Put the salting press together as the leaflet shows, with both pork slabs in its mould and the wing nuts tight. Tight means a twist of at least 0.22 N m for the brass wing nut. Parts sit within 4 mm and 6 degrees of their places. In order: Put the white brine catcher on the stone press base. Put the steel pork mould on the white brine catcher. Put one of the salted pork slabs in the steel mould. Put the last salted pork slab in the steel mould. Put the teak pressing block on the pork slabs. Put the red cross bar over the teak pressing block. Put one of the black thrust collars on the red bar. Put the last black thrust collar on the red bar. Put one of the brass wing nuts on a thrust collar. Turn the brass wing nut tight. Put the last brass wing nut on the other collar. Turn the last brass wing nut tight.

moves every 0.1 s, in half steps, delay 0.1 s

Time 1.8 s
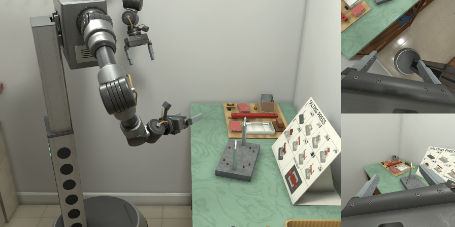C527 R521686611567507574573474437110e460628531 L466659703525590464418500443110e460537747

hold
B504500496
B514500484
B528499467
R506504500 B541498452
B552497440
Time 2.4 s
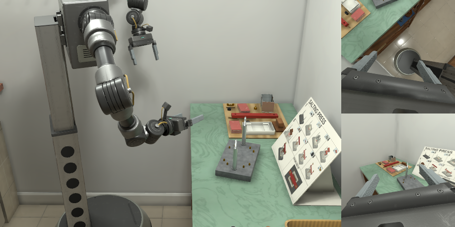C527 R524686604573507568567473431110e457628529 L477659699522590462413501450110e477537745

B558497434
R503502497 L503500497 B563496428
R499500496 B563496428
B559496432
B553497439
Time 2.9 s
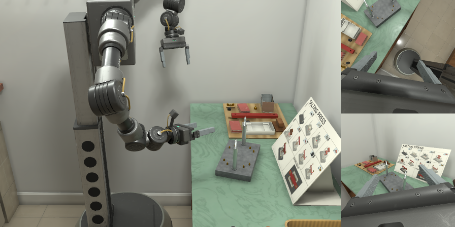C527 R534686583586508550550474417110e452628525 L511659686512590458404500471110e514537733

B542498452
B531499466
R496496504 B517499481
B504499492
R494494505 L491498505 B499499491
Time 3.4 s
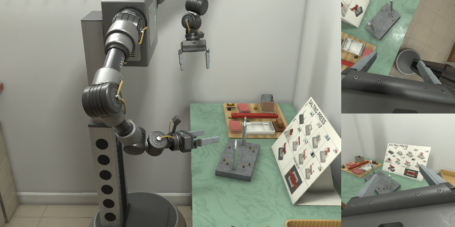C527 R538687569592508538539474411110e448628523 L529660675506590457401499484110e542537718

B499499481
B500499470
B500499462
R502504496 B500499454
B500499446
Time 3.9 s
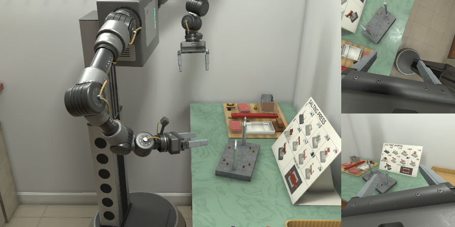C527 R527686561595508529530474408110e436628524 L527660668503590457400500493110e545537711

R493498501 L494498500 B500499438
B500499432
B500499426
B499499422
B499499419
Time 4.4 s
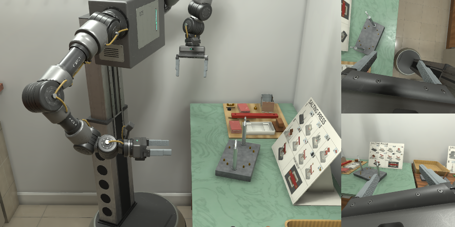C527 R496686546600508505507474404110e401628530 L522659649492590457402500517110e550537688

B500499417
B500499415
B499499416
R500500500 B499499416
B500499419
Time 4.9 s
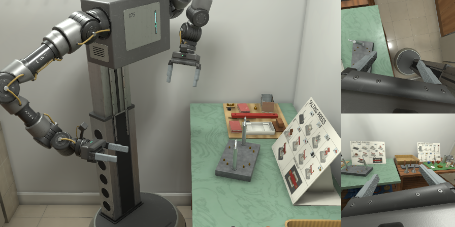C527 R454686537597507475478474406110e359628551 L510660627480590462411500546110e548537656

B500499422
B499499427
B499499433
R501498501 B499499439
B499499446
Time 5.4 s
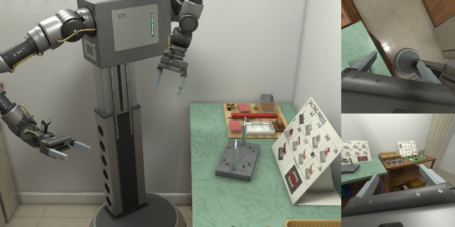C527 R417686540587507450454474415110e328628580 L495659612470590468427500568110e539537630

B499499454
B499499462
R503500500 L503500500 B499499472
B499499482
hold
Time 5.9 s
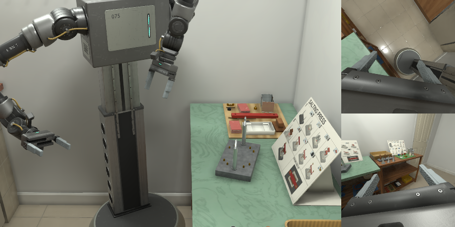C527 R398686546579507439442474423110e314628600 L485659606466590473437500578110e530537616

R504498499 L504500502
hold
hold
hold
hold
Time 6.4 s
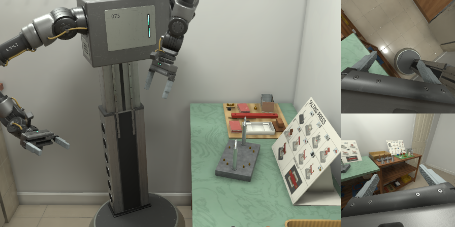C527 R397686546578507438442474423110e313628602 L485660606466590473438500578110e529537615

R500502500 L500502500 B500500500
R500514500e500514500 L500514500e500514500
R500532500e500532500 L500532500e500532500
R500548500e500548500 L500548500e499548499
R500552500e501552501 L500552500e500552497
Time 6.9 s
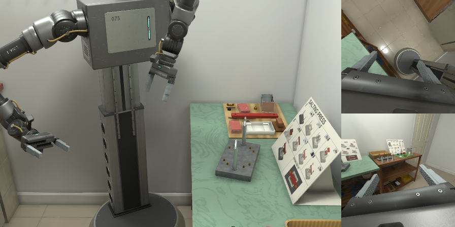C527 R397690546578507438442474423110e313631602 L485664607466590473438500578110e530540615

R500548500e500548500 L500548500e500548500
R500534500e499536499 L501534501e500534506
R501516501 L501516501
hold
hold
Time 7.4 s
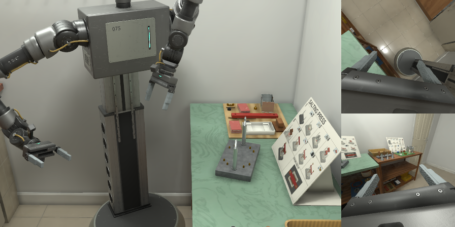C527 R397699546578507438442474423110e313640602 L485672607466590473438500578110e529549615

hold
hold
L519506494500492500500e526510498
R500500500 L542514483500482500500e557522499
L577526472501468499500e600542502
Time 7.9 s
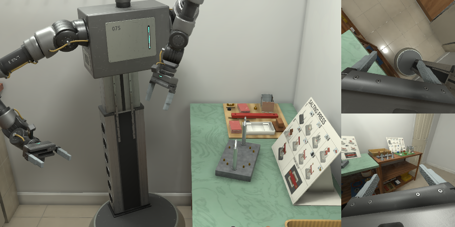C527 R397699546578507438442474423110e313640602 L487673606467590472435500576110e531550615

L606534462501456499500e626556509
L628540455501446499500e639564521
L633542455501442499500e636570532
L634542463503442497500e636578546
L635540473503442497500e635584560
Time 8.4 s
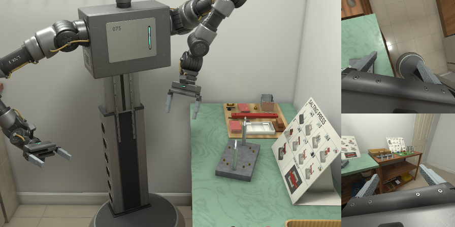C527 R397699546578508438442474423110e313640602 L513681596480591463411499546110e560563618

L639538488503440497500e629590574
L641536502503438497500e618590587
L642534521501438499500e609596600
L639530535501440499500e599590616
L634526550503442500500e586590625
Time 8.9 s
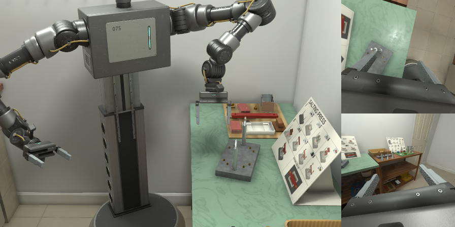C527 R397699546578508438442474423110e313640602 L546690596500592461400499498110e590584637

L628522564503444500500e567576626
L622518578503446500500e555562629
L616516586501450499500e540546632
L613514592501452499500e529526628
L610516595503452500500e518516625
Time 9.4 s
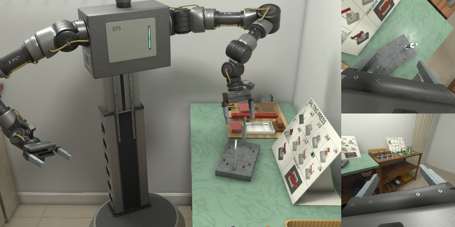C527 R397699546578507438442474423110e313640602 L576695613516593466411499455110e606601669

L602520599503450500500e508524623
L595526603501450501500e501534627
L586538611503450500500e493532616
L576548615501450501500
L561556616501450501500
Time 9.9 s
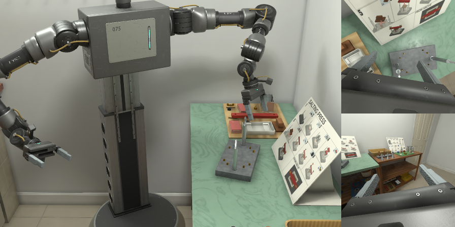C527 R397699546578507438442474423110e313640602 L599701638527594477436500423110e608608699

L547566618501450501500
L532574614501454501500
L521580614501456501500
L513584614501456501500
L507582611501458501500
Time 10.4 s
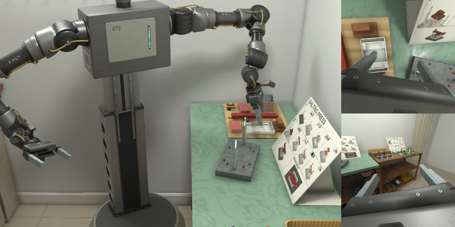C527 R397699546578507438442474423110e313640602 L608719666532594490471500404110e604612718

L506572598500464500500
L504560581500470500500
L502542555500478500500
L500528535500486500500
L499514517
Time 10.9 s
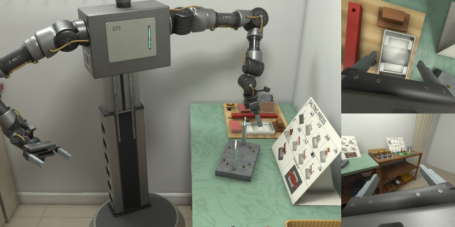C527 R397699546578507438442474423110e313640602 L610734685533594499497500400110e603615721

hold
hold
hold
L500498500
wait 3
L509512497
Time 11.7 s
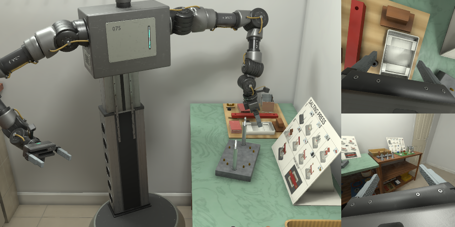C527 R397699546578507438442474423110e313640602 L610735687533594500498500400110e603615721

L519526494
L523540492e507522472
L523546495e505528473
L516544499
L510532499
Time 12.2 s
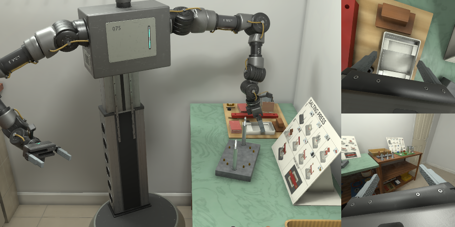C527 R397699546578508438442474423110e313640602 L614743686533594500498500400110e604620714

L504516502
hold
hold
L500500500500500500477
hold
hold
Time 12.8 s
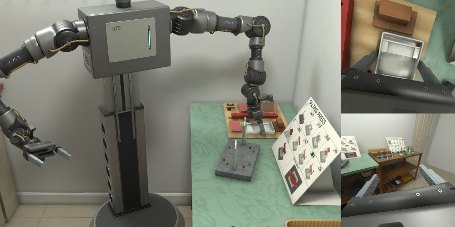C527 R397699546578507438442474423110e313640602 L615745686533594500498500400110e604622713

hold
hold
hold
L500482500
L499462499500502500500
L495436491500506500500
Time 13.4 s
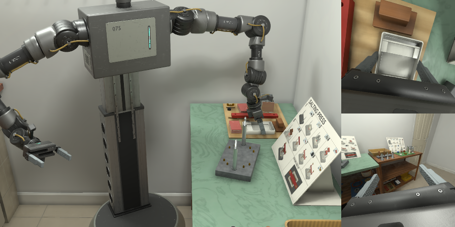C527 R397699546578508438442474423110e313640602 L615744686533594500498500400100e604621713

L489416483500512500500
L481396468499522501500
L476382457500532500500
L465382439500544500500
L458390425500554500500
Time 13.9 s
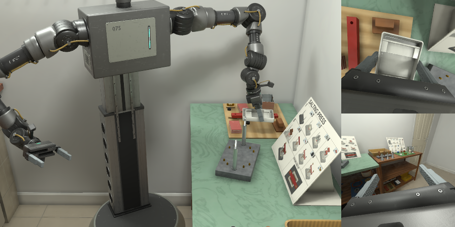C527 R397699546578507438442474423110e313640602 L611721679532594494481500402100e601611727

L449408416500560500500
L448424412500564500500
L445436409500566500500
L444444410500566500500
L444446410500566500500
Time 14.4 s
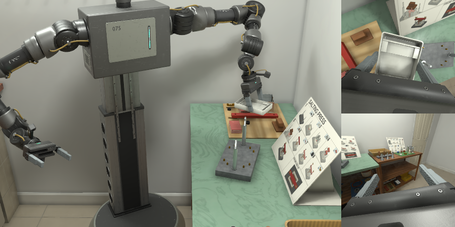C527 R397699546578507438442474423110e313640602 L599701659525594479435500424100e600609728

L445448412500566500500
L442448412501566501500
L442448412500564500500
L442448414499564501500
L444450416499564501500
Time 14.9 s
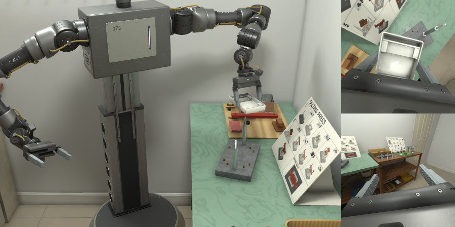C527 R397699546578507438442474423110e313640602 L585689638511595469405501469100e605610713

L444456419500564500500
L446468422500562500500e512492416
L452492430500556500500e507494422
L460516439500546500500e503506429
L471544456500534500500
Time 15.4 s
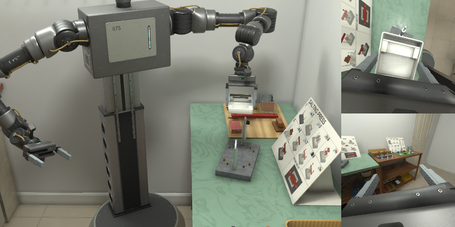C527 R397699546578507438442474423110e313640602 L572683618493595468403500522100e608609691

L480562472500524500500
L489574485499514501500
L495578494
L500582500
L500582503
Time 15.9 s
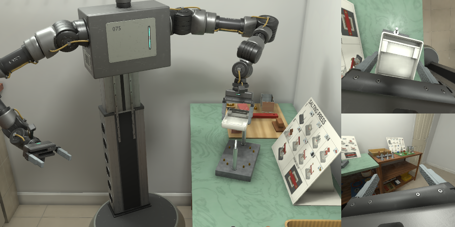C527 R397699546578508438442474423110e313640602 L569699614489595469406500534100e608616685

L500582503
L500580503
L503580503e492536491
L503580503e490536490
L503580503e489538488
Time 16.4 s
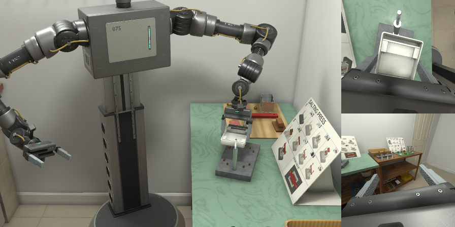C527 R397699546578508438442474423110e313640602 L569719614489595469406500534100e606626684

L501576504e488540490
L500562503
L500542503
L500520503
L500506503
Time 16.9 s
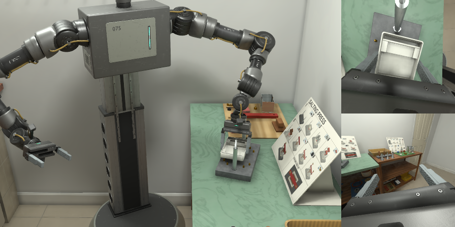C527 R397699546578508438442474423110e313640602 L569734614489594469406500534100e604634681

hold
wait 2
L510500496
L520504492
L526506490
L522508491
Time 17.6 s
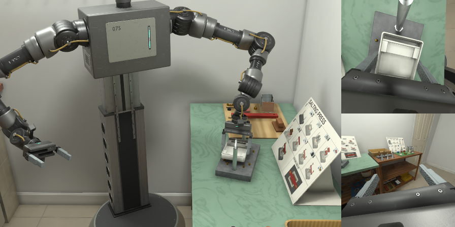C527 R397699546578507438442474423110e313640602 L571735613489594469406500533100e604635681

L514510495
L506514500
L501518501
L499518501
L499512501
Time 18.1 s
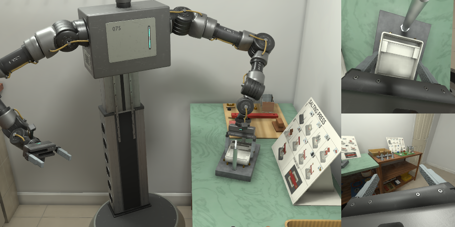C527 R397699546578507438442474423110e313640602 L574738612489594469406500533100e603636680

hold
hold
L500500500
L500502500500502500511
hold
hold
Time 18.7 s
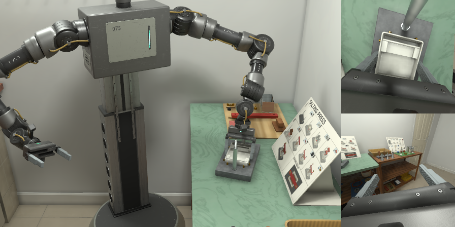C527 R397699546578507438442474423110e313640602 L574740612489594469406500534100e603637680

hold
L500498500
L500480500
L501458501500498500474
L505430509500492500500
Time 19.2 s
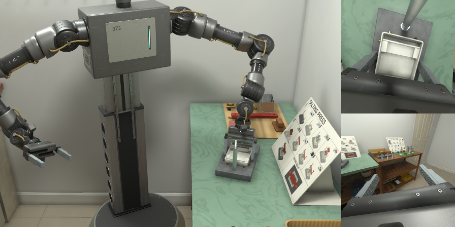C527 R397699546578507438442474423110e313640602 L574739612489594469406500534110e603637680

L511408520500486500500
L514388530500478500500
L520382542500472500500
L525388559500460500500
L530410576501448501500
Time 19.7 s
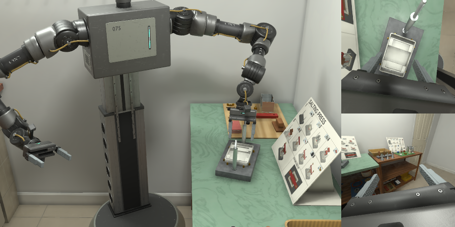C527 R397699546578507438442474423110e313640602 L576717617493594467402500521084e607625690

L531448589501440501500
L532484596500436500500
L529518599500436500500
L527536600500434500500
L529546602500434500500
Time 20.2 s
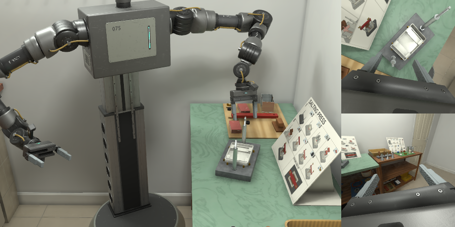C527 R397699546578507438442474423110e313640602 L583706638509594468403500474084e606616711

L530544603500436500500
L533540603500436500500
L536534600500436500500
L539528598500436500500
L542526598500434500500
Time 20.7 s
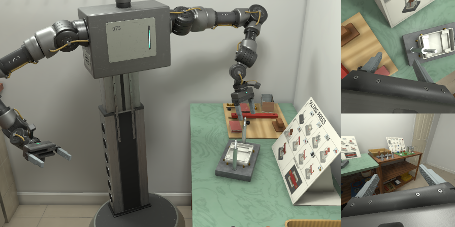C527 R397699546578507438442474423110e313640602 L591716662524594477431500428084e602612724

L543520596500436500500
L543518596501436499500
Re500500500 L544514598501436499500e486484529
L546512597500434500500
L546510594500434500500
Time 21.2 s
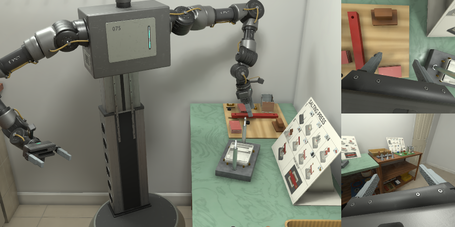C527 R397699546578507438442474423110e313640602 L601721686533594493478500402084e599607731

L545510595500434500500
L546508594501436499500
L549504594501436499500
L547502592501436501500
L547502592500434500500
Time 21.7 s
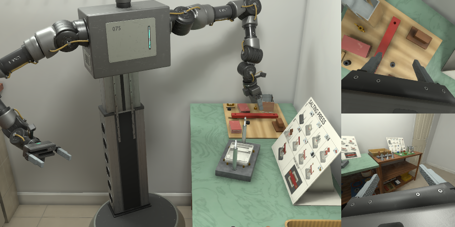C527 R397699546578507438442474423110e313640602 L612723708532594510531500405084e596603736

L547502592500434500500
L547502592501434499500e495502510
L548500590501436501500
L546500588500436500500
L545500589500436500500
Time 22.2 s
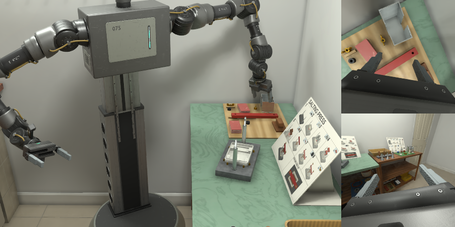C527 R397699546578507438442474423110e313640602 L624723730522594526577500436084e595602738

L544500585501438499500
L538500574503446500500
L530500562503456500500
L522500542500468500500
L516500529500480500500
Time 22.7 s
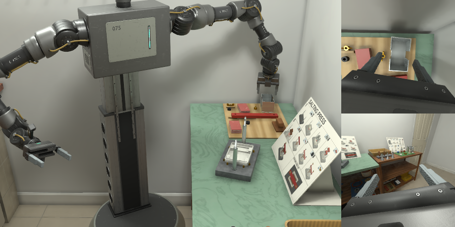C527 R397699546578507438442474423110e313640602 L633723749507594534598500478084e597605735

L508500514500490500500
hold
hold
hold
hold
L500512506
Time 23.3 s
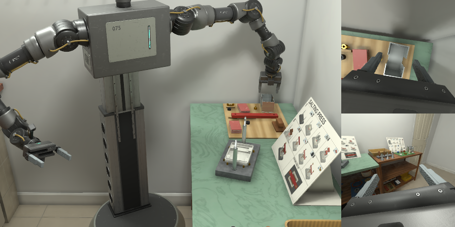C527 R397699546578507438442474423110e313640602 L635723753504594534599500488084e597607734

L501526510
L501540516
L502546517
L501548518
L501546518
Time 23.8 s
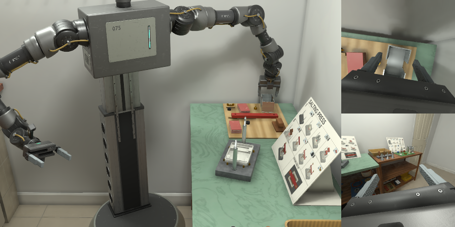C527 R397699546578508438442474423110e313640602 L635733757504594534599500488084e600613728

L501538516
L500528511
L500516506
hold
hold
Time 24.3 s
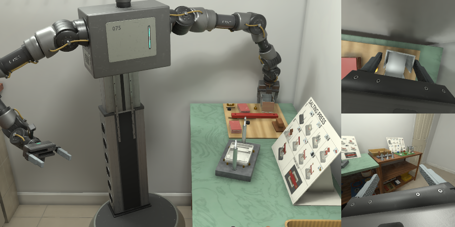C527 R397699546578507438442474423110e313640602 L635739759504594534599500488084e601619724

L500498500500500500467
L500498500
hold
hold
hold
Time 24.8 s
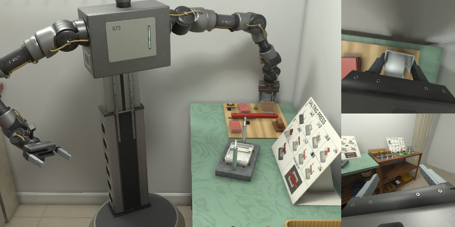C527 R397699546578507438442474423110e313640602 L636739759504594534599500488064e601619724

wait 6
L501482499
L502466496500504500500
L505454476500516500500
L506454454500530500500
L513454428500544500500
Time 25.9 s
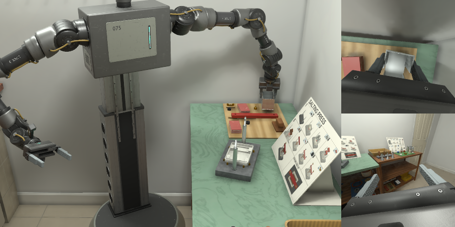C527 R397699546578507438442474423110e313640602 L636732755507594534598500478064e600612729

L516458411500556500500
L516462400499562499500
L512464399499564499500
L500464397499564501500
L487466392499564501500e489486521
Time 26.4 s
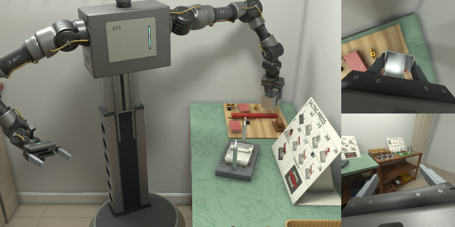C527 R397699546578507438442474423110e313640602 L640723735521594527579500438064e597606734

L467470388500562500500
L448474385500560500500
L431478390500556500500
L419482395499552501500
L408486397499550501500
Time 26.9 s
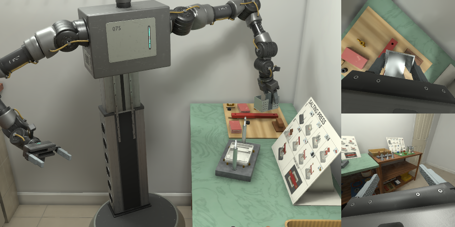C527 R397699546578507438442474423110e313640602 L627716706532594513535500406064e596603737

L405488397499548501500
L405488400499546501500
L403490399499546501500
L403488399500548500500
L403490399501548501500
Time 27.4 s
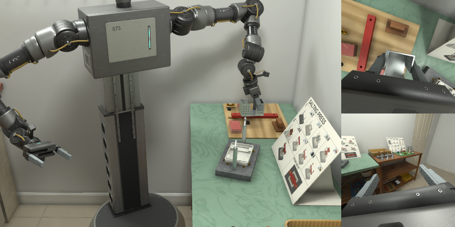C527 R397699546578507438442474423110e313640602 L606714684535594500500500400064e599606731

L405488400501546501500
L401488399500546503500e529562381
L402488400500546500500e528562354
L406488402500546500500e521546325
L426492424500536500500e507526343
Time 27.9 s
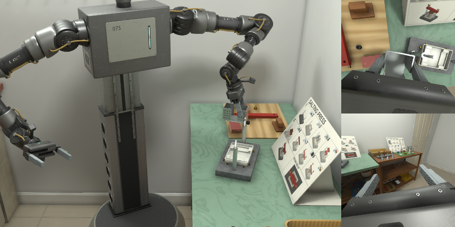C527 R397699546578507438442474423110e313640602 L583711660531594487461500408064e606620707

L451492447500524500500e499502375
L462494465500518500500e494492399
L462496467501516501500e492468385
L462498465501516501500e484438362
L461494457501520501500e464414334
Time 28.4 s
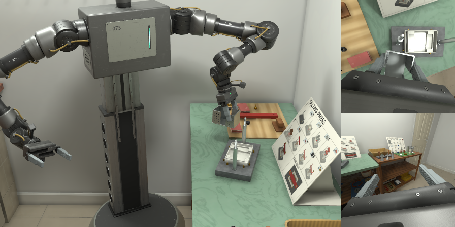C527 R397698546578507438442474423110e313640602 L571710648528594480444500417064e606621675

L450492446501526499500e442416322
L440490435501530499500e424444333
L431490428500538500500e434478381
L429498427501544501500e464520443
L443500430501548501500e503540506
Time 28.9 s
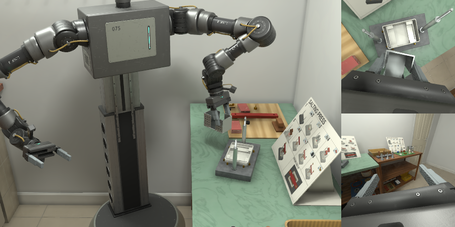C527 R397699546578507438441474423110e313641602 L557708633523594475425501434064e593607637

L465506439500544503500e528546551
L488510454499540501500e542538575
L499514463499538501500e545530584
L505514468499538501500
L511518474499538501500
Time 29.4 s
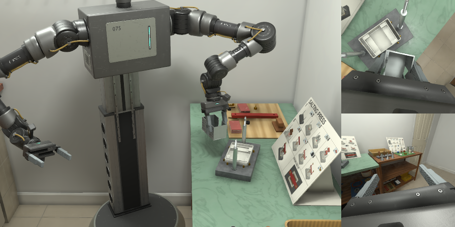C527 R397699546578508438442474423110e313640602 L551711620513594469407501464064e597615645

L518518475499538501500
L525520477499538501500
L530522480499536501500
L533522483499538501500
L536522486500536500500
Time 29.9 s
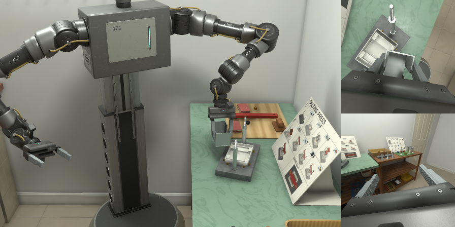C527 R397699546578507438442474423110e313640602 L556716614502594466400500494064e604620664

L537522487499536499500
L536522489499534499500
L534522490499532501500
L529518490500528500500
L524514491500522500500
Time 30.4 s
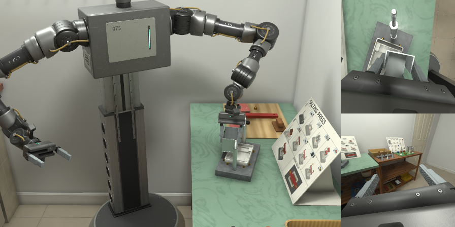C527 R397699546578507438442474423110e313640602 L565722611491594467403500525064e606622674

L517510495500516500500
L511506498500510500500
L507502499500506500500
L503500500
hold
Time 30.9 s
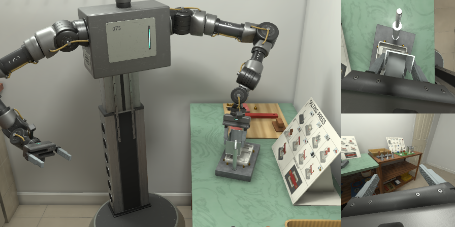C527 R397699546578507438442474423110e313640602 L568724610488594468406500533064e606622674

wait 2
L510502496e500494494
L519506494501502499500
L523508490
L520510492
L514512495
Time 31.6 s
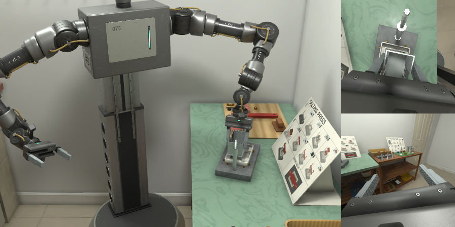C527 R397699546578507438442474423110e313640602 L570725609488594468406500534064e606622673

L506516497
L500518500
L499518501
L500512500
L500506500
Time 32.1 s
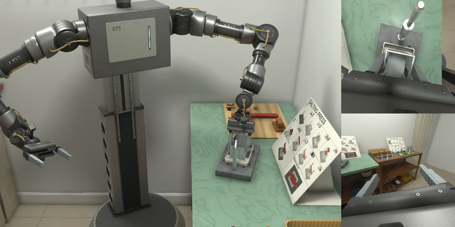C527 R397699546578507438442474423110e313640602 L572729608489594468406500534064e605624672

hold
hold
L500502500500500500512
hold
hold
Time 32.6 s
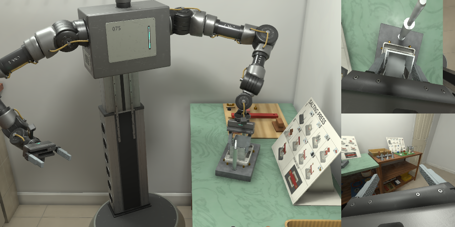C527 R397699546578507438442474423110e313640602 L572730608489594468406501534064e605625672

hold
L500490500
L499472501
L500446503500500500494
L501426510503500500500
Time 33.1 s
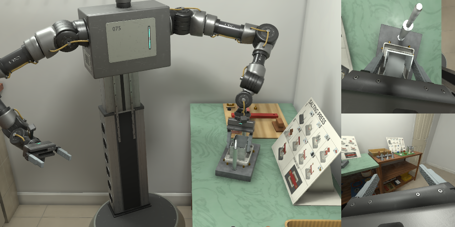C527 R397699546578507438442474423110e313640602 L572727608489594468406500534076e606624673

L509420533504496499500
L520432566509492497500
L533464597511488498500
L542500616514486498500e504480586
L543528626516484496500
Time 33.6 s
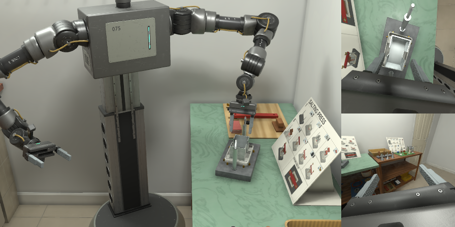C527 R397699546578507438442474423110e313640602 L577713625492596474404500528070e608614690

L539540627516484496500
L531544627516484496500
L521546628516486496500
L511546629516486496500
L505546632517484498500
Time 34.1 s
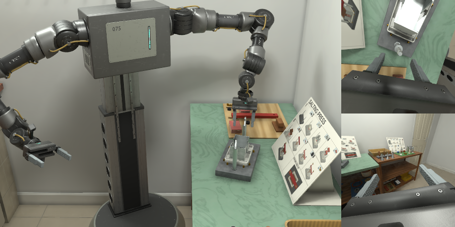C527 R397699546578507438442474423110e313640602 L584722652497599484401500517070e607614706

L499542629516484499500
L494542629516484499500
L491538617513486499500
L489534600511488498500
L491526576508492500500
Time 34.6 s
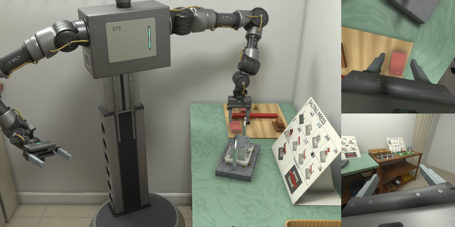C527 R397699546578507438442474423110e313640602 L583732682500600496400500504070e603615720

L494518552506494500500
L497508530
L497504514503498500500
L498500504
hold
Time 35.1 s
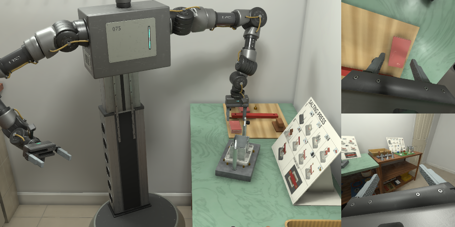C527 R397699546578507438442474423110e313640602 L582735692500600500400500500070e601614724

hold
hold
L500514500
L500530500
L500544500e507526472
L500548500e505532473
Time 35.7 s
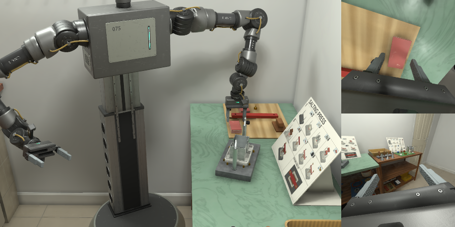C527 R397699546578507438442474423110e313640602 L582739692500600500400500500070e603617720

L497542500
L499532499
L500516500
hold
L500500500
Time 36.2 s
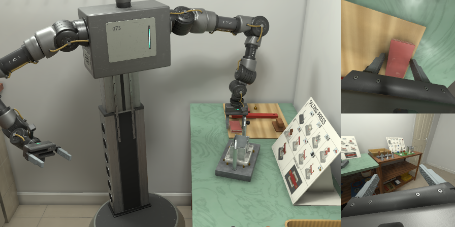C527 R397699546578507438442474423110e313640602 L582747691500600500400500500070e603622716

L500500500499500499478
hold
L500500500500500500500
hold
L500500500
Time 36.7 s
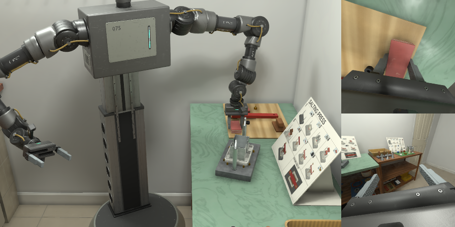C527 R397699546578507438442474423110e313640602 L582747691500600500400500500050e603622716

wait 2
L500482500
L499464499
L500440492500502500500
L492426480
L475420455500506500500
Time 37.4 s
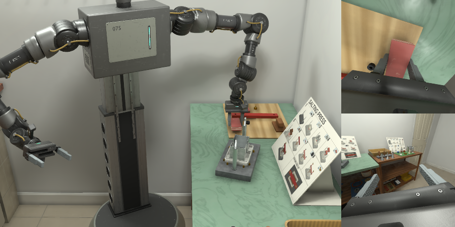C527 R397699546578507438442474423110e313640602 L582741691500600500400500500050e603618720

L456424429500510500500
L438440410500514500500
L429456400500514500500
L428468393500516500500
L435470386500516500500e516540338
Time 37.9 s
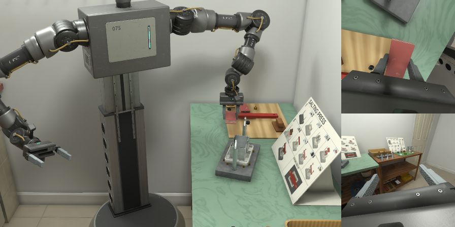C527 R397699546578507438442474423110e313640602 L571725675500600500400500509050e605618713

L455470381503516500500
L476470375503516500500
L502470373500516500500
L522472376500516500500
L534478389500514500500
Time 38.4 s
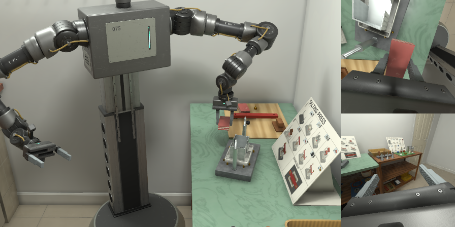C527 R397699546578508438442474423110e313640602 L562718646500600500402500522050e606623679

L535486402500512500500
L530496418500510500500e492490453
L522504433499508499500e490494457
L515510451499506499500
L510514466499504499500
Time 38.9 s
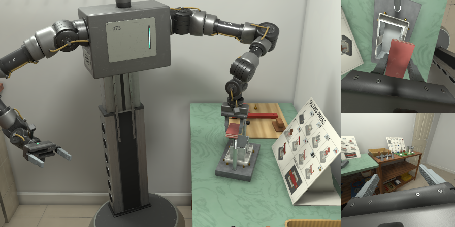C527 R397699546578508438442474423110e313640602 L569715623500600501405500531050e604621665

L506514480500504500500
L503512489
hold
hold
hold
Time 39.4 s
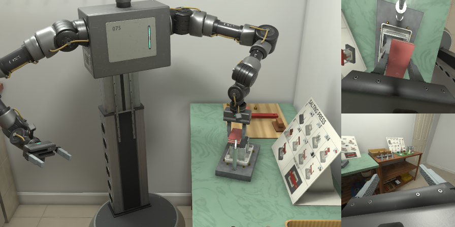C527 R397699546578507438442474423110e313640602 L571718618500600501406500534050e603622661

hold
hold
L509504497
L519508494
L524510494
L521510494
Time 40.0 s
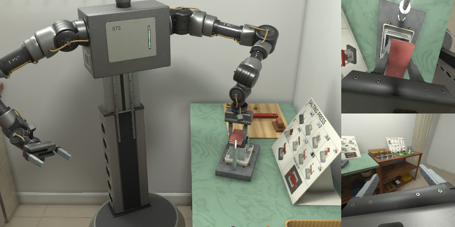C527 R397699546578507438442474423110e313640602 L573719617500600501406500534050e603622661

L513512496
L506516497
L500524500
L500532500
L500538500
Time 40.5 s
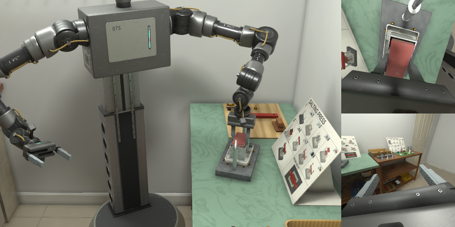C527 R397699546578507438442474423110e313640602 L575724617500600501406500534050e603624662

L500540500
L500542500
L500542500
L500536500
L500530500
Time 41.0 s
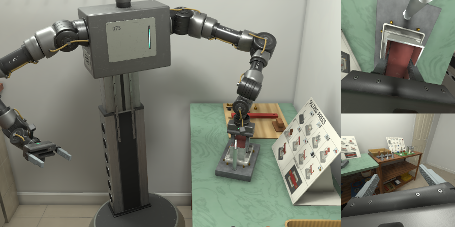C527 R397699546578508438442474423110e313640602 L575734617500600501406500534050e601630660

L499518501
hold
L500500500
hold
hold
L500502500500500500509
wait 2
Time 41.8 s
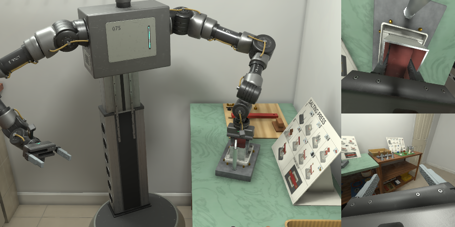C527 R397699546578507438442474423110e313640602 L575737617500600501406500534050e600632660

hold
L500490500
L500472500
L500448500
L500428500
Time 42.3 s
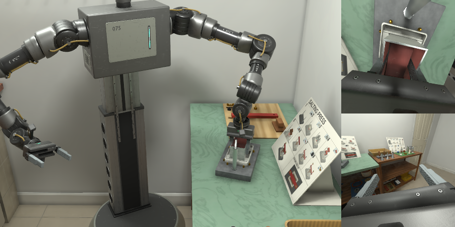C527 R397699546578507438442474423110e313640602 L575735617500600501406500534059e600631660

L505418512500498500511e518448519
L510418532500496500500e521448538
L520442563500494500500e524458567
L533474595501492501500
L545502619501490501500
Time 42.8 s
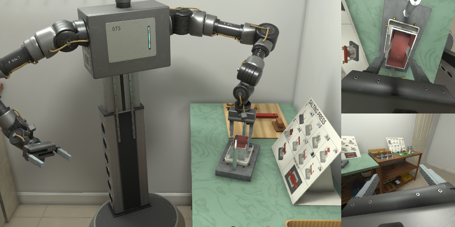C527 R397699546578507438442474423110e313640602 L577718622501600500405501532070e605621668

L549516626501488501500
L548522628500488500500
L543522626500488500500
L541520626500488500500
L536520627500488500500
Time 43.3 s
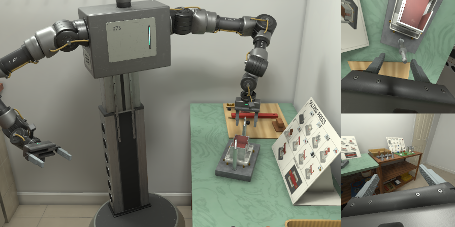C527 R397699546578507438442474423110e313640602 L588720651500600500403500523070e607618698

L533520627500488500500
L530522630500488500500
L528522630500488500500
L523522634500488500500
Re500500500 L518520631499488499500e464468579
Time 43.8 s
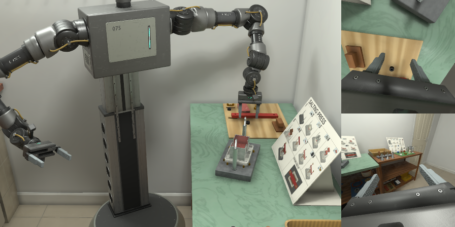C527 R397699546578507438442474423110e313640602 L595726682500600501401500513070e601612725

L516520632499488499500e465470571
L515520631500488500500e467472561
L513520632500488500500e473474544
L511520629500488500500e485474522
L508520629500490500500e497478503
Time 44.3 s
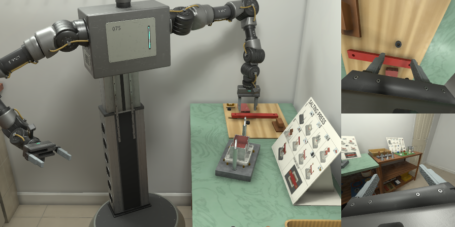C527 R397699546578507438442474423110e313640602 L599731714500600500400500503070e594605740

L507518619500490500500e509486483
L506516604500492500500e512498481
L504512578500494500500e512506481
L502508552499496499500e511508482
L502504531
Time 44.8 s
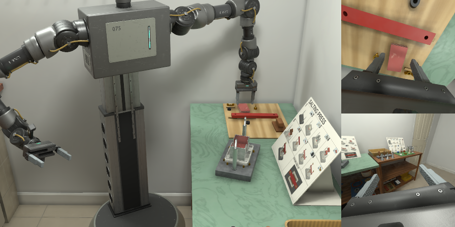C527 R397699546578507438442474423110e313640602 L601735740499600500400499496070e595602738

L499502514500498500500
hold
hold
hold
hold
L500514500
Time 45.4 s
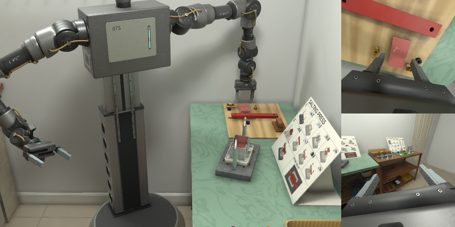C527 R397699546578507438442474423110e313640602 L601735744500600500400500494070e596603736

L499528499
L499542499
L500548497
L500542500
L499532499
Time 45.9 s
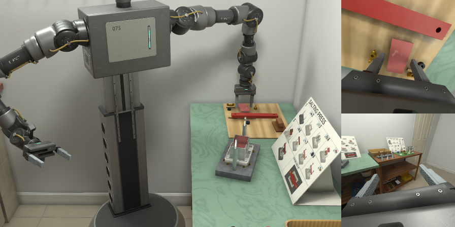C527 R397699546578507438442474423110e313640602 L601744744500600500400500494070e598611732

L499516501
hold
hold
L500500500500500500478
L500500500
hold
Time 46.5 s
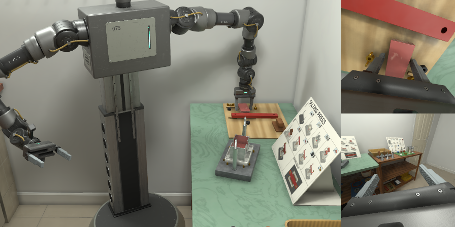C527 R397699546578507438442474423110e313640602 L601747744500600500400500494070e599616729

hold
hold
hold
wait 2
L500482500
L499462499
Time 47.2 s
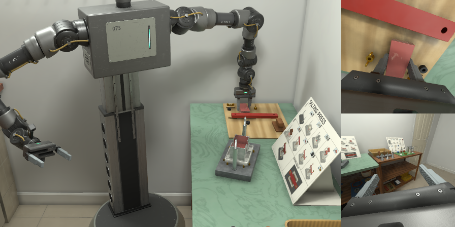C527 R397699546578507438442474423110e313640602 L601747744500600500400500494050e599616729

Re500500500 L490440490e488432531
L476430474500502500500e485426531
L450438446500506500500
L428456417500508500500
L412472399500510500500
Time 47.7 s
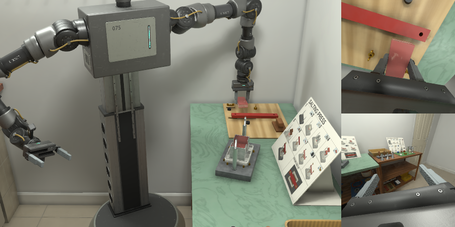C527 R397699546578507438442474423110e313640602 L595733737500600500400500496050e596602735

L409476396500512500500
L408478397499512501500
L409478396499510501500
L415480393500510500500
L422480387500512500500
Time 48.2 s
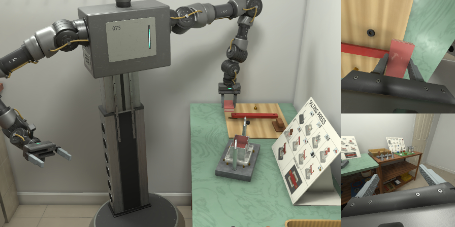C527 R397699546578507438442474423110e313640602 L573728713500600500400500505050e597601734

L434478379500512503500
L447478375500512503500
L461478367500512500500
L475478367500512500500
L492478362501512499500e525572354
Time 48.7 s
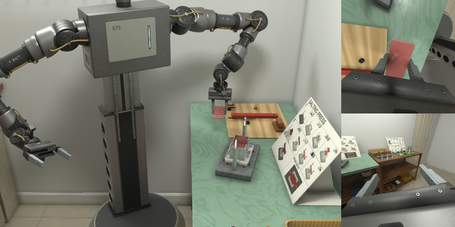C527 R397699546578507438442474423110e313640602 L559722683500600499401500516050e602618721

L505478362501512499500e518544349
L519478362501512499500e511518362
L525478365503510500500e506496377
L530480368503510500500e503480385
L533480368500510500500e500462391
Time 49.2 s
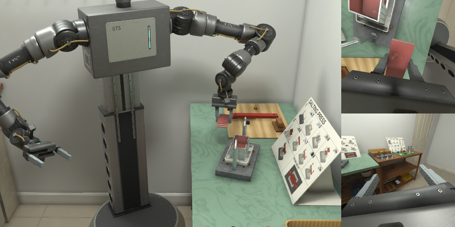C527 R397699546578508438442474423110e313640602 L562717651500600500403500525050e606628689

L530484379499510499500e496468408
L528488395499508499500e491480426
L522498417500508500500
L520504430500506500500
L513512450
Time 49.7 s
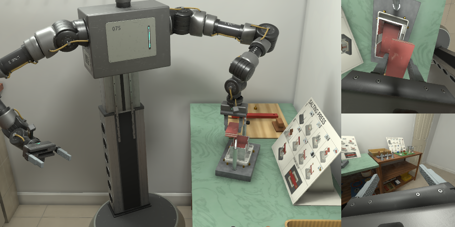C527 R397699546578508438442474423110e313640602 L569715625500600500405500532050e605622668

L510516464499502499500
L505516479
L502512490
L500506497
hold
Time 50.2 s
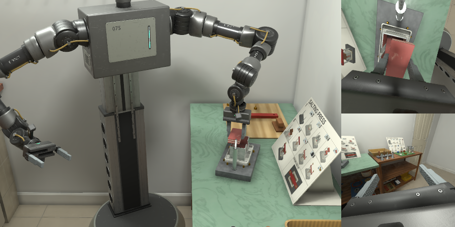C527 R397699546578507438442474423110e313640602 L570718618500600500406500533050e603624662

hold
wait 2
L510502496500502500500
L520504495
L526506492
L521508494
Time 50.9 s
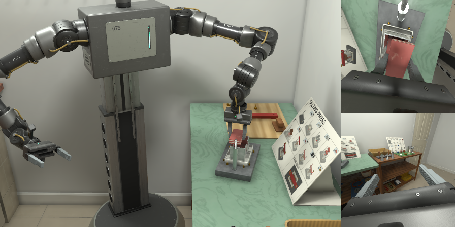C527 R397699546578507438442474423110e313640602 L572719618500600500406500534050e603625663

L514510495
L507514499
L501520501
L499526501
L500532500
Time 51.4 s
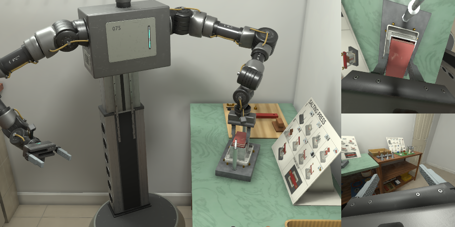C527 R397699546578507438442474423110e313640602 L575723617500600500406500534050e603627663

L499536499
L500536500
L500528500500500500500
L501518501
hold
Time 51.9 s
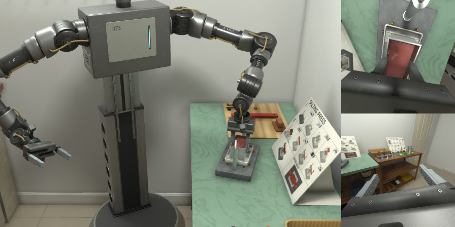C527 R397699546578508438442474423110e313640602 L575730617500600500406500534050e601631662

hold
hold
L500500500500500500509
hold
hold
hold
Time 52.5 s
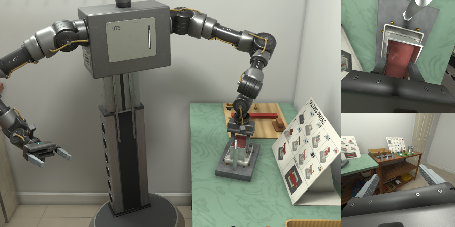C527 R397699546578507438442474423110e313640602 L575731617500600500406500534058e601631662

L500490500
L500472500
L501448501500500500485
L503428506
L511416520499498501500e520448533
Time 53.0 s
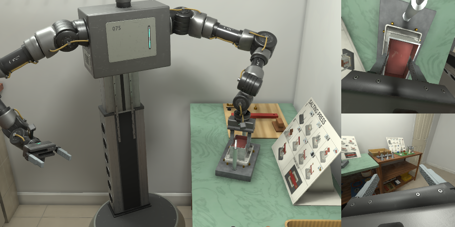C527 R397699546578507438442474423110e313640602 L575726617500600500406500534059e602629663

L521418546496496501500e527446570
L532440579493492504500e527454609
L537474608490490504500
L538504623490488504500
L536520624490488504500
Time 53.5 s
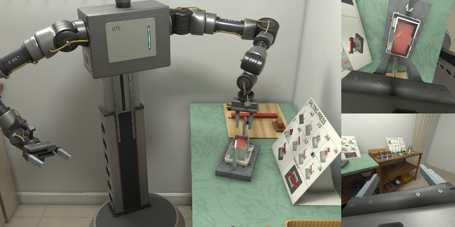C527 R397699546578507438442474423110e313640602 L581711630499600495405500530044e608618682

L541526620490488504500
L551528617487488504500
L562528608486488502500
L574528603486488502500
L583528598489488502500
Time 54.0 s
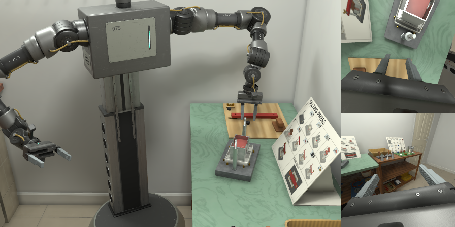C527 R397699546578507438442474423110e313640602 L592717658497599486402500520044e604613718

L591528593489488502500
L597528584487488501500
L602528580487486501500
L603526573487488501500
L605526572487488501500
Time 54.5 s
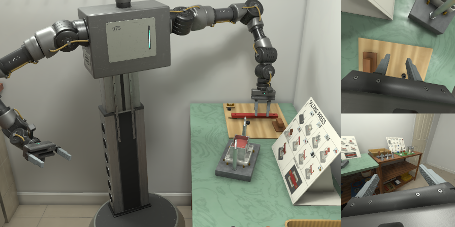C527 R397699546578507438442474423110e313640602 L613724680497597475401500510044e598607732

L597524560489490500500
L586520549490490498500
L567516536493492498500
L546510526496494498500
L526506514
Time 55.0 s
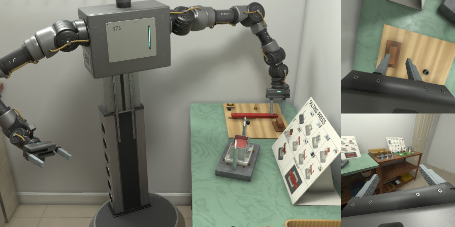C527 R397699546578508438442474423110e313640602 L635729694499594467400500502044e600610729

hold
hold
hold
hold
hold
L500514494
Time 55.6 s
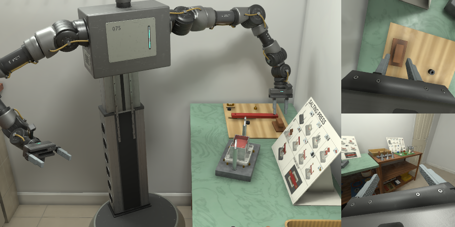C527 R397699546578507438442474423110e313640602 L639730696500594466400500501044e600612727

L500530489
L498546483
L498550483
L498544483
L499534490
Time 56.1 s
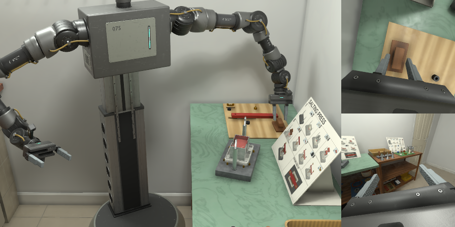C527 R397699546578508438442474423110e313640602 L639738692500594466400500501044e602618722

L500518494
hold
hold
L500500500500500500469
hold
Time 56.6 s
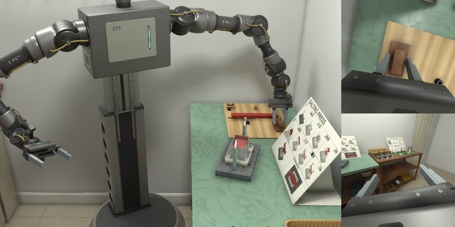C527 R397699546578507438442474423110e313640602 L638742691500594466400500501044e602621719

hold
hold
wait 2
L499482499
L499464499
L495442494
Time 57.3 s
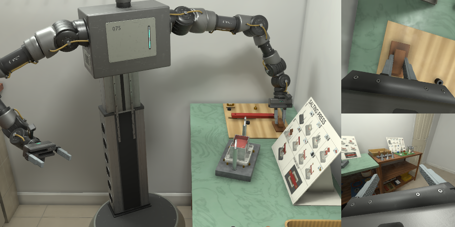C527 R397699546578507438442474423110e313640602 L638741691500594466400500501025e602621719

L486428485
L473416462499504501500
L460414439499508501500
L449422416499510501500
L443434403500512500500
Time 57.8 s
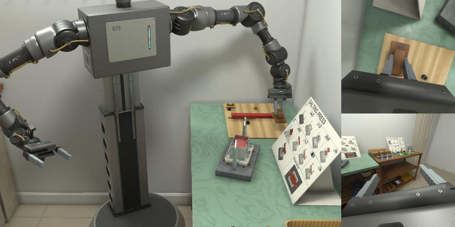C527 R397699546578507438442474423110e313640602 L634724685499594466400500503025e599609730

L439444396500512500500
L437446394500512500500
L435448397500512503500
L430448401500512503500
L421450406500512500500
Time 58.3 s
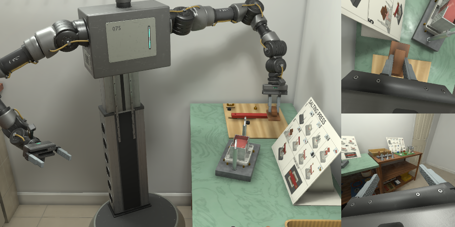C527 R397699546578507438442474423110e313640602 L620710661496594466401500512025e599607730

L418450412500512500500
L413450417500512500500
L408448422499512501500
L402454427500512500500
Re500500500 L401460428501512501500e521508429
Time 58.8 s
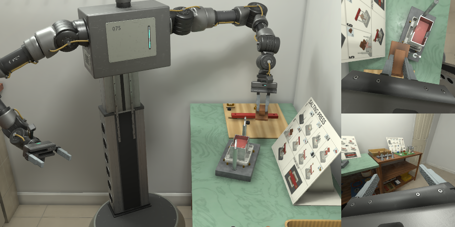C527 R397699546578507438442474423110e313640602 L597696639493594466403500523025e604610718

L409480434501510501500
L422498439500510500500
L434524452500508500500
L446538460499506501500
L460550469499504501500
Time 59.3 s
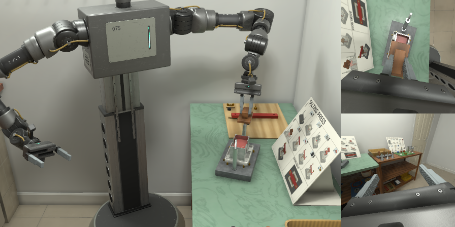C527 R397699546578507438442474423110e313640602 L579694625490594468405500530025e607613703

L468556475500504500500
L478558479500504500500
L481556482
L488546487
L489536491
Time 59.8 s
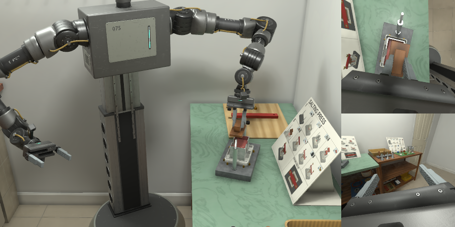C527 R397699546578508438442474423110e313640602 L572707619489594468406500533025e607621692

L495524494
L494516497500502500500
hold
hold
L500500500
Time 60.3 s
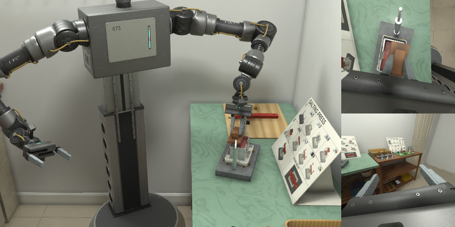C527 R397699546578507438442474423110e313640602 L570713617488594468406500534025e607624689

hold
hold
L510502496
L519504494
L523506492
L523508495
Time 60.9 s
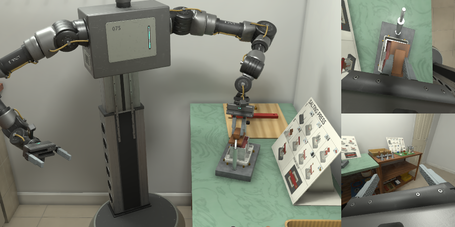C527 R397699546578507438442474423110e313640602 L572714616488594468406500534025e607624689

L516510496
L509512497
L501516499
L500520500
L500522500
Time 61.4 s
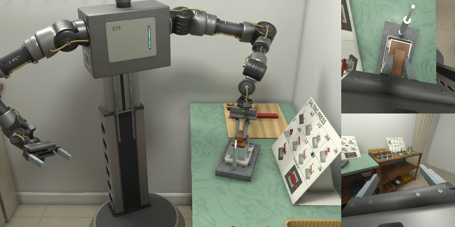C527 R397699546578507438442474423110e313640602 L575717615488594468406500534025e607625689

L500520500
L500514500e499500490
Le500494492
hold
hold
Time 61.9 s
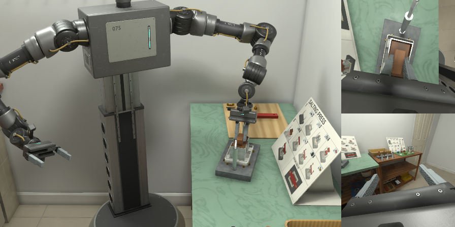C527 R397699546578507438442474423110e313640602 L575721615488594468406500534025e606626687

hold
L499500501500500500511
hold
hold
hold
L500490500
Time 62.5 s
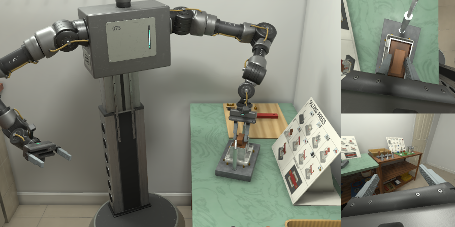C527 R397699546578507438442474423110e313640602 L575721616489594468406500534036e606626687

L501470501
L504442507500496500512
L505412517500490500500
L510396537500480500500
L513386556500470500500
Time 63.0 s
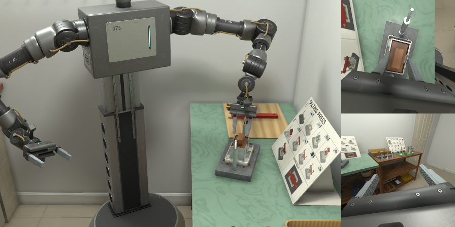C527 R397699546578507438442474423110e313640602 L575711617489594468405500531048e607621691

L521412579503458500500
L526452601503446500500
L531498619503438500500
L533532627501434501500
L533550627501434501500
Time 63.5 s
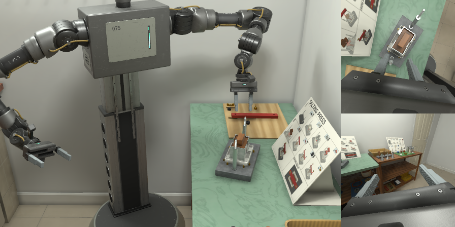C527 R397699546578507438442474423110e313640602 L580694637502594467400500495048e605611712

L532558626500434500500
L532560626500434500500
L533560627501434499500e463474572
L532558626503436500500
L531560627501434501500
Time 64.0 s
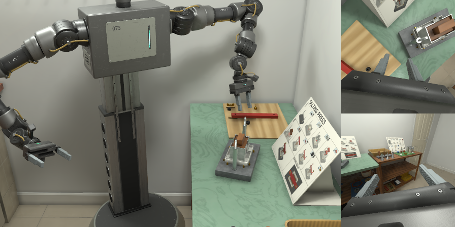C527 R397699546578507438442474423110e313640602 L588708667518595473418500443048e597605734

L531560627500434500500
L531560627500436500500
L529558628500436500500
L528558627500436500500e512498478
L527554617500440500500e520508468
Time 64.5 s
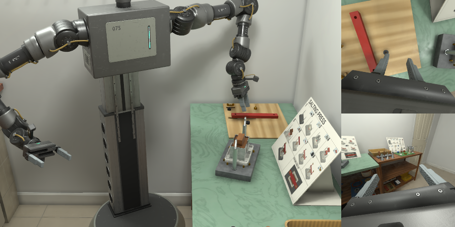C527 R397699546578507438442474423110e313640602 L595722697529595487459500409048e593603741

L520548601500448500500e520516463
L517534574500462500500
L509524554501474501500
L506514530500484500500
L502506514
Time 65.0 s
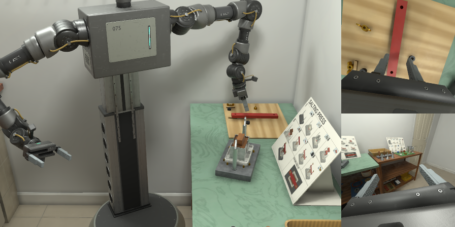C527 R397699546578508438442474423110e313640602 L600733720531595499497500400048e597605735

hold
L500500500
hold
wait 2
L510510499
L521520499
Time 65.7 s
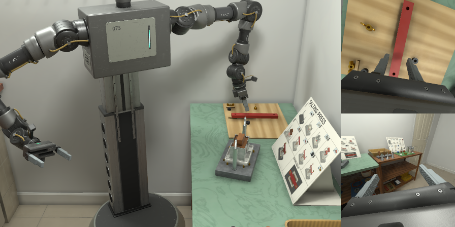C527 R397699546578507438442474423110e313640602 L601733722531595500500500400048e597606734

L531532498
L535536500
L538538500500498500500
L538536500
L530530500
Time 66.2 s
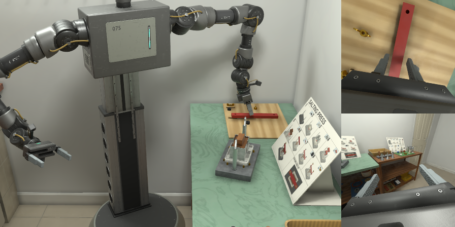C527 R397699546578507438442474423110e313640602 L608741721531595500500499400048e599612730

L523522501
L511512500
L506504500
hold
L499500499500500500471
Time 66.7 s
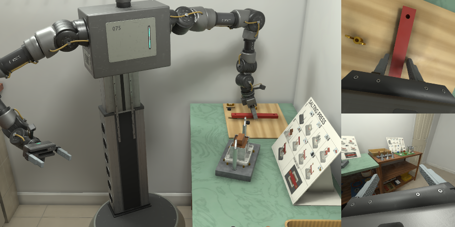C527 R397699546578507438442474423110e313640602 L613745721531595500501499400048e600616727

hold
L500500500
hold
hold
hold
L499482499
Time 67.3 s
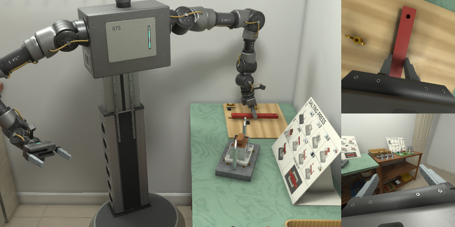C527 R397699546578507438442474423110e313640602 L612745721531595500501499400032e600616727

L499462493500504500500
L497446473501514499500
L492442445501526499500
L488438410500542500500
L484436389500554500500
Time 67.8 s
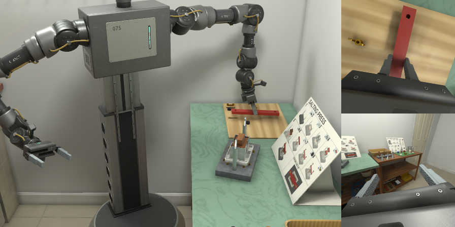C527 R397699546578507438442474423110e313640602 L612737717532595498492500400032e598609732

L482436375499560499500
L481434373499560499500
L478434373499560499500
L475432373497562500500
L468432374497564500500
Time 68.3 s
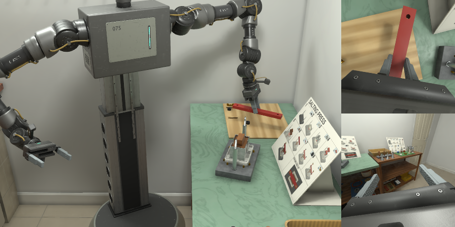C527 R397699546578507438442474423110e313640602 L607720685527595482443500418032e597602735

L465434377499562499500
L458434378499562499500
L455434378499562499500
L449432381497562500500
L446434386497560500500
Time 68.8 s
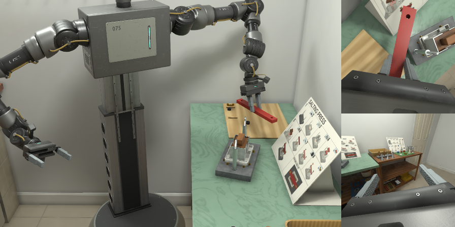C527 R397699546578507438442474423110e313640602 L598705656514594470409500458032e600606727

L439432387497562500500
L436436390499562499500
L437444394500560500500
L439456399500556500500
L448484412499548501500
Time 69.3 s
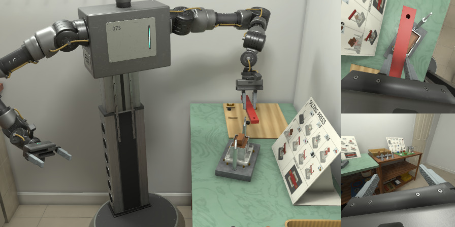C527 R397699546578507438442474423110e313640602 L585691632499594466400500503032e605614712

L457512430497540500500
L471542454499528501500
L483558472499516501500e497528465
L493558490500506500500e498522486
L499542499e497514494
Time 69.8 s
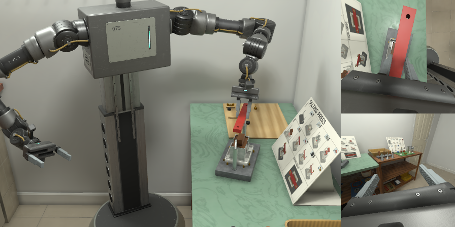C527 R397699546578508438442474423110e313640602 L575695616488594468406499533032e607622694

L500522503
L499506501
hold
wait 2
L500500500
L499504501
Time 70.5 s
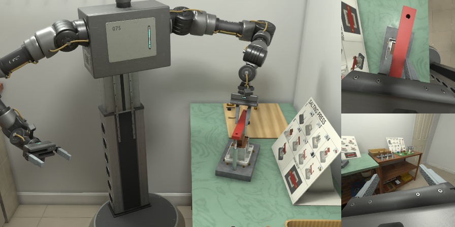C527 R397699546578507438442474423110e313640602 L575701616488594468406500534032e607624693

L499508501499500501500
L499510501
L500512503
L500512503
L499510501
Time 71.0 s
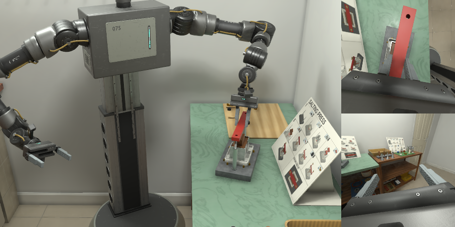C527 R397699546578507438442474423110e313640602 L575704616488594467406499534032e606625694

L499510501
L499510501
L500510500
L500510500
L500510500
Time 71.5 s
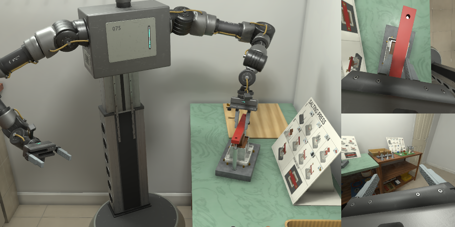C527 R397699546578507438442474423110e313640602 L575707616488594467406499534032e606626694

L500510500
L500510500
L500512500
L499512501
L499510501
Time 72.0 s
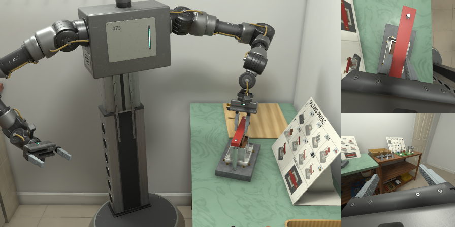C527 R397699546578507438442474423110e313640602 L575710616488594467406499534032e606628693

L500510503
L500510500
L500510500
L500510500
L499512501
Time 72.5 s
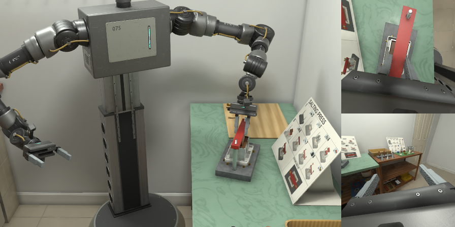C527 R397699546578507438442474423110e313640602 L575713616488594467406499534032e606629693

L499508501
hold
hold
hold
L500500500500500500512
hold
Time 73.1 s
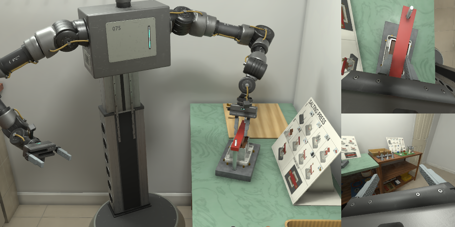C527 R397699546578507438442474423110e313640602 L575715616488594467406499534032e605630693

hold
hold
L500494500
L501478501
L503454506500496500494
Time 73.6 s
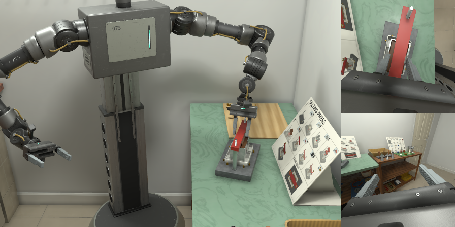C527 R397699546578507438442474423110e313640602 L575714616488594467406499534044e605630693

L505424517500490500500
L510410537500480500500
L519422567501464499500
L528454594503450500500
L531498610503440500500
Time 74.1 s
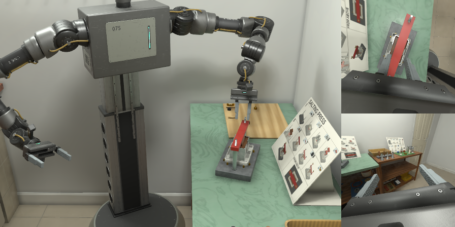C527 R397699546578507438442474423110e313640602 L578697625494594466401500517038e607621701

L532530617501436501500
L532550617501436501500
L534556616503438500500
L532558617503438500500
L531558619501438499500
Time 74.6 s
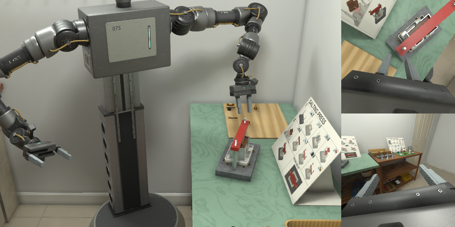C527 R397699546578507438442474423110e313640602 L586707655512594470408500461038e601609725

L532560620500436500500
L532560620501436501500
L532560620501438501500
L530558617501438501500
L530560614500440500500
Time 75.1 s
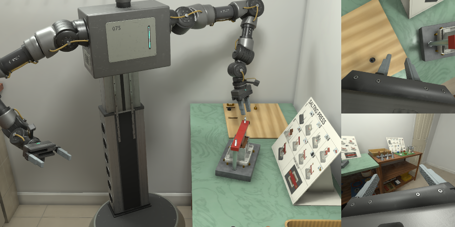C527 R397699546578507438442474423110e313640602 L593720681524595480436500423038e599604731

L527562609500442500500
L522560591501452499500
L516554567501464501500
L510544543501478501500
L505530523500488500500
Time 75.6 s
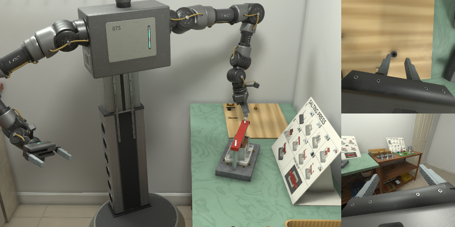C527 R397699546578507438442474423110e313640602 L598735704529595491473500404038e599610729

L503514509
hold
hold
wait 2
L503512497
L506524497
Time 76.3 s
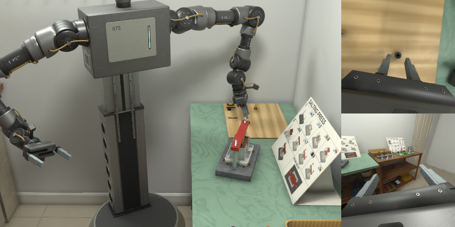C527 R397699546578507438442474423110e313640602 L599737705530595492475500403038e600612729

L510534496
L511538498
L510534496
L507526499
L504512499
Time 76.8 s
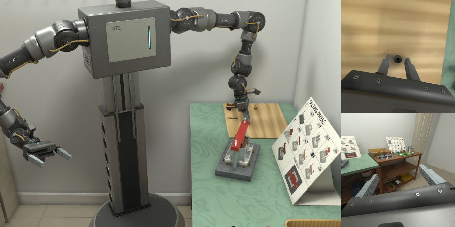C527 R397699546578507438442474423110e313640602 L601745705530595492475500403038e600618726

hold
L500500500
L500500500500500500472
hold
hold
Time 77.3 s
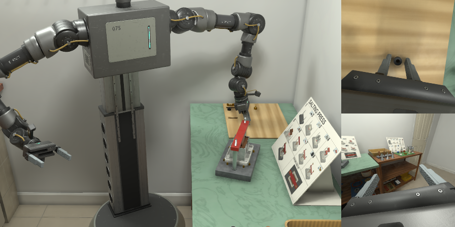C527 R397699546578507438442474423110e313640602 L601746704530595492475500403035e600620726

hold
hold
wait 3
L499482499
L497464494
L483454475500504500500
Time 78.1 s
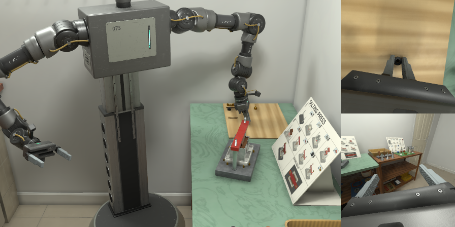C527 R397699546578507438442474423110e313640602 L601746704530595492475500403021e600619726

L465456453500506500500
L442458426500510500500
L428458408500512500500
L420460397501514501500
L418460394501514501500e513540452
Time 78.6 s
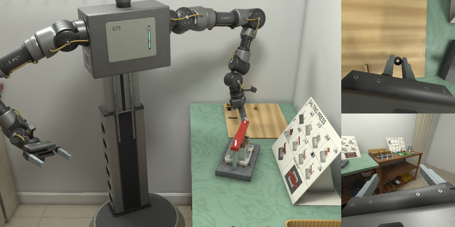C527 R397699546578507438442474423110e313640602 L590734689529595490468500405021e601616725

L425462398501512501500
L433462398500512500500e522558395
L443464400500512500500e524560355
L456464396500512500500
L464464394501512499500e505528285
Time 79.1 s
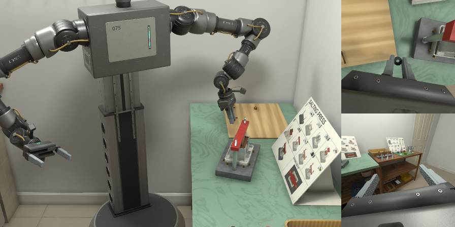C527 R397699546578507438442474423110e313640602 L573725667527595486459499409021e604627707

L469462384503512497500e491488260
L475458376503512497500e473442265
L479456372503512497500e466422311
L482456372503512497500e463428360
L484456371501512499500e468444404
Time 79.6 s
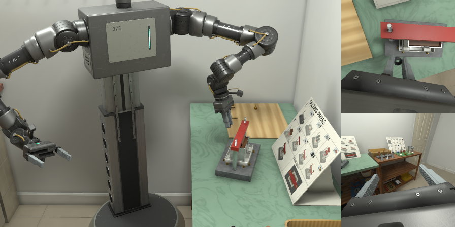C527 R397699546578508438442474423110e313640602 L566716639526595484449499414021e602622658

L489460374500512500500e473452432
L493462378499512501500
L496464387499512501500
L498468404500510500500
L499474422500508500500
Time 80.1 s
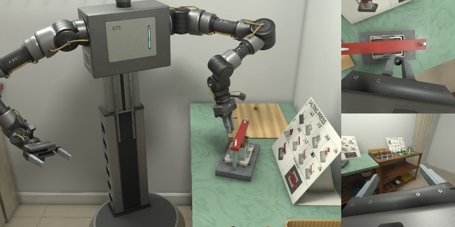C527 R397699546578507438442474423110e313640602 L564706609525595482441500419021e595610641

L498482442500506500500
L500486459499504501500
L501490472499504501500
L501494483
hold
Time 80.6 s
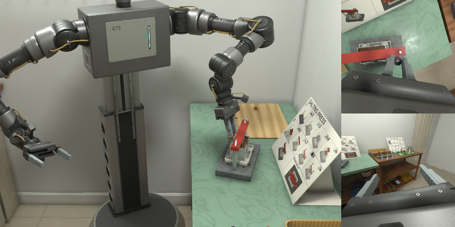C527 R397699546578507438442474423110e313640602 L563701595524595480437500423021e593607636

hold
hold
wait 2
L509504495
L516506488
L522508485
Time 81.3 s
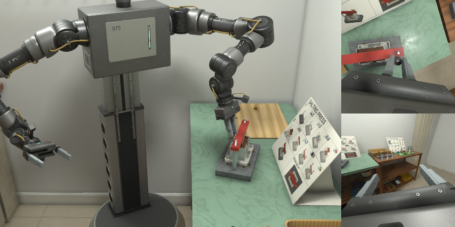C527 R397699546578507438442474423110e313640602 L564701594523595480436500423021e592607636

L519508485499502499500
L513510491
L504514496
L500518500
L499520501
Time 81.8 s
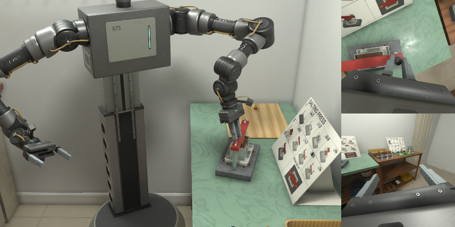C527 R397699546578507438442474423110e313640602 L567704591524595480436500423021e593609637

L500522500
L500524500
L500524500
L500522500e496510496
L500514500
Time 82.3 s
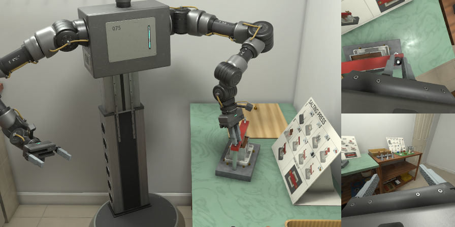C527 R397699546578507438442474423110e313640602 L567709591524595480436500423021e593613637

hold
hold
hold
L500502500501500501511
hold
hold
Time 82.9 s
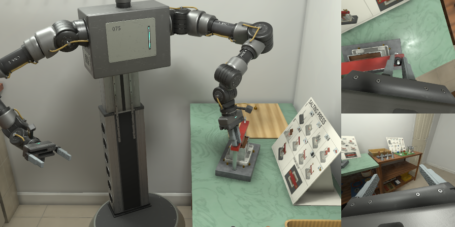C527 R397699546578507438442474423110e313640602 L567711591524595480436500423021e592613637

hold
hold
hold
L500488500
L500470500
L501446507500496500506
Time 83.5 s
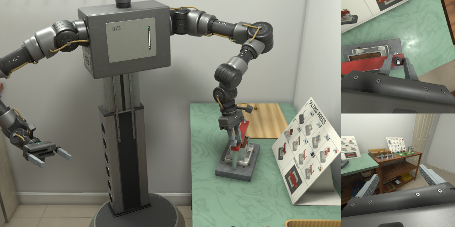C527 R397699546578507438442474423110e313640602 L567710591523595480436500423032e592613637

L502422517500492500500e507442507
L507422546499482499500e507422513
L512446587499466499500e508434517
L514484621501452499500e506452519
L516514635503444500500e511486520
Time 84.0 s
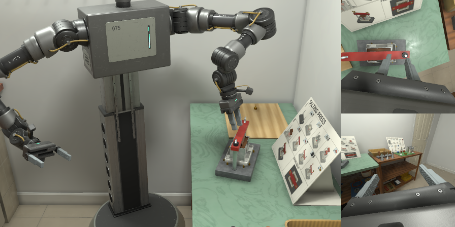C527 R397699546578507438442474423110e313640602 L569695602527595483448499414038e594599639

L517534639503442500500e515514525
L516540635500444500500e520530530
L516544635501446499500
L513540635501446499500
L513542638501446499500
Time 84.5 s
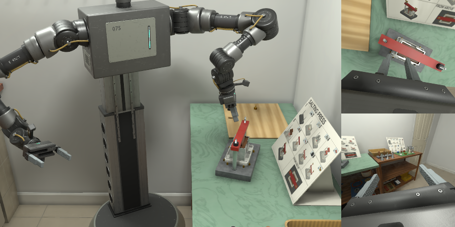C527 R397699546578507438442474423110e313640602 L572703634532595497492500400038e598602646

L512540636501444499500
L515540634501446499500e527544570
L513542635501446499500e529544587
L513542635500446500500e528540619
L510542635500444500500e526536640
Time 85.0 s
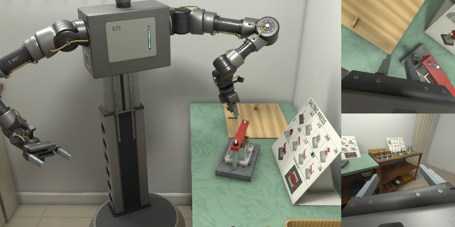C527 R397699546578507438442474423110e313640602 L575713666531594512536500407038e604613661

L510540635500444500500e515534672
L509540633500446500500e500530694
L509540633500446500500e484514703
L512540633501446499500e476490683
L512538631501448499500
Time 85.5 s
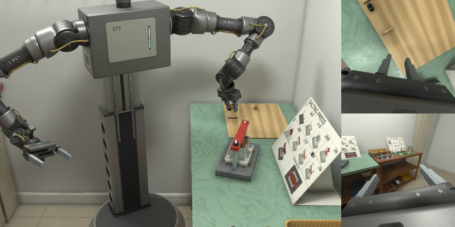C527 R397699546578507438442474423110e313640602 L578724702521594526577500436038e605620710

L511538629500448500500
L511538629500446500500
L509538628500446500500
L508536618500452500500
L508530599499460501500
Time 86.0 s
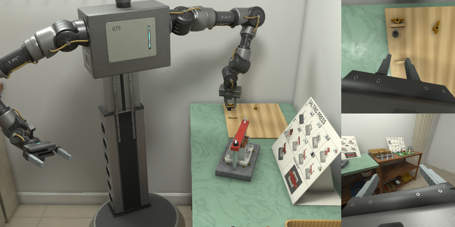C527 R397699546578507438442474423110e313640602 L580733730510594533596500471038e600613728

L506522574499468501500
L504514551500476500500
L502508531500486500500
L499504514
hold
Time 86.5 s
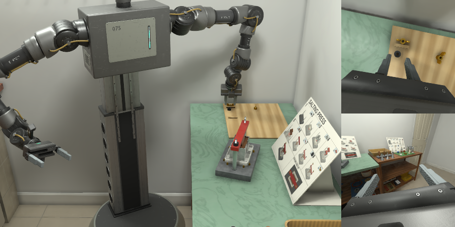C527 R397699546578507438442474423110e313640602 L581737745503594534600500492038e598611731

hold
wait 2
L500512503
L500524508
L500534511
L499538514
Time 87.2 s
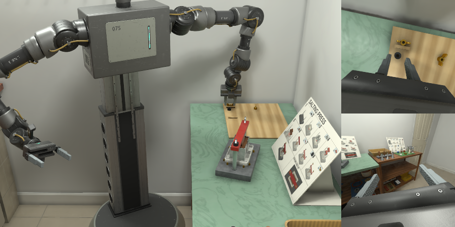C527 R397699546578507438442474423110e313640602 L581739745503594534600500492038e599613729

L500534511
L500526508e500526489
L500514506
hold
hold
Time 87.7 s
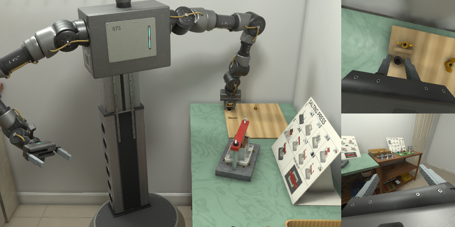C527 R397699546578508438442474423110e313640602 L581746748502594534600500492038e600620725

L499498499500500500472
hold
L500500500
hold
hold
hold
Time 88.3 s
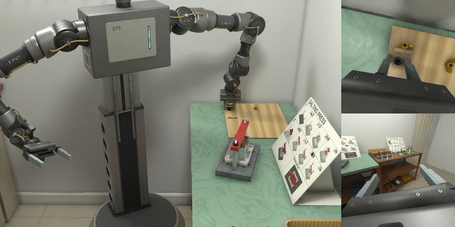C527 R397699546578507438442474423110e313640602 L581746748503594534600500492035e600620725

hold
hold
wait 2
L500482500
L500464497
L500442492500502500500
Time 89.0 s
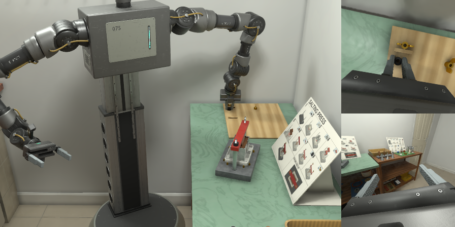C527 R397699546578507438442474423110e313640602 L581746748503594534600500492021e600619726

L499428482500508500500
Re500500500 L500410465500518500500e481420542
L502400443500528500500
L502410417500540500500
L501430392500552500500
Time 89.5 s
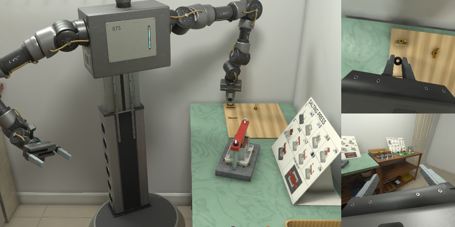C527 R397699546578507438442474423110e313640602 L581725740507594533598500479021e596600736

L500452377500560500500
L502464370500562500500
L504472369500562500500
L502478376501560499500
L502484402500546497500
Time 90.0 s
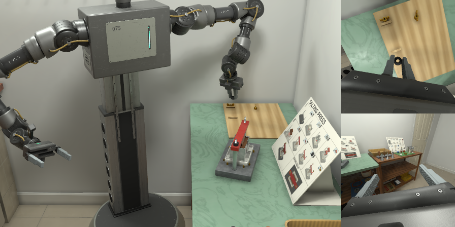C527 R397699546578507438442474423110e313640602 L581714714520594527580501440021e599607729

L501490436500530497500
L499496460500518500500e512522454
L497496465500516500500e518508448
L500494465500516500500e516498441
L501492463500518500500e514492441
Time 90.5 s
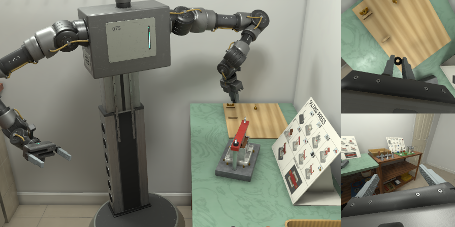C527 R397699546578507438442474423110e313640602 L581712698527594521561500421021e604617716

L501492466501516499500e515494445
L500492465500516500500e512490445
L499492457500520500500e512490431
L499492449500524500500e515472404
L501490445500526500500e508458394
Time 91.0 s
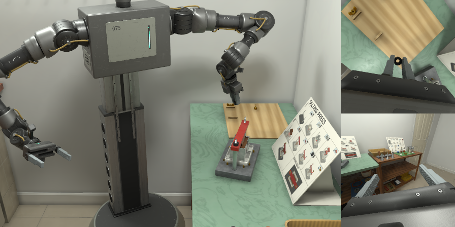C527 R397699546578507438442474423110e313640602 L581710689530594517549500413021e607615702

L503490445500526500500e504458404
L502488435501530501500
L498482409500542500500e494476405
L496476387500554500500e487466392
L495476380500556500500
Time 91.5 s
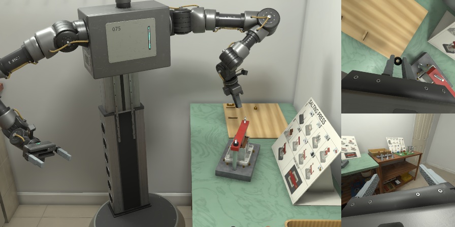C527 R397699546578507438442474423110e313640602 L582707673533594509525500403021e608608679

L496478387500552500500
L495482406500544500500
L497486426497536500500
L499490446497526500500
L499492460499518501500
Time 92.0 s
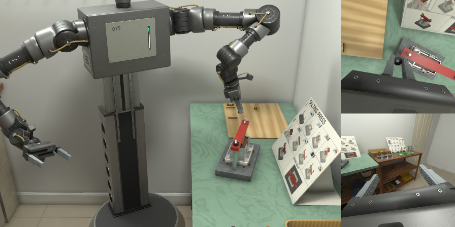C527 R397699546578507438442474423110e313640602 L580702648534594495485501401021e605601664

L500494473500512500500
L499496484500508500500
L499498493
hold
hold
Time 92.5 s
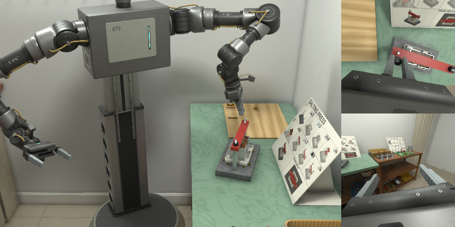C527 R397699546578507438442474423110e313640602 L580701642533594492475500403021e605600663

hold
hold
L510502499
L519506496
L526508495
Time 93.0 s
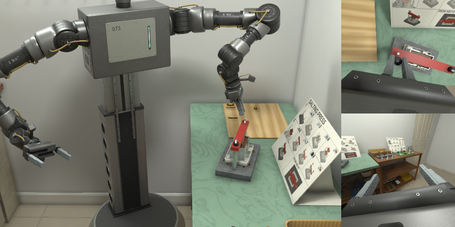C527 R397699546578507438442474423110e313640602 L581701642533594492475500403021e605600664

L524510497
L517512498e508516526
L507514499e506524516
L501516499e503522509
L500520500
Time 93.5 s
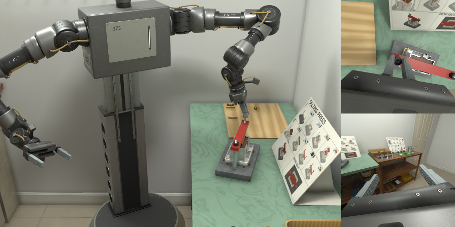C527 R397699546578507438442474423110e313640602 L585704641533594492475500403021e607603670

L500524500
L500524500e500524503
L500524500e500526506
L500520500e500526508
L500514500
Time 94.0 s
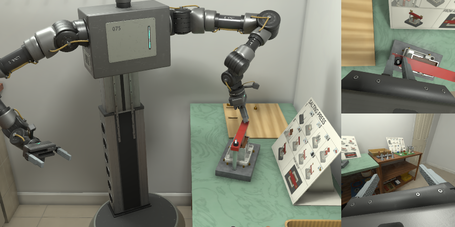C527 R397699546578507438442474423110e313640602 L585710641533594492475500403021e607609671

hold
hold
hold
L500500500500500500511
hold
hold
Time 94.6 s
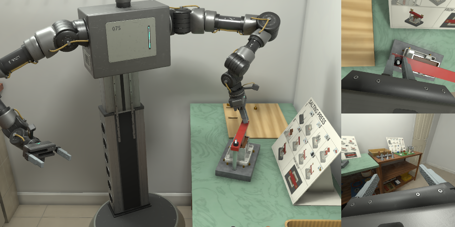C527 R397699546578507438442474423110e313640602 L585711641533594491475500403021e607611672

hold
L500492500
L500474500
L497462517500508503526
L490462545503518506500
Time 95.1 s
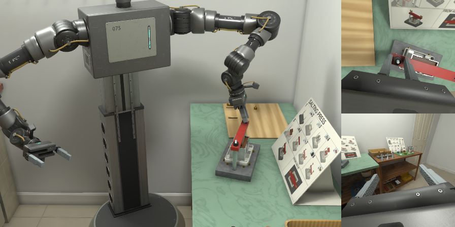C527 R397699546578507438442474423110e313640602 L585708641533594491475500403039e607610672

L481474580505532512500
L475492608506544516500
L474512616508550517500
L474532614511554517500
L478546600512558516500
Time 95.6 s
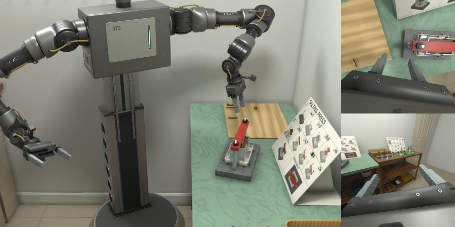C527 R397698546578507438442474423110e313640602 L580706665517598488443500418058e605611713

L481560591515560516500
L484568583515558516500
L486576582516558515500
L491576587517556512500e501500504
L496572599518556508500e503500497
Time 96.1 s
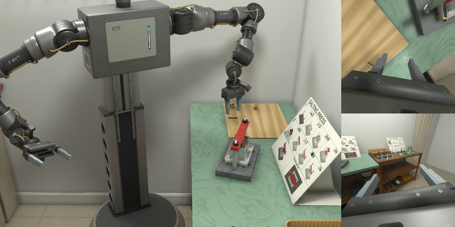C527 R397699546578507438442474423110e313640602 L576721684503600496413500450058e599612729

L500562615518550508500e498498507
L507548622515544505500e494492520
L511534626511534503500e489484526
L515524631510528502500e488476528
L518516631507522502500e491474522
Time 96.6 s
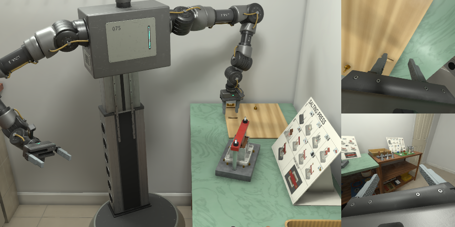C527 R397699546578507438442474423110e313640602 L577734715499600510401500486058e598609732

Re500500500 L519508630506520500500e492474515
L519504630506516500500e494480505
L519500627506514500500e499484501
L520498615504510499500e500494500
Re500500500 L518498598503508500500e505502493
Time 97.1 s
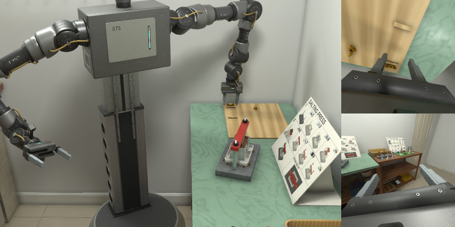C527 R397699546578507438442474423110e313640602 L582735743499599514400500499058e597605734

L513500575503506500500
L508498553503504500500
L505500528
L502500511500502500500
L500500503
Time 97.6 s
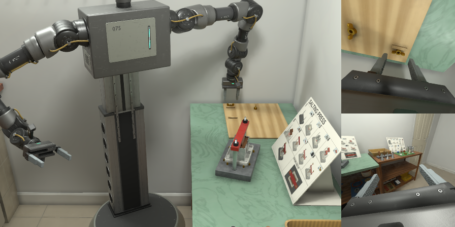C527 R397699546578507438442474423110e313640602 L584735757500599516400500502058e598606733

hold
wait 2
L500512503
L500526506
L498540507
L500544506
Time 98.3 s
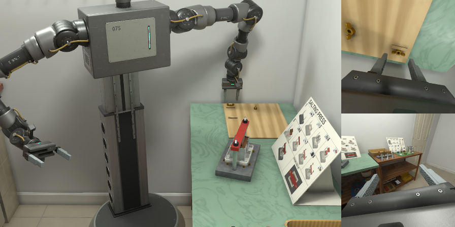C527 R397699546578507438442474423110e313640602 L584737757500599516400500503058e598609732

L500540506
L500528506
L500514503
hold
L500500500
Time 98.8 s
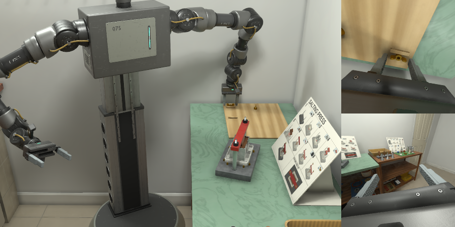C527 R397699546578507438442474423110e313640602 L584745759500599515400499503058e598618730

L500500500500500500473
hold
hold
hold
hold
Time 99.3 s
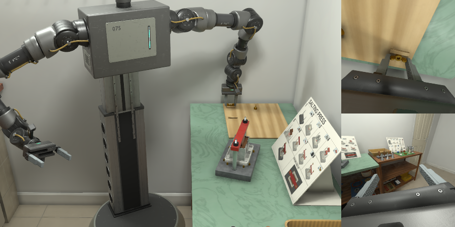C527 R397699546578507438442474423110e313640602 L584746759500599516400499503042e598618730

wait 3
L499482501
L500466500
L498450489500496500500
L496450469500490500500
L490456436500480500500
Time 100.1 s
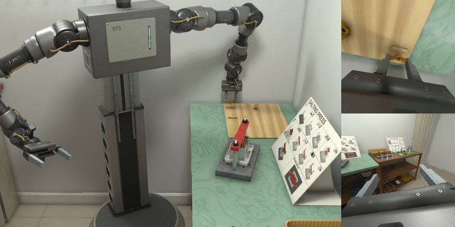C527 R397699546578507438442474423110e313640602 L584739758500599516400500502042e598612732

L487464403500470500500
L482468380500464500500
L482468372500460500500
L481466373500460500500
L481466370500460500500
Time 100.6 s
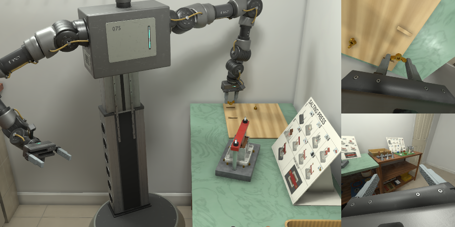C527 R397699546578507438442474423110e313640602 L580730733496599515403500475042e597601734

L481468370501462501500
L481468370501462501500
L482468372500462500500
L481468370500460500500
L479468372500460500500
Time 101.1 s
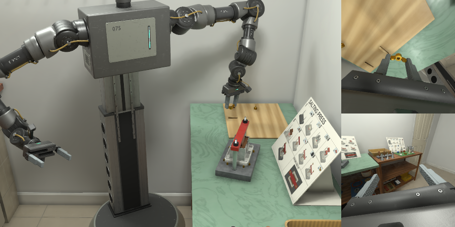C527 R397699546578507438442474423110e313640602 L576722702492599513416500446042e599605730

L481468370501460501500
L482468369501460501500
L481468370501460501500
L479466369500460500500
L479466369500460500500e514546394
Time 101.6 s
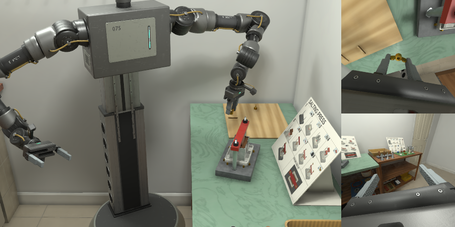C527 R397699546578507438442474423110e313640602 L571714671487599509438500421042e604619715

L481468370500460500500e513520382
L481468368501460499500e513498373
L482466369501460499500e509478374
L481466370500462500500e502462376
L482466372500462500500e496448381
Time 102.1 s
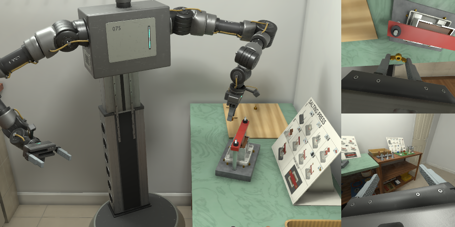C527 R397699546578508438442474423110e313640602 L567706639485599505467500405042e607623687

L482466372500460500500e488440381
L482466372500460500500e480454390
L485470378500464500500e475468406
L486478393499468501500e475470417
L488484410497474500500e477474428
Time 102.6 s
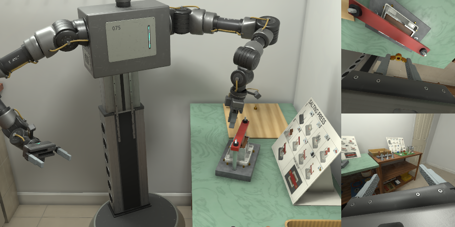C527 R397699546578507438442474423110e313640602 L563698609484599501498501400042e604612660

L490494427499478499500e477488440
L491500437499480499500e479502448
L495510450500484500500
L496516463500488500500
L497514479
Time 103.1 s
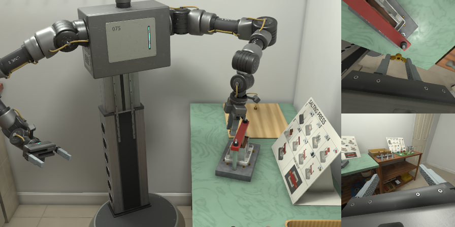C527 R397699546578507438442474423110e313640602 L561698593484599498515500401042e598609646

L498510489
L499506496
L501502499500498500500
hold
hold
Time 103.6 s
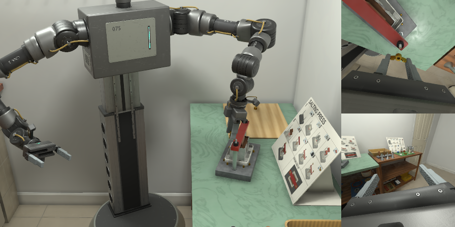C527 R397699546578507438442474423110e313640602 L560700591485599498518500402042e597611643

hold
L508504503
L515506505
L522508507499500499500
L524508505
L518510505
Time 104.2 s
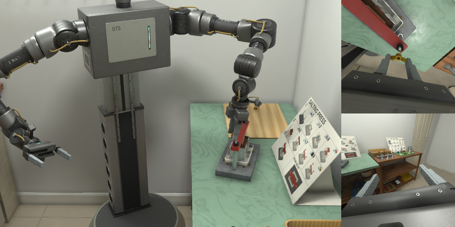C527 R397699546578507438442474423110e313640602 L563701591485599498518500402042e597611645

L510510502
L503512500
L500512500
L500514500
L500514500
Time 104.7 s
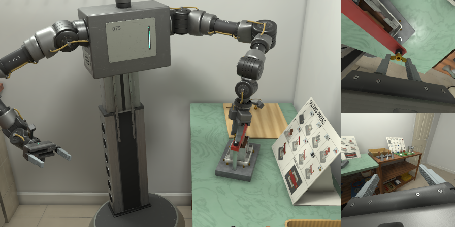C527 R397699546578507438442474423110e313640602 L565704592485599497518500402042e598613646

L500512500
L500504500500504500500
L500502503500524500500
L500502503500550500500
L501502504500582500500e486480470
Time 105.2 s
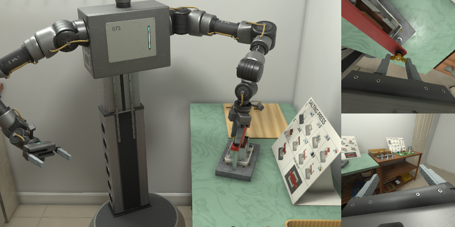C527 R397699546578507438442474423110e313640602 L565706592485599498513500401042e597614645

L501502504500604500500
L503502506500622500500
L503502506499628499500
L504502504499630499500
L504502504500632500500e471470456
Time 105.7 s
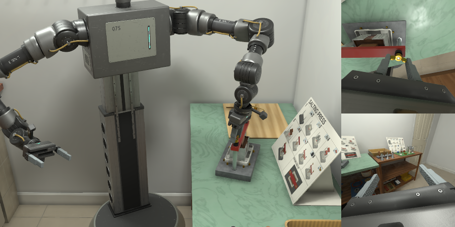C527 R397699546578507438442474423110e313640602 L566706593490599511427500432042e591608635

L506502503500632500500
L506502503500632500500
L507502502500632500500
L506502500500624500500
L504502502500584500500
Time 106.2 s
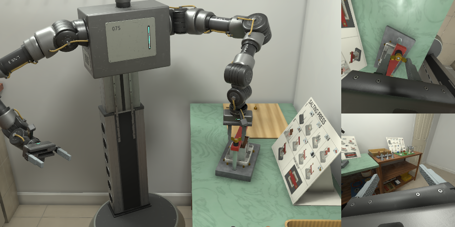C527 R397699546578507438442474423110e313640602 L567706593503599514403500523042e586602628

hold
hold
hold
L501500501500500500500
hold
hold
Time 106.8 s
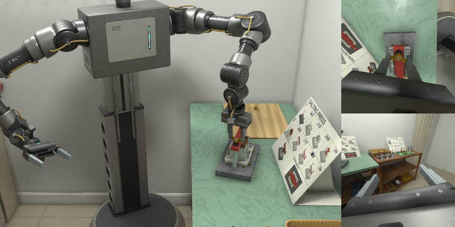C527 R397699546578507438442474423110e313640602 L567706593508599512418500557042e585600627

hold
L501500501500500500500
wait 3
L501500501500498500514
hold
hold
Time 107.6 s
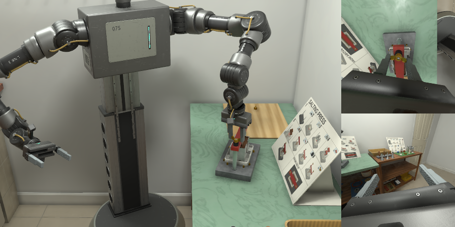C527 R397699546578507438442474423110e313640602 L567706593508599512419500558043e585600627

hold
hold
L503498506491498505500
L509492516478498515500
L521492514477494516500e566514589
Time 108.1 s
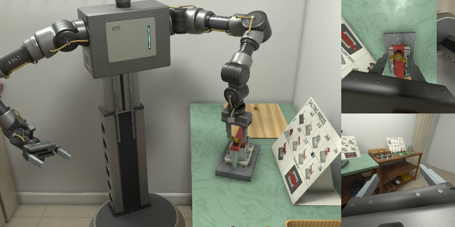C527 R397699546578507438442474423110e313640602 L567705594505600507418500557056e589600632

L534494501485490511500e543518561
L541500489496486504500e520516528
L545500480499484501500
L536502477500482500500
L527500470500482500500
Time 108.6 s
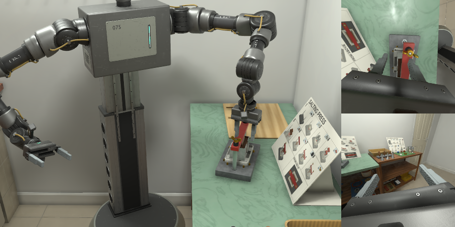C527 R397699546578507438442474423110e313640602 L576705593499600500413500549056e595603641

L513498467500482500500
L498500466499484499500
L483502470499484499500
L470500471499484499500
L461500487500484500500
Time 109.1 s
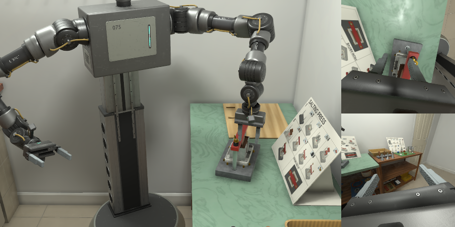C527 R397699546578507438442474423110e313640602 L576705585500600500406500535056e592604635

L457500510500482500500
L468500530500482500500
L483500543500482500500
L500500550500484500500
L511500553501484501500
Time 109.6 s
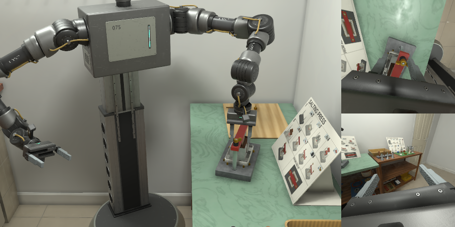C527 R397699546578507438442474423110e313640602 L570705589500600499403500522056e592605636

L525500545501484501500
L537502528501484501500
L542502504500484500500
L537502484500484500500
L527500470501482499500
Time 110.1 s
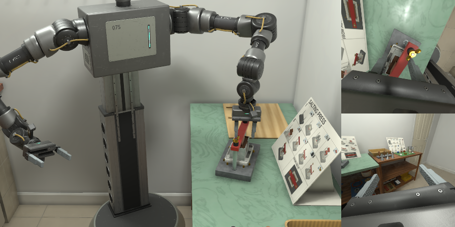C527 R397699546578507438442474423110e313640602 L577705596499600500400499508056e597606645

L514500462501482499500
L497500462499482499500
L483500461499484499500
L467500473499484499500e483498470
L458500490500484500500
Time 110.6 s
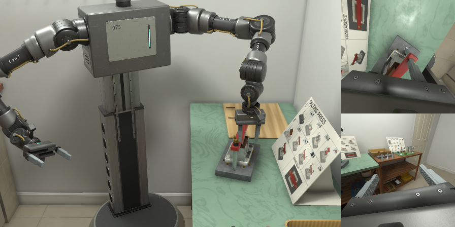C527 R397699546578507438442474423110e313640602 L577705588500600500400500495056e595607640

L460500513499482501500
L468498533499482501500
L481500547500482500500
L491500552500484500500
L505502550501484501500
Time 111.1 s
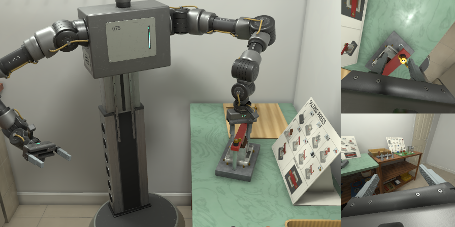C527 R397699546578508438442474423110e313640602 L570705593500600500402500481056e595607640

L524500541501484501500
L537500523501484501500
L542500502500484500500
L537502484501484499500
L528500471501484499500
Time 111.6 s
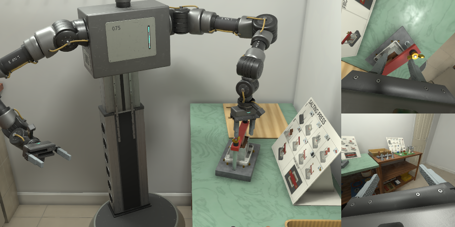C527 R397699546578507438442474423110e313640602 L576705599499600500405499468056e599608648

L511500462500482500500
L497500456499482499500
L480500464499482499500
L463500477500484500500
L458500498500482500500
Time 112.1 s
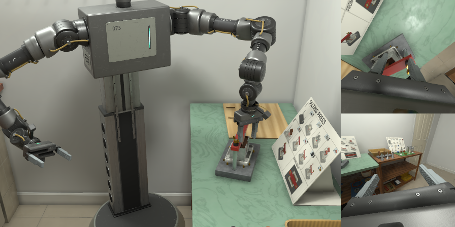C527 R397699546578508438442474423110e313640602 L577706592500600501411500455055e596608642

L457500515499484501500
L465500533499484501500e508492512
L470500544500484500500e509488516
L485500549500484500500
L505500547500484500500
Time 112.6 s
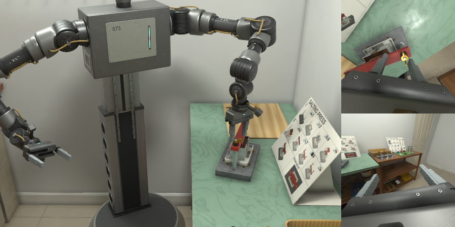C527 R397699546578507438442474423110e313640602 L568706598500600500419500442056e597608643

L527500532500484500500
L539502516500482500500
L543502499500482500500
L537502484500482500500
L524500473500484500500
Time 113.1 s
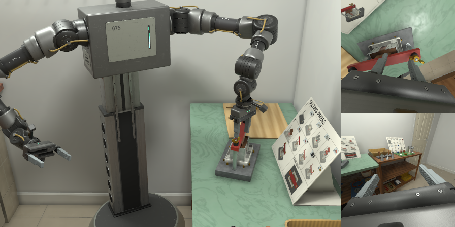C527 R397699546578507438442474423110e313640602 L574706602500600500427500432056e600608649

L513500461500484500500
L496500460500484500500
L476500465500482500500
L461500482500482500500
L455500498499482499500
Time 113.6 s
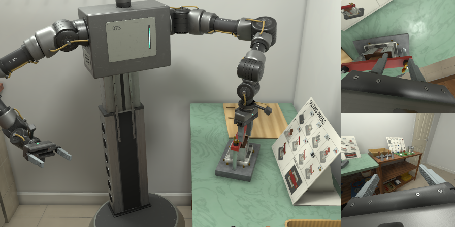C527 R397699546578507438442474423110e313640602 L574706594500600500437500422055e597609644

L463500510500488500500
L476500509500494500500
hold
hold
hold
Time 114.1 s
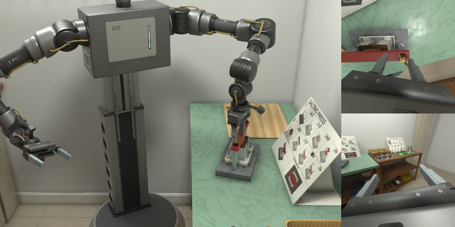C527 R397699546578507438442474423110e313640602 L568706595501600500443500418056e596610642

L495502491501484501500
L489504485500466500500e491504484
L487510483500454500500e488508481
L492514488500456500460
L496512493500470500460
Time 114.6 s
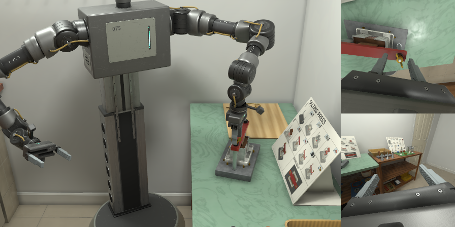C527 R397699546578507438442474423110e313640602 L566708592500600500465500406056e594612639

L500506500500486500460
L500500500499498501460
L501500501500500500471
hold
hold
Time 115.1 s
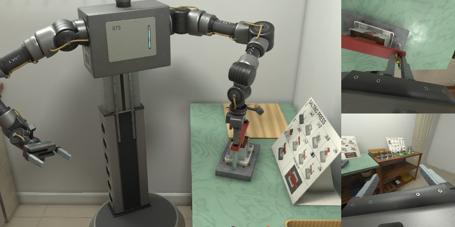C527 R397699546578507438442474423110e313640602 L566708592500600500471500404016e594613639

hold
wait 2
L501500501500540500500
L501500501500580500500
L501500501500604500500
L501500501500606500500e496480490
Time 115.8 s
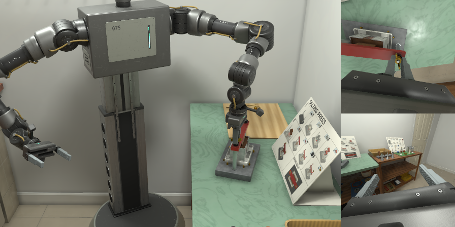C527 R397699546578507438442474423110e313640602 L566708592500600500443500418016e594611638

L501500501500606500500
L501500501500606500500
L501500501500608500500
L501500501500604500500
L501500501500588500500
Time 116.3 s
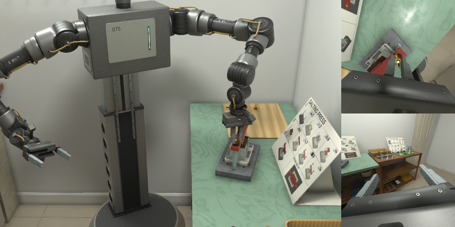C527 R397699546578507438442474423110e313640602 L566709592500600500401500483016e593608637

L501500501500568500500e497484494
L501500501500556500500
L501500501500552500500
L501500501500552500500
L501500501500554500500
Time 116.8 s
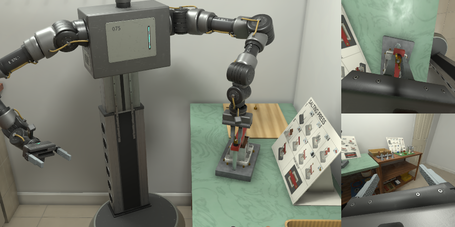C527 R397699546578507438442474423110e313640602 L566709592500600500409500541016e592605636

L501500501500554500500
L501500501500552500500
L501500501500542500500e501502501
L501500501500530500500
L500500500500490500500e499498499
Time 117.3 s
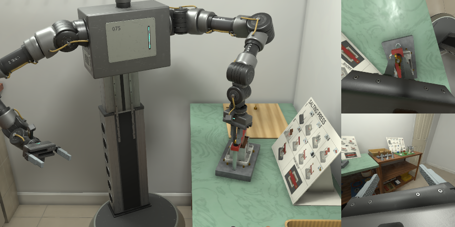C527 R397699546578507438442474423110e313640602 L566709592500600500432500573016e592604635

hold
L500500500
hold
hold
L500500500500500500518
hold
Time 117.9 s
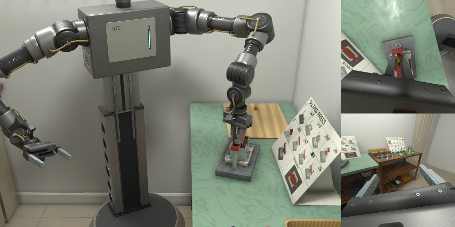C527 R397699546578507438442474423110e313640602 L566709592500600500429500570016e592604635

hold
hold
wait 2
L500494500
L501476501
L508462514
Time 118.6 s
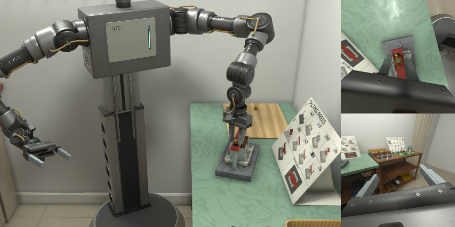C527 R397699546578507438442474423110e313640602 L566708592500600500429500570034e591603635

L522458548500496500500
L539464581500492500500
L553470607500488500500e558492615
L558474615500488500500e555502627
L558476621501488501500
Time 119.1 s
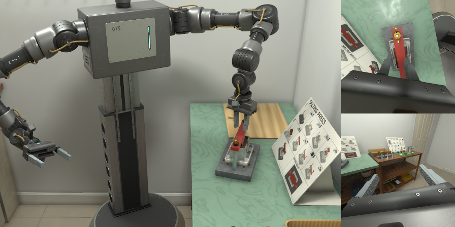C527 R397699546578507438442474423110e313641602 L576699611500600500424501565034e602599656

L556480617500488500500
L553494622501488501500
L552506624500488500500
L548522622501488499500
L542540619501488499500
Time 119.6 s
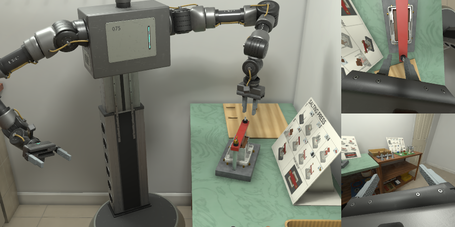C527 R397699546578507438442474423110e313640602 L587697637500600499419500558034e608600684

L535556615501488501500
Re500500500 L531568613501488501500e482546615
L529574607500490500500
L529578607501490499500
L529578607499490499500
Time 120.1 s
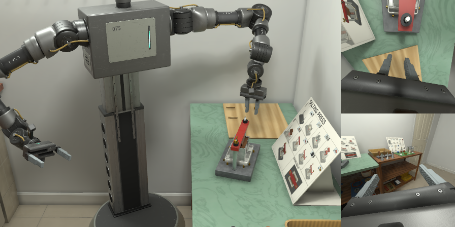C527 R397699546578507438442474423110e313640602 L596714666500600500413500550034e604611716

L528574610499490499500
L528568613499490499500
L530560614500488500500
Re500500500 L531552619500488500500e481486542
L534546622500488500500
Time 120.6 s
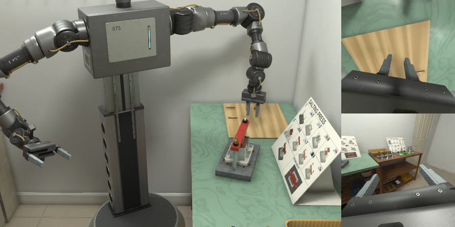C527 R397699546578507438442474423110e313640602 L602729690500600500410500543034e600612729

L535538626500488500500
L538530629499488499500e489484524
Re500500500 L538520629499488499500e492482515
L538510629500488500500e497484508
Re499500499 L536502624500488500500e500488500
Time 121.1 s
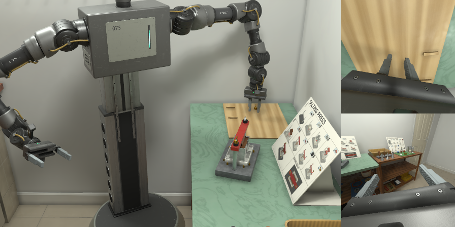C527 R397699546578507438442474423110e313640602 L611737721500600500406500534034e597607735

L535496617500488500500e502492496
L529496602500490500500e505500493
L524494579501492499500e505504493
L516496556e506506492
L510496534e504506496
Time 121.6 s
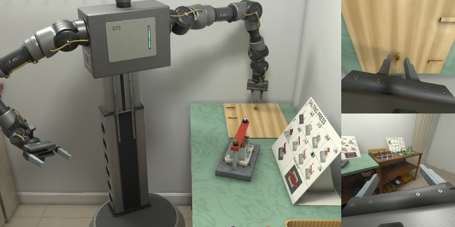C527 R397699546578507438442474423110e313640602 L618736745500600500403500526034e597606734

L504498516500498500500e501504499
Le501502501
hold
hold
hold
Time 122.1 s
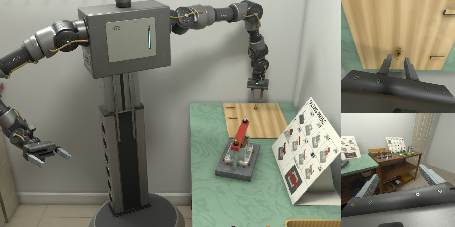C527 R397699546578507438442474423110e313640602 L619735748500600500403500524034e597607733

L500516500
L500532500
L499546501
L499550501
L499544501
L499534499499498499500e499536490
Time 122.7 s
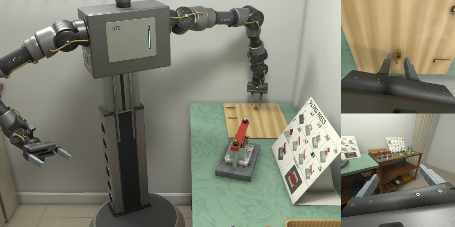C527 R397699546578507438442474423110e313640602 L619743748500600500403500525034e599615729

L499518501
hold
hold
L501500499500500500474
hold
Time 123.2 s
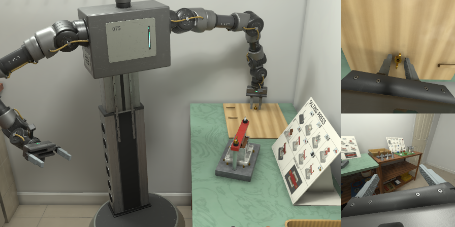C527 R397699546578507438442474423110e313640602 L618747748500600500403500524034e599620728

L500498500
hold
hold
L500500500
hold
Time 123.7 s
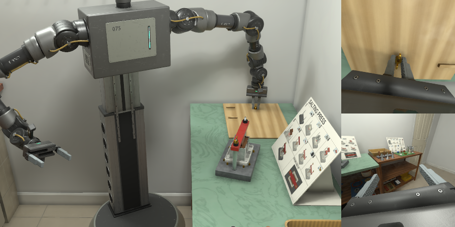C527 R397699546578507438442474423110e313640602 L619747748500600500403500524017e599620728

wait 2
L500482500
L499462499
L497438491500498500500
L491426478500494500500
L481420450500484500500
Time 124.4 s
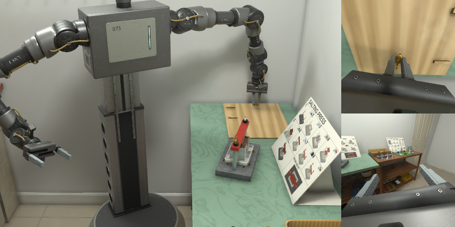C527 R397699546578507438442474423110e313640602 L618739748501600500403501523017e599613730

L469424420499474501500
L462436394500468503500
L458448384500464503500
L455460378501464501500
L455466378500462500500
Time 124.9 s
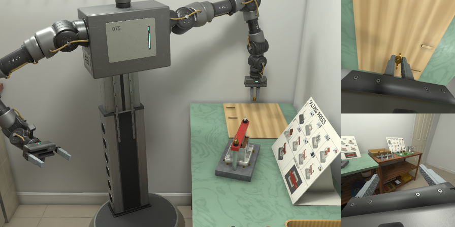C527 R397699546578507438442474423110e313640602 L610724726500600500400500500017e595594736

L454468377500462500500
L455468378499462501500
L452468375499462501500
L454468377500462500500
L454468377501462501500
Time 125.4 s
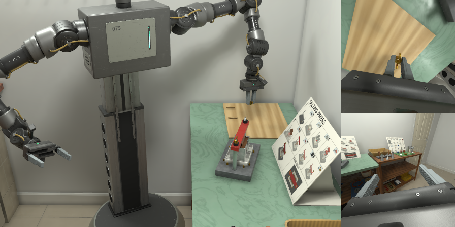C527 R397699546578507438442474423110e313640602 L599716697500600500405500469017e596595735

L455468375501462501500
L455468378500462500500
L455468378500462500500
L458470384500464500500
L459472391501466501500
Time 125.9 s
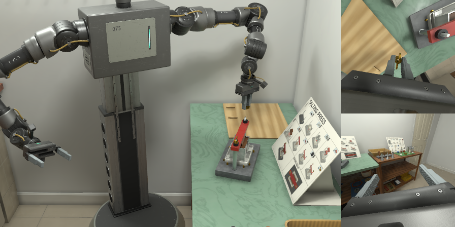C527 R397699546578507438442474423110e313640602 L589708667500600499419500441017e602610722

L465476407503470500500e519552400
L470480424501476499500e516520409
L480484443500482500500e511500430
L483488458500486500500e508496449
L490492474500490500500e504496466
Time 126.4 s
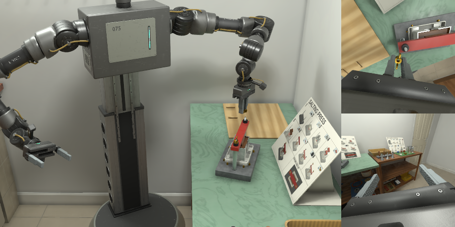C527 R397699546578508438442474423110e313640602 L581702648500600500433500426017e607620701

L494496484500494500500e502494476
L497498491
hold
hold
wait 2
L506504495
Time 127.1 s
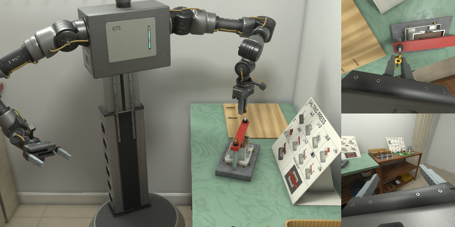C527 R397699546578507438442474423110e313640602 L580702645500600500436500423017e607620696

L512508489
L518510484499500499500e502496493
L518510484e502492490
L513510488e502492493
L504510496e500496494
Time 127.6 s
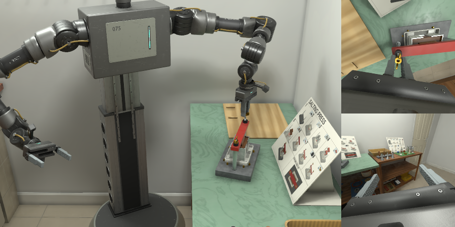C527 R397699546578507438442474423110e313640602 L584704642501600500436500423017e608619694

L501510499e500498497
L500512500e501496499
L500514500e500498494
L500514500e500498494
L500510500
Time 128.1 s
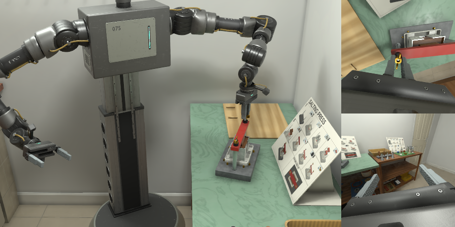C527 R397699546578507438442474423110e313640602 L584707641501600500436500423017e608618693

L500504500500504500500
L500500500500522500500
L500500500500548500500
L500500500500580500500e500494497
L500500500500606500500
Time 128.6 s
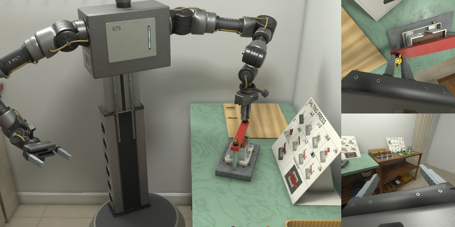C527 R397699546578507438442474423110e313640602 L584708641500600500422500438017e608618693

L500500500500620500500
L500500500500626500500
L500500500500632500500
L500500500500632500500
L499500499500632500500e501494499
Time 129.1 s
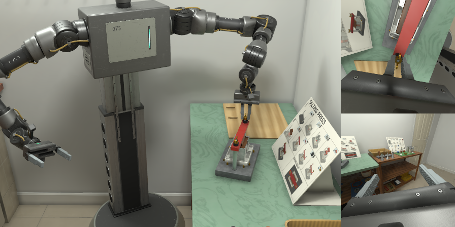C527 R397699546578507438442474423110e313640602 L584708641500600500410500544017e608618693

L499500499500630500500
L499500499500632500500
L499500499500626500500
L499500499500586500500
hold
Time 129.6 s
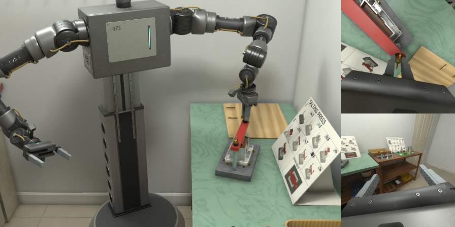C527 R397699546578507438442474423110e313640602 L584708641500600500482500598017e608617692

hold
hold
L497500500500500500533
hold
hold
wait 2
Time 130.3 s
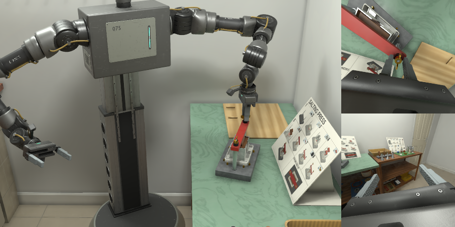C527 R397699546578507438442474423110e313640602 L584708641500600500491500600041e608617692

L501500501
L501498499
L503490489
L505480479500498500500e503480483
L519482482499488499500e502476487
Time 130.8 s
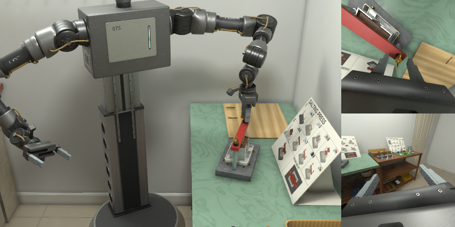C527 R397699546578507438442474423110e313640602 L584707641500600500490500600050e608617692

L537492490499476499500e501480501
L542500486500468500500e500492497
L535502476500466500500e499502482
L516500464500466500500
L499500463500466500500
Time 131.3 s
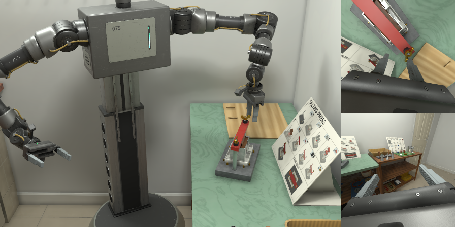C527 R397699546578507438442474423110e313640602 L591705636500600500470500595051e608614688

L484500468500466500500
L475500476499466499500
L468500489499466499500e499498482
L465500503500466500500e500492489
L469500523500468500500e503488509
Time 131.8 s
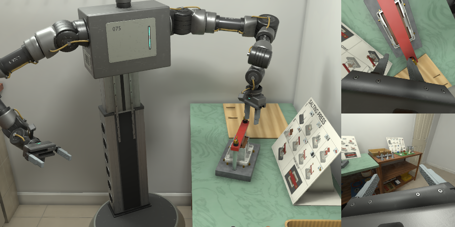C527 R397699546578508438442474423110e313640602 L587705630500600500444500583050e608614682

L479500539500468500500
L498500545500466500500
L517500547500466500500
L531500545500466500500
L537500542501466501500
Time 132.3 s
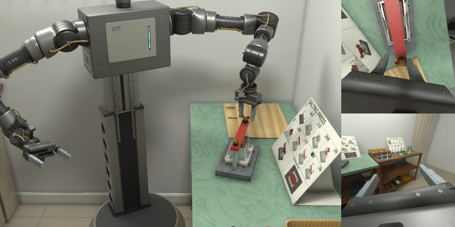C527 R397699546578507438442474423110e313640602 L585705637500600500425501566050e608613688

L543500526501466501500
L544500506500468500500
L537500484500468500500
L525500471500468500500
L511502465500466500500
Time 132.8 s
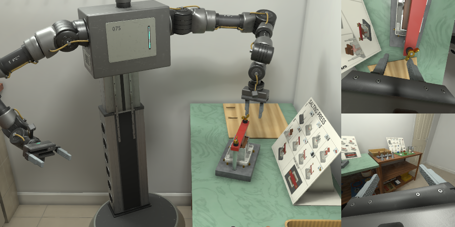C527 R397699546578507438442474423110e313640602 L594705642500600500410500543050e608613696

L498502469500466497500
L484500471499466499500
L473498476500468500500
L462500491500466500500
L459500511500466500500
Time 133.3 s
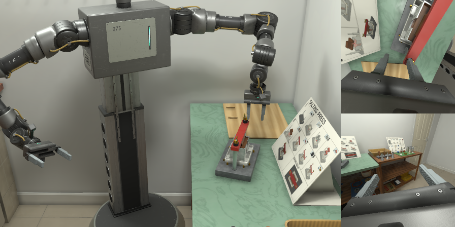C527 R397699546578508438442474423110e313640602 L593705636500600500401500517050e608614689

L466500531500466500500
L480500546500466500500
L490500553500468500500
L497502555501468501500
L512502549501468501500
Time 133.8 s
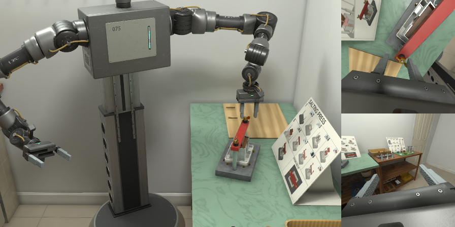C527 R397699546578507438442474423110e313640602 L587705642501600500401500488050e608614694

L528502536500466500500
L536500516500466500500
L538500500500466500500
L530500483500466500500e502494487
L522500474500466500500
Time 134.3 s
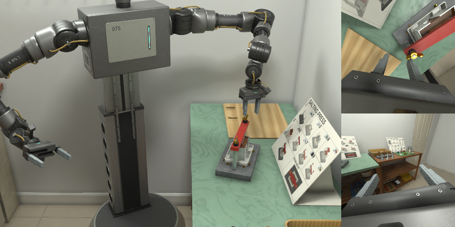C527 R397699546578507438442474423110e313640602 L592706649500600500408500462050e607613702

L510500466500466497500
L497500465499466499500
L479500468499466499500
L463500480500466500500
L453500497500468500500
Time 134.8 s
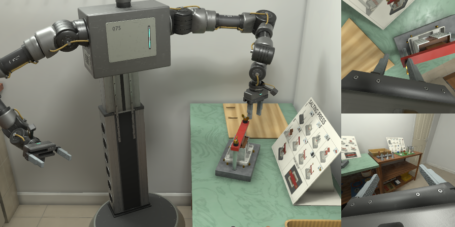C527 R397699546578507438442474423110e313640602 L593706643500600500424500435049e608614695

L454500515500468500500
L456500529500468500500
L459500538501466501500
L474500543501466501500
L494500544500466500500
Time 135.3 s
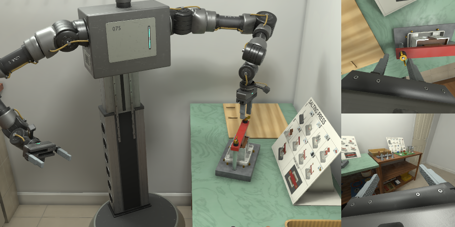C527 R397699546578507438442474423110e313640602 L584706646500600500442500418050e608615696

L514502536500468500500
L526502528500468500500
L533500513501466501500
L535500500500466500500
L530502486500466500500
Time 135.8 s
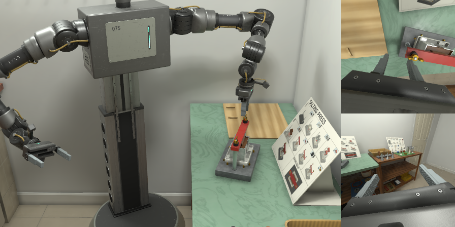C527 R397699546578507438442474423110e313640602 L586706653500600500467500406050e607614705

L524502473500466500500
L506500462501466499500
L489500459501466499500e507498452
L469500466499466499500e505500455
L460500477499468499500
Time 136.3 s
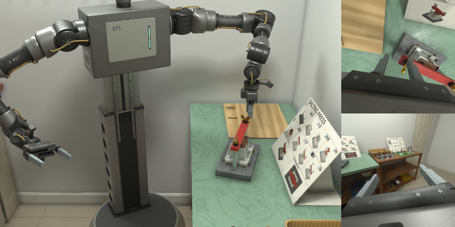C527 R397699546578507438442474423110e313640602 L589706648500600501495500400049e608614699

L466500490500480500500
hold
hold
hold
hold
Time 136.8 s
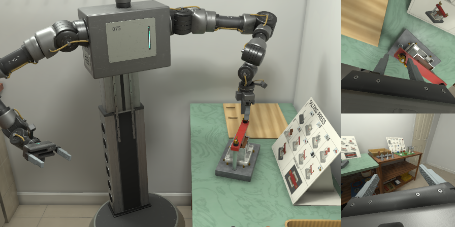C527 R397699546578507438442474423110e313640602 L584706644500600500510500400050e608614694

L499502493500482500500
L499504484500464500500
L502510482500454500500
L502514487500456500460
L500510494500472500460
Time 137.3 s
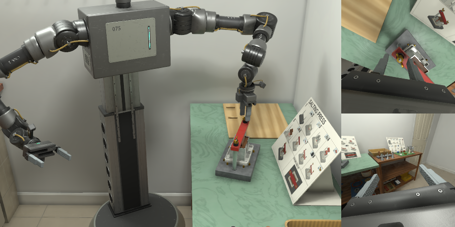C527 R397699546578507438442474423110e313640602 L584707642500600500528500404050e608615692

L500504497500488500460
L500500500500498500460
L500500500500500500472
hold
hold
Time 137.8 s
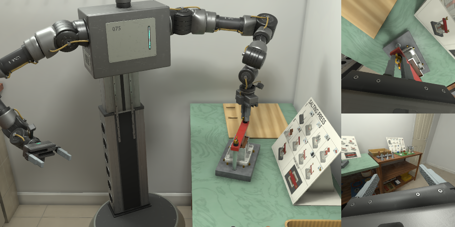C527 R397699546578507438442474423110e313640602 L584709641500600500540500408016e608616691

hold
L499500501500540500500
L499500501500578500500
L499500501500604500500
L499498501500608500500
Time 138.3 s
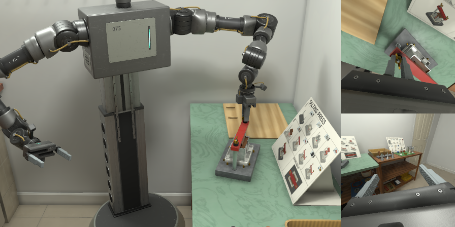C527 R397699546578507438442474423110e313640602 L584709641500600500500500400016e608616691

L499498501500606500500e501494501
L499498501500606500500
L499498501500606500500
L500498500500602500500
L500498500500586500500
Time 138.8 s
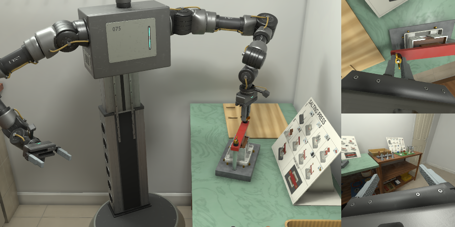C527 R397699546578508438442474423110e313640602 L584709641500600500429500430016e608616691

L500498500500568500500
L500498500500556500500
L499498501500554500500e500494497
L499498501500554500500
L499498501500554500500
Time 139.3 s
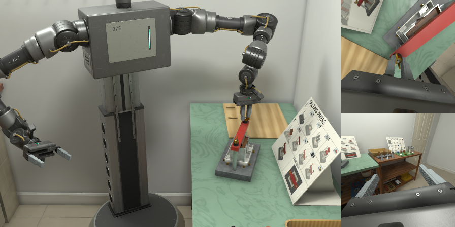C527 R397699546578508438442474423110e313640602 L584709641500600500403500476016e608616691

L499498501500554500500
L499498501500550500500
L499498499500542500500
L499498499500530500500
L499500501500490500500
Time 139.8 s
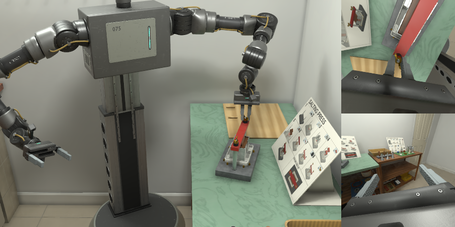C527 R397699546578507438442474423110e313640602 L584709641500600500401500514017e608615691

hold
hold
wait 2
L500500500500500500518
hold
hold
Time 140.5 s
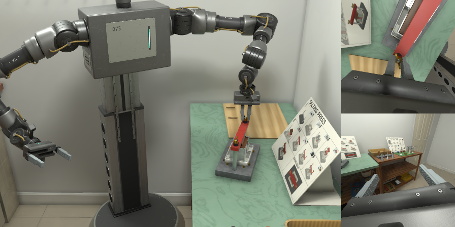C527 R397699546578507438442474423110e313640602 L584709642500600500400500507016e608616691

hold
hold
hold
L500490500
L499472501
L498450510497492500526
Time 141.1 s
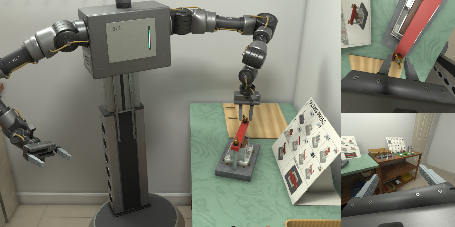C527 R397699546578507438442474423110e313640602 L584708642500600500400500507034e608615691

L500432530494480500500
L501430554489466500500
L501450575483452499500
L502474588480444496500
L502492591480440496500
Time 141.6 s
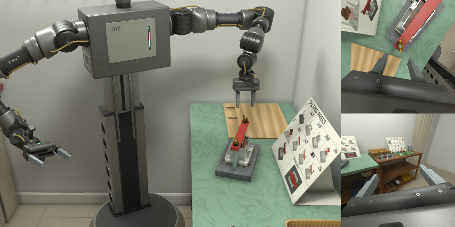C527 R397699546578507438442474423110e313640602 L584695650502600493401501488060e607610708

L503496582482444495500
L503498571485452495500
L501498557489464494500
Re500500500 L500500538493476495500e474474546
L502500523496486498500e488456517
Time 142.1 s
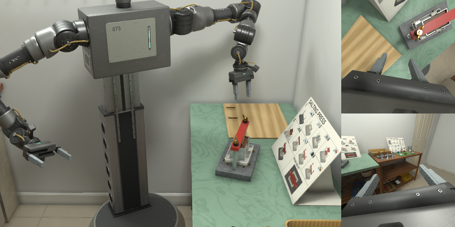C527 R397699546578507438442474423110e313640602 L584693669511598481415500448060e596607736

L505500512499492499500e497452500
Le502468493
hold
hold
hold
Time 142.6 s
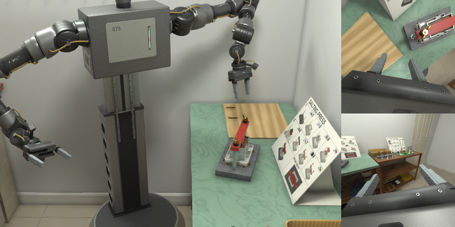C527 R397699546578507438442474423110e313640602 L585693672514597481419500442060e595599737

L499500501
hold
hold
hold
hold
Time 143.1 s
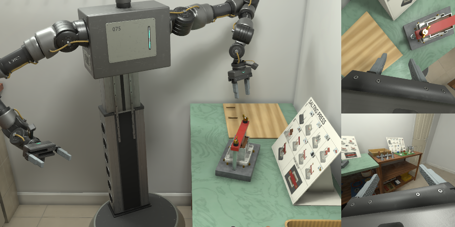C527 R397699546578507438442474423110e313640602 L585693672514597480419500442060e595599737

hold
hold
hold
hold
hold
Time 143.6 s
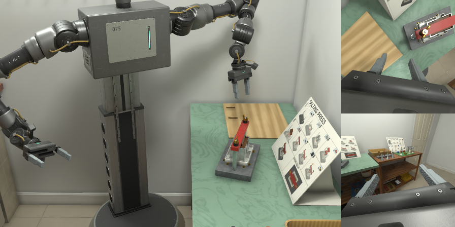C527 R397699546578507438442474423110e313640602 L585693672514597481419500442060e595599737

done
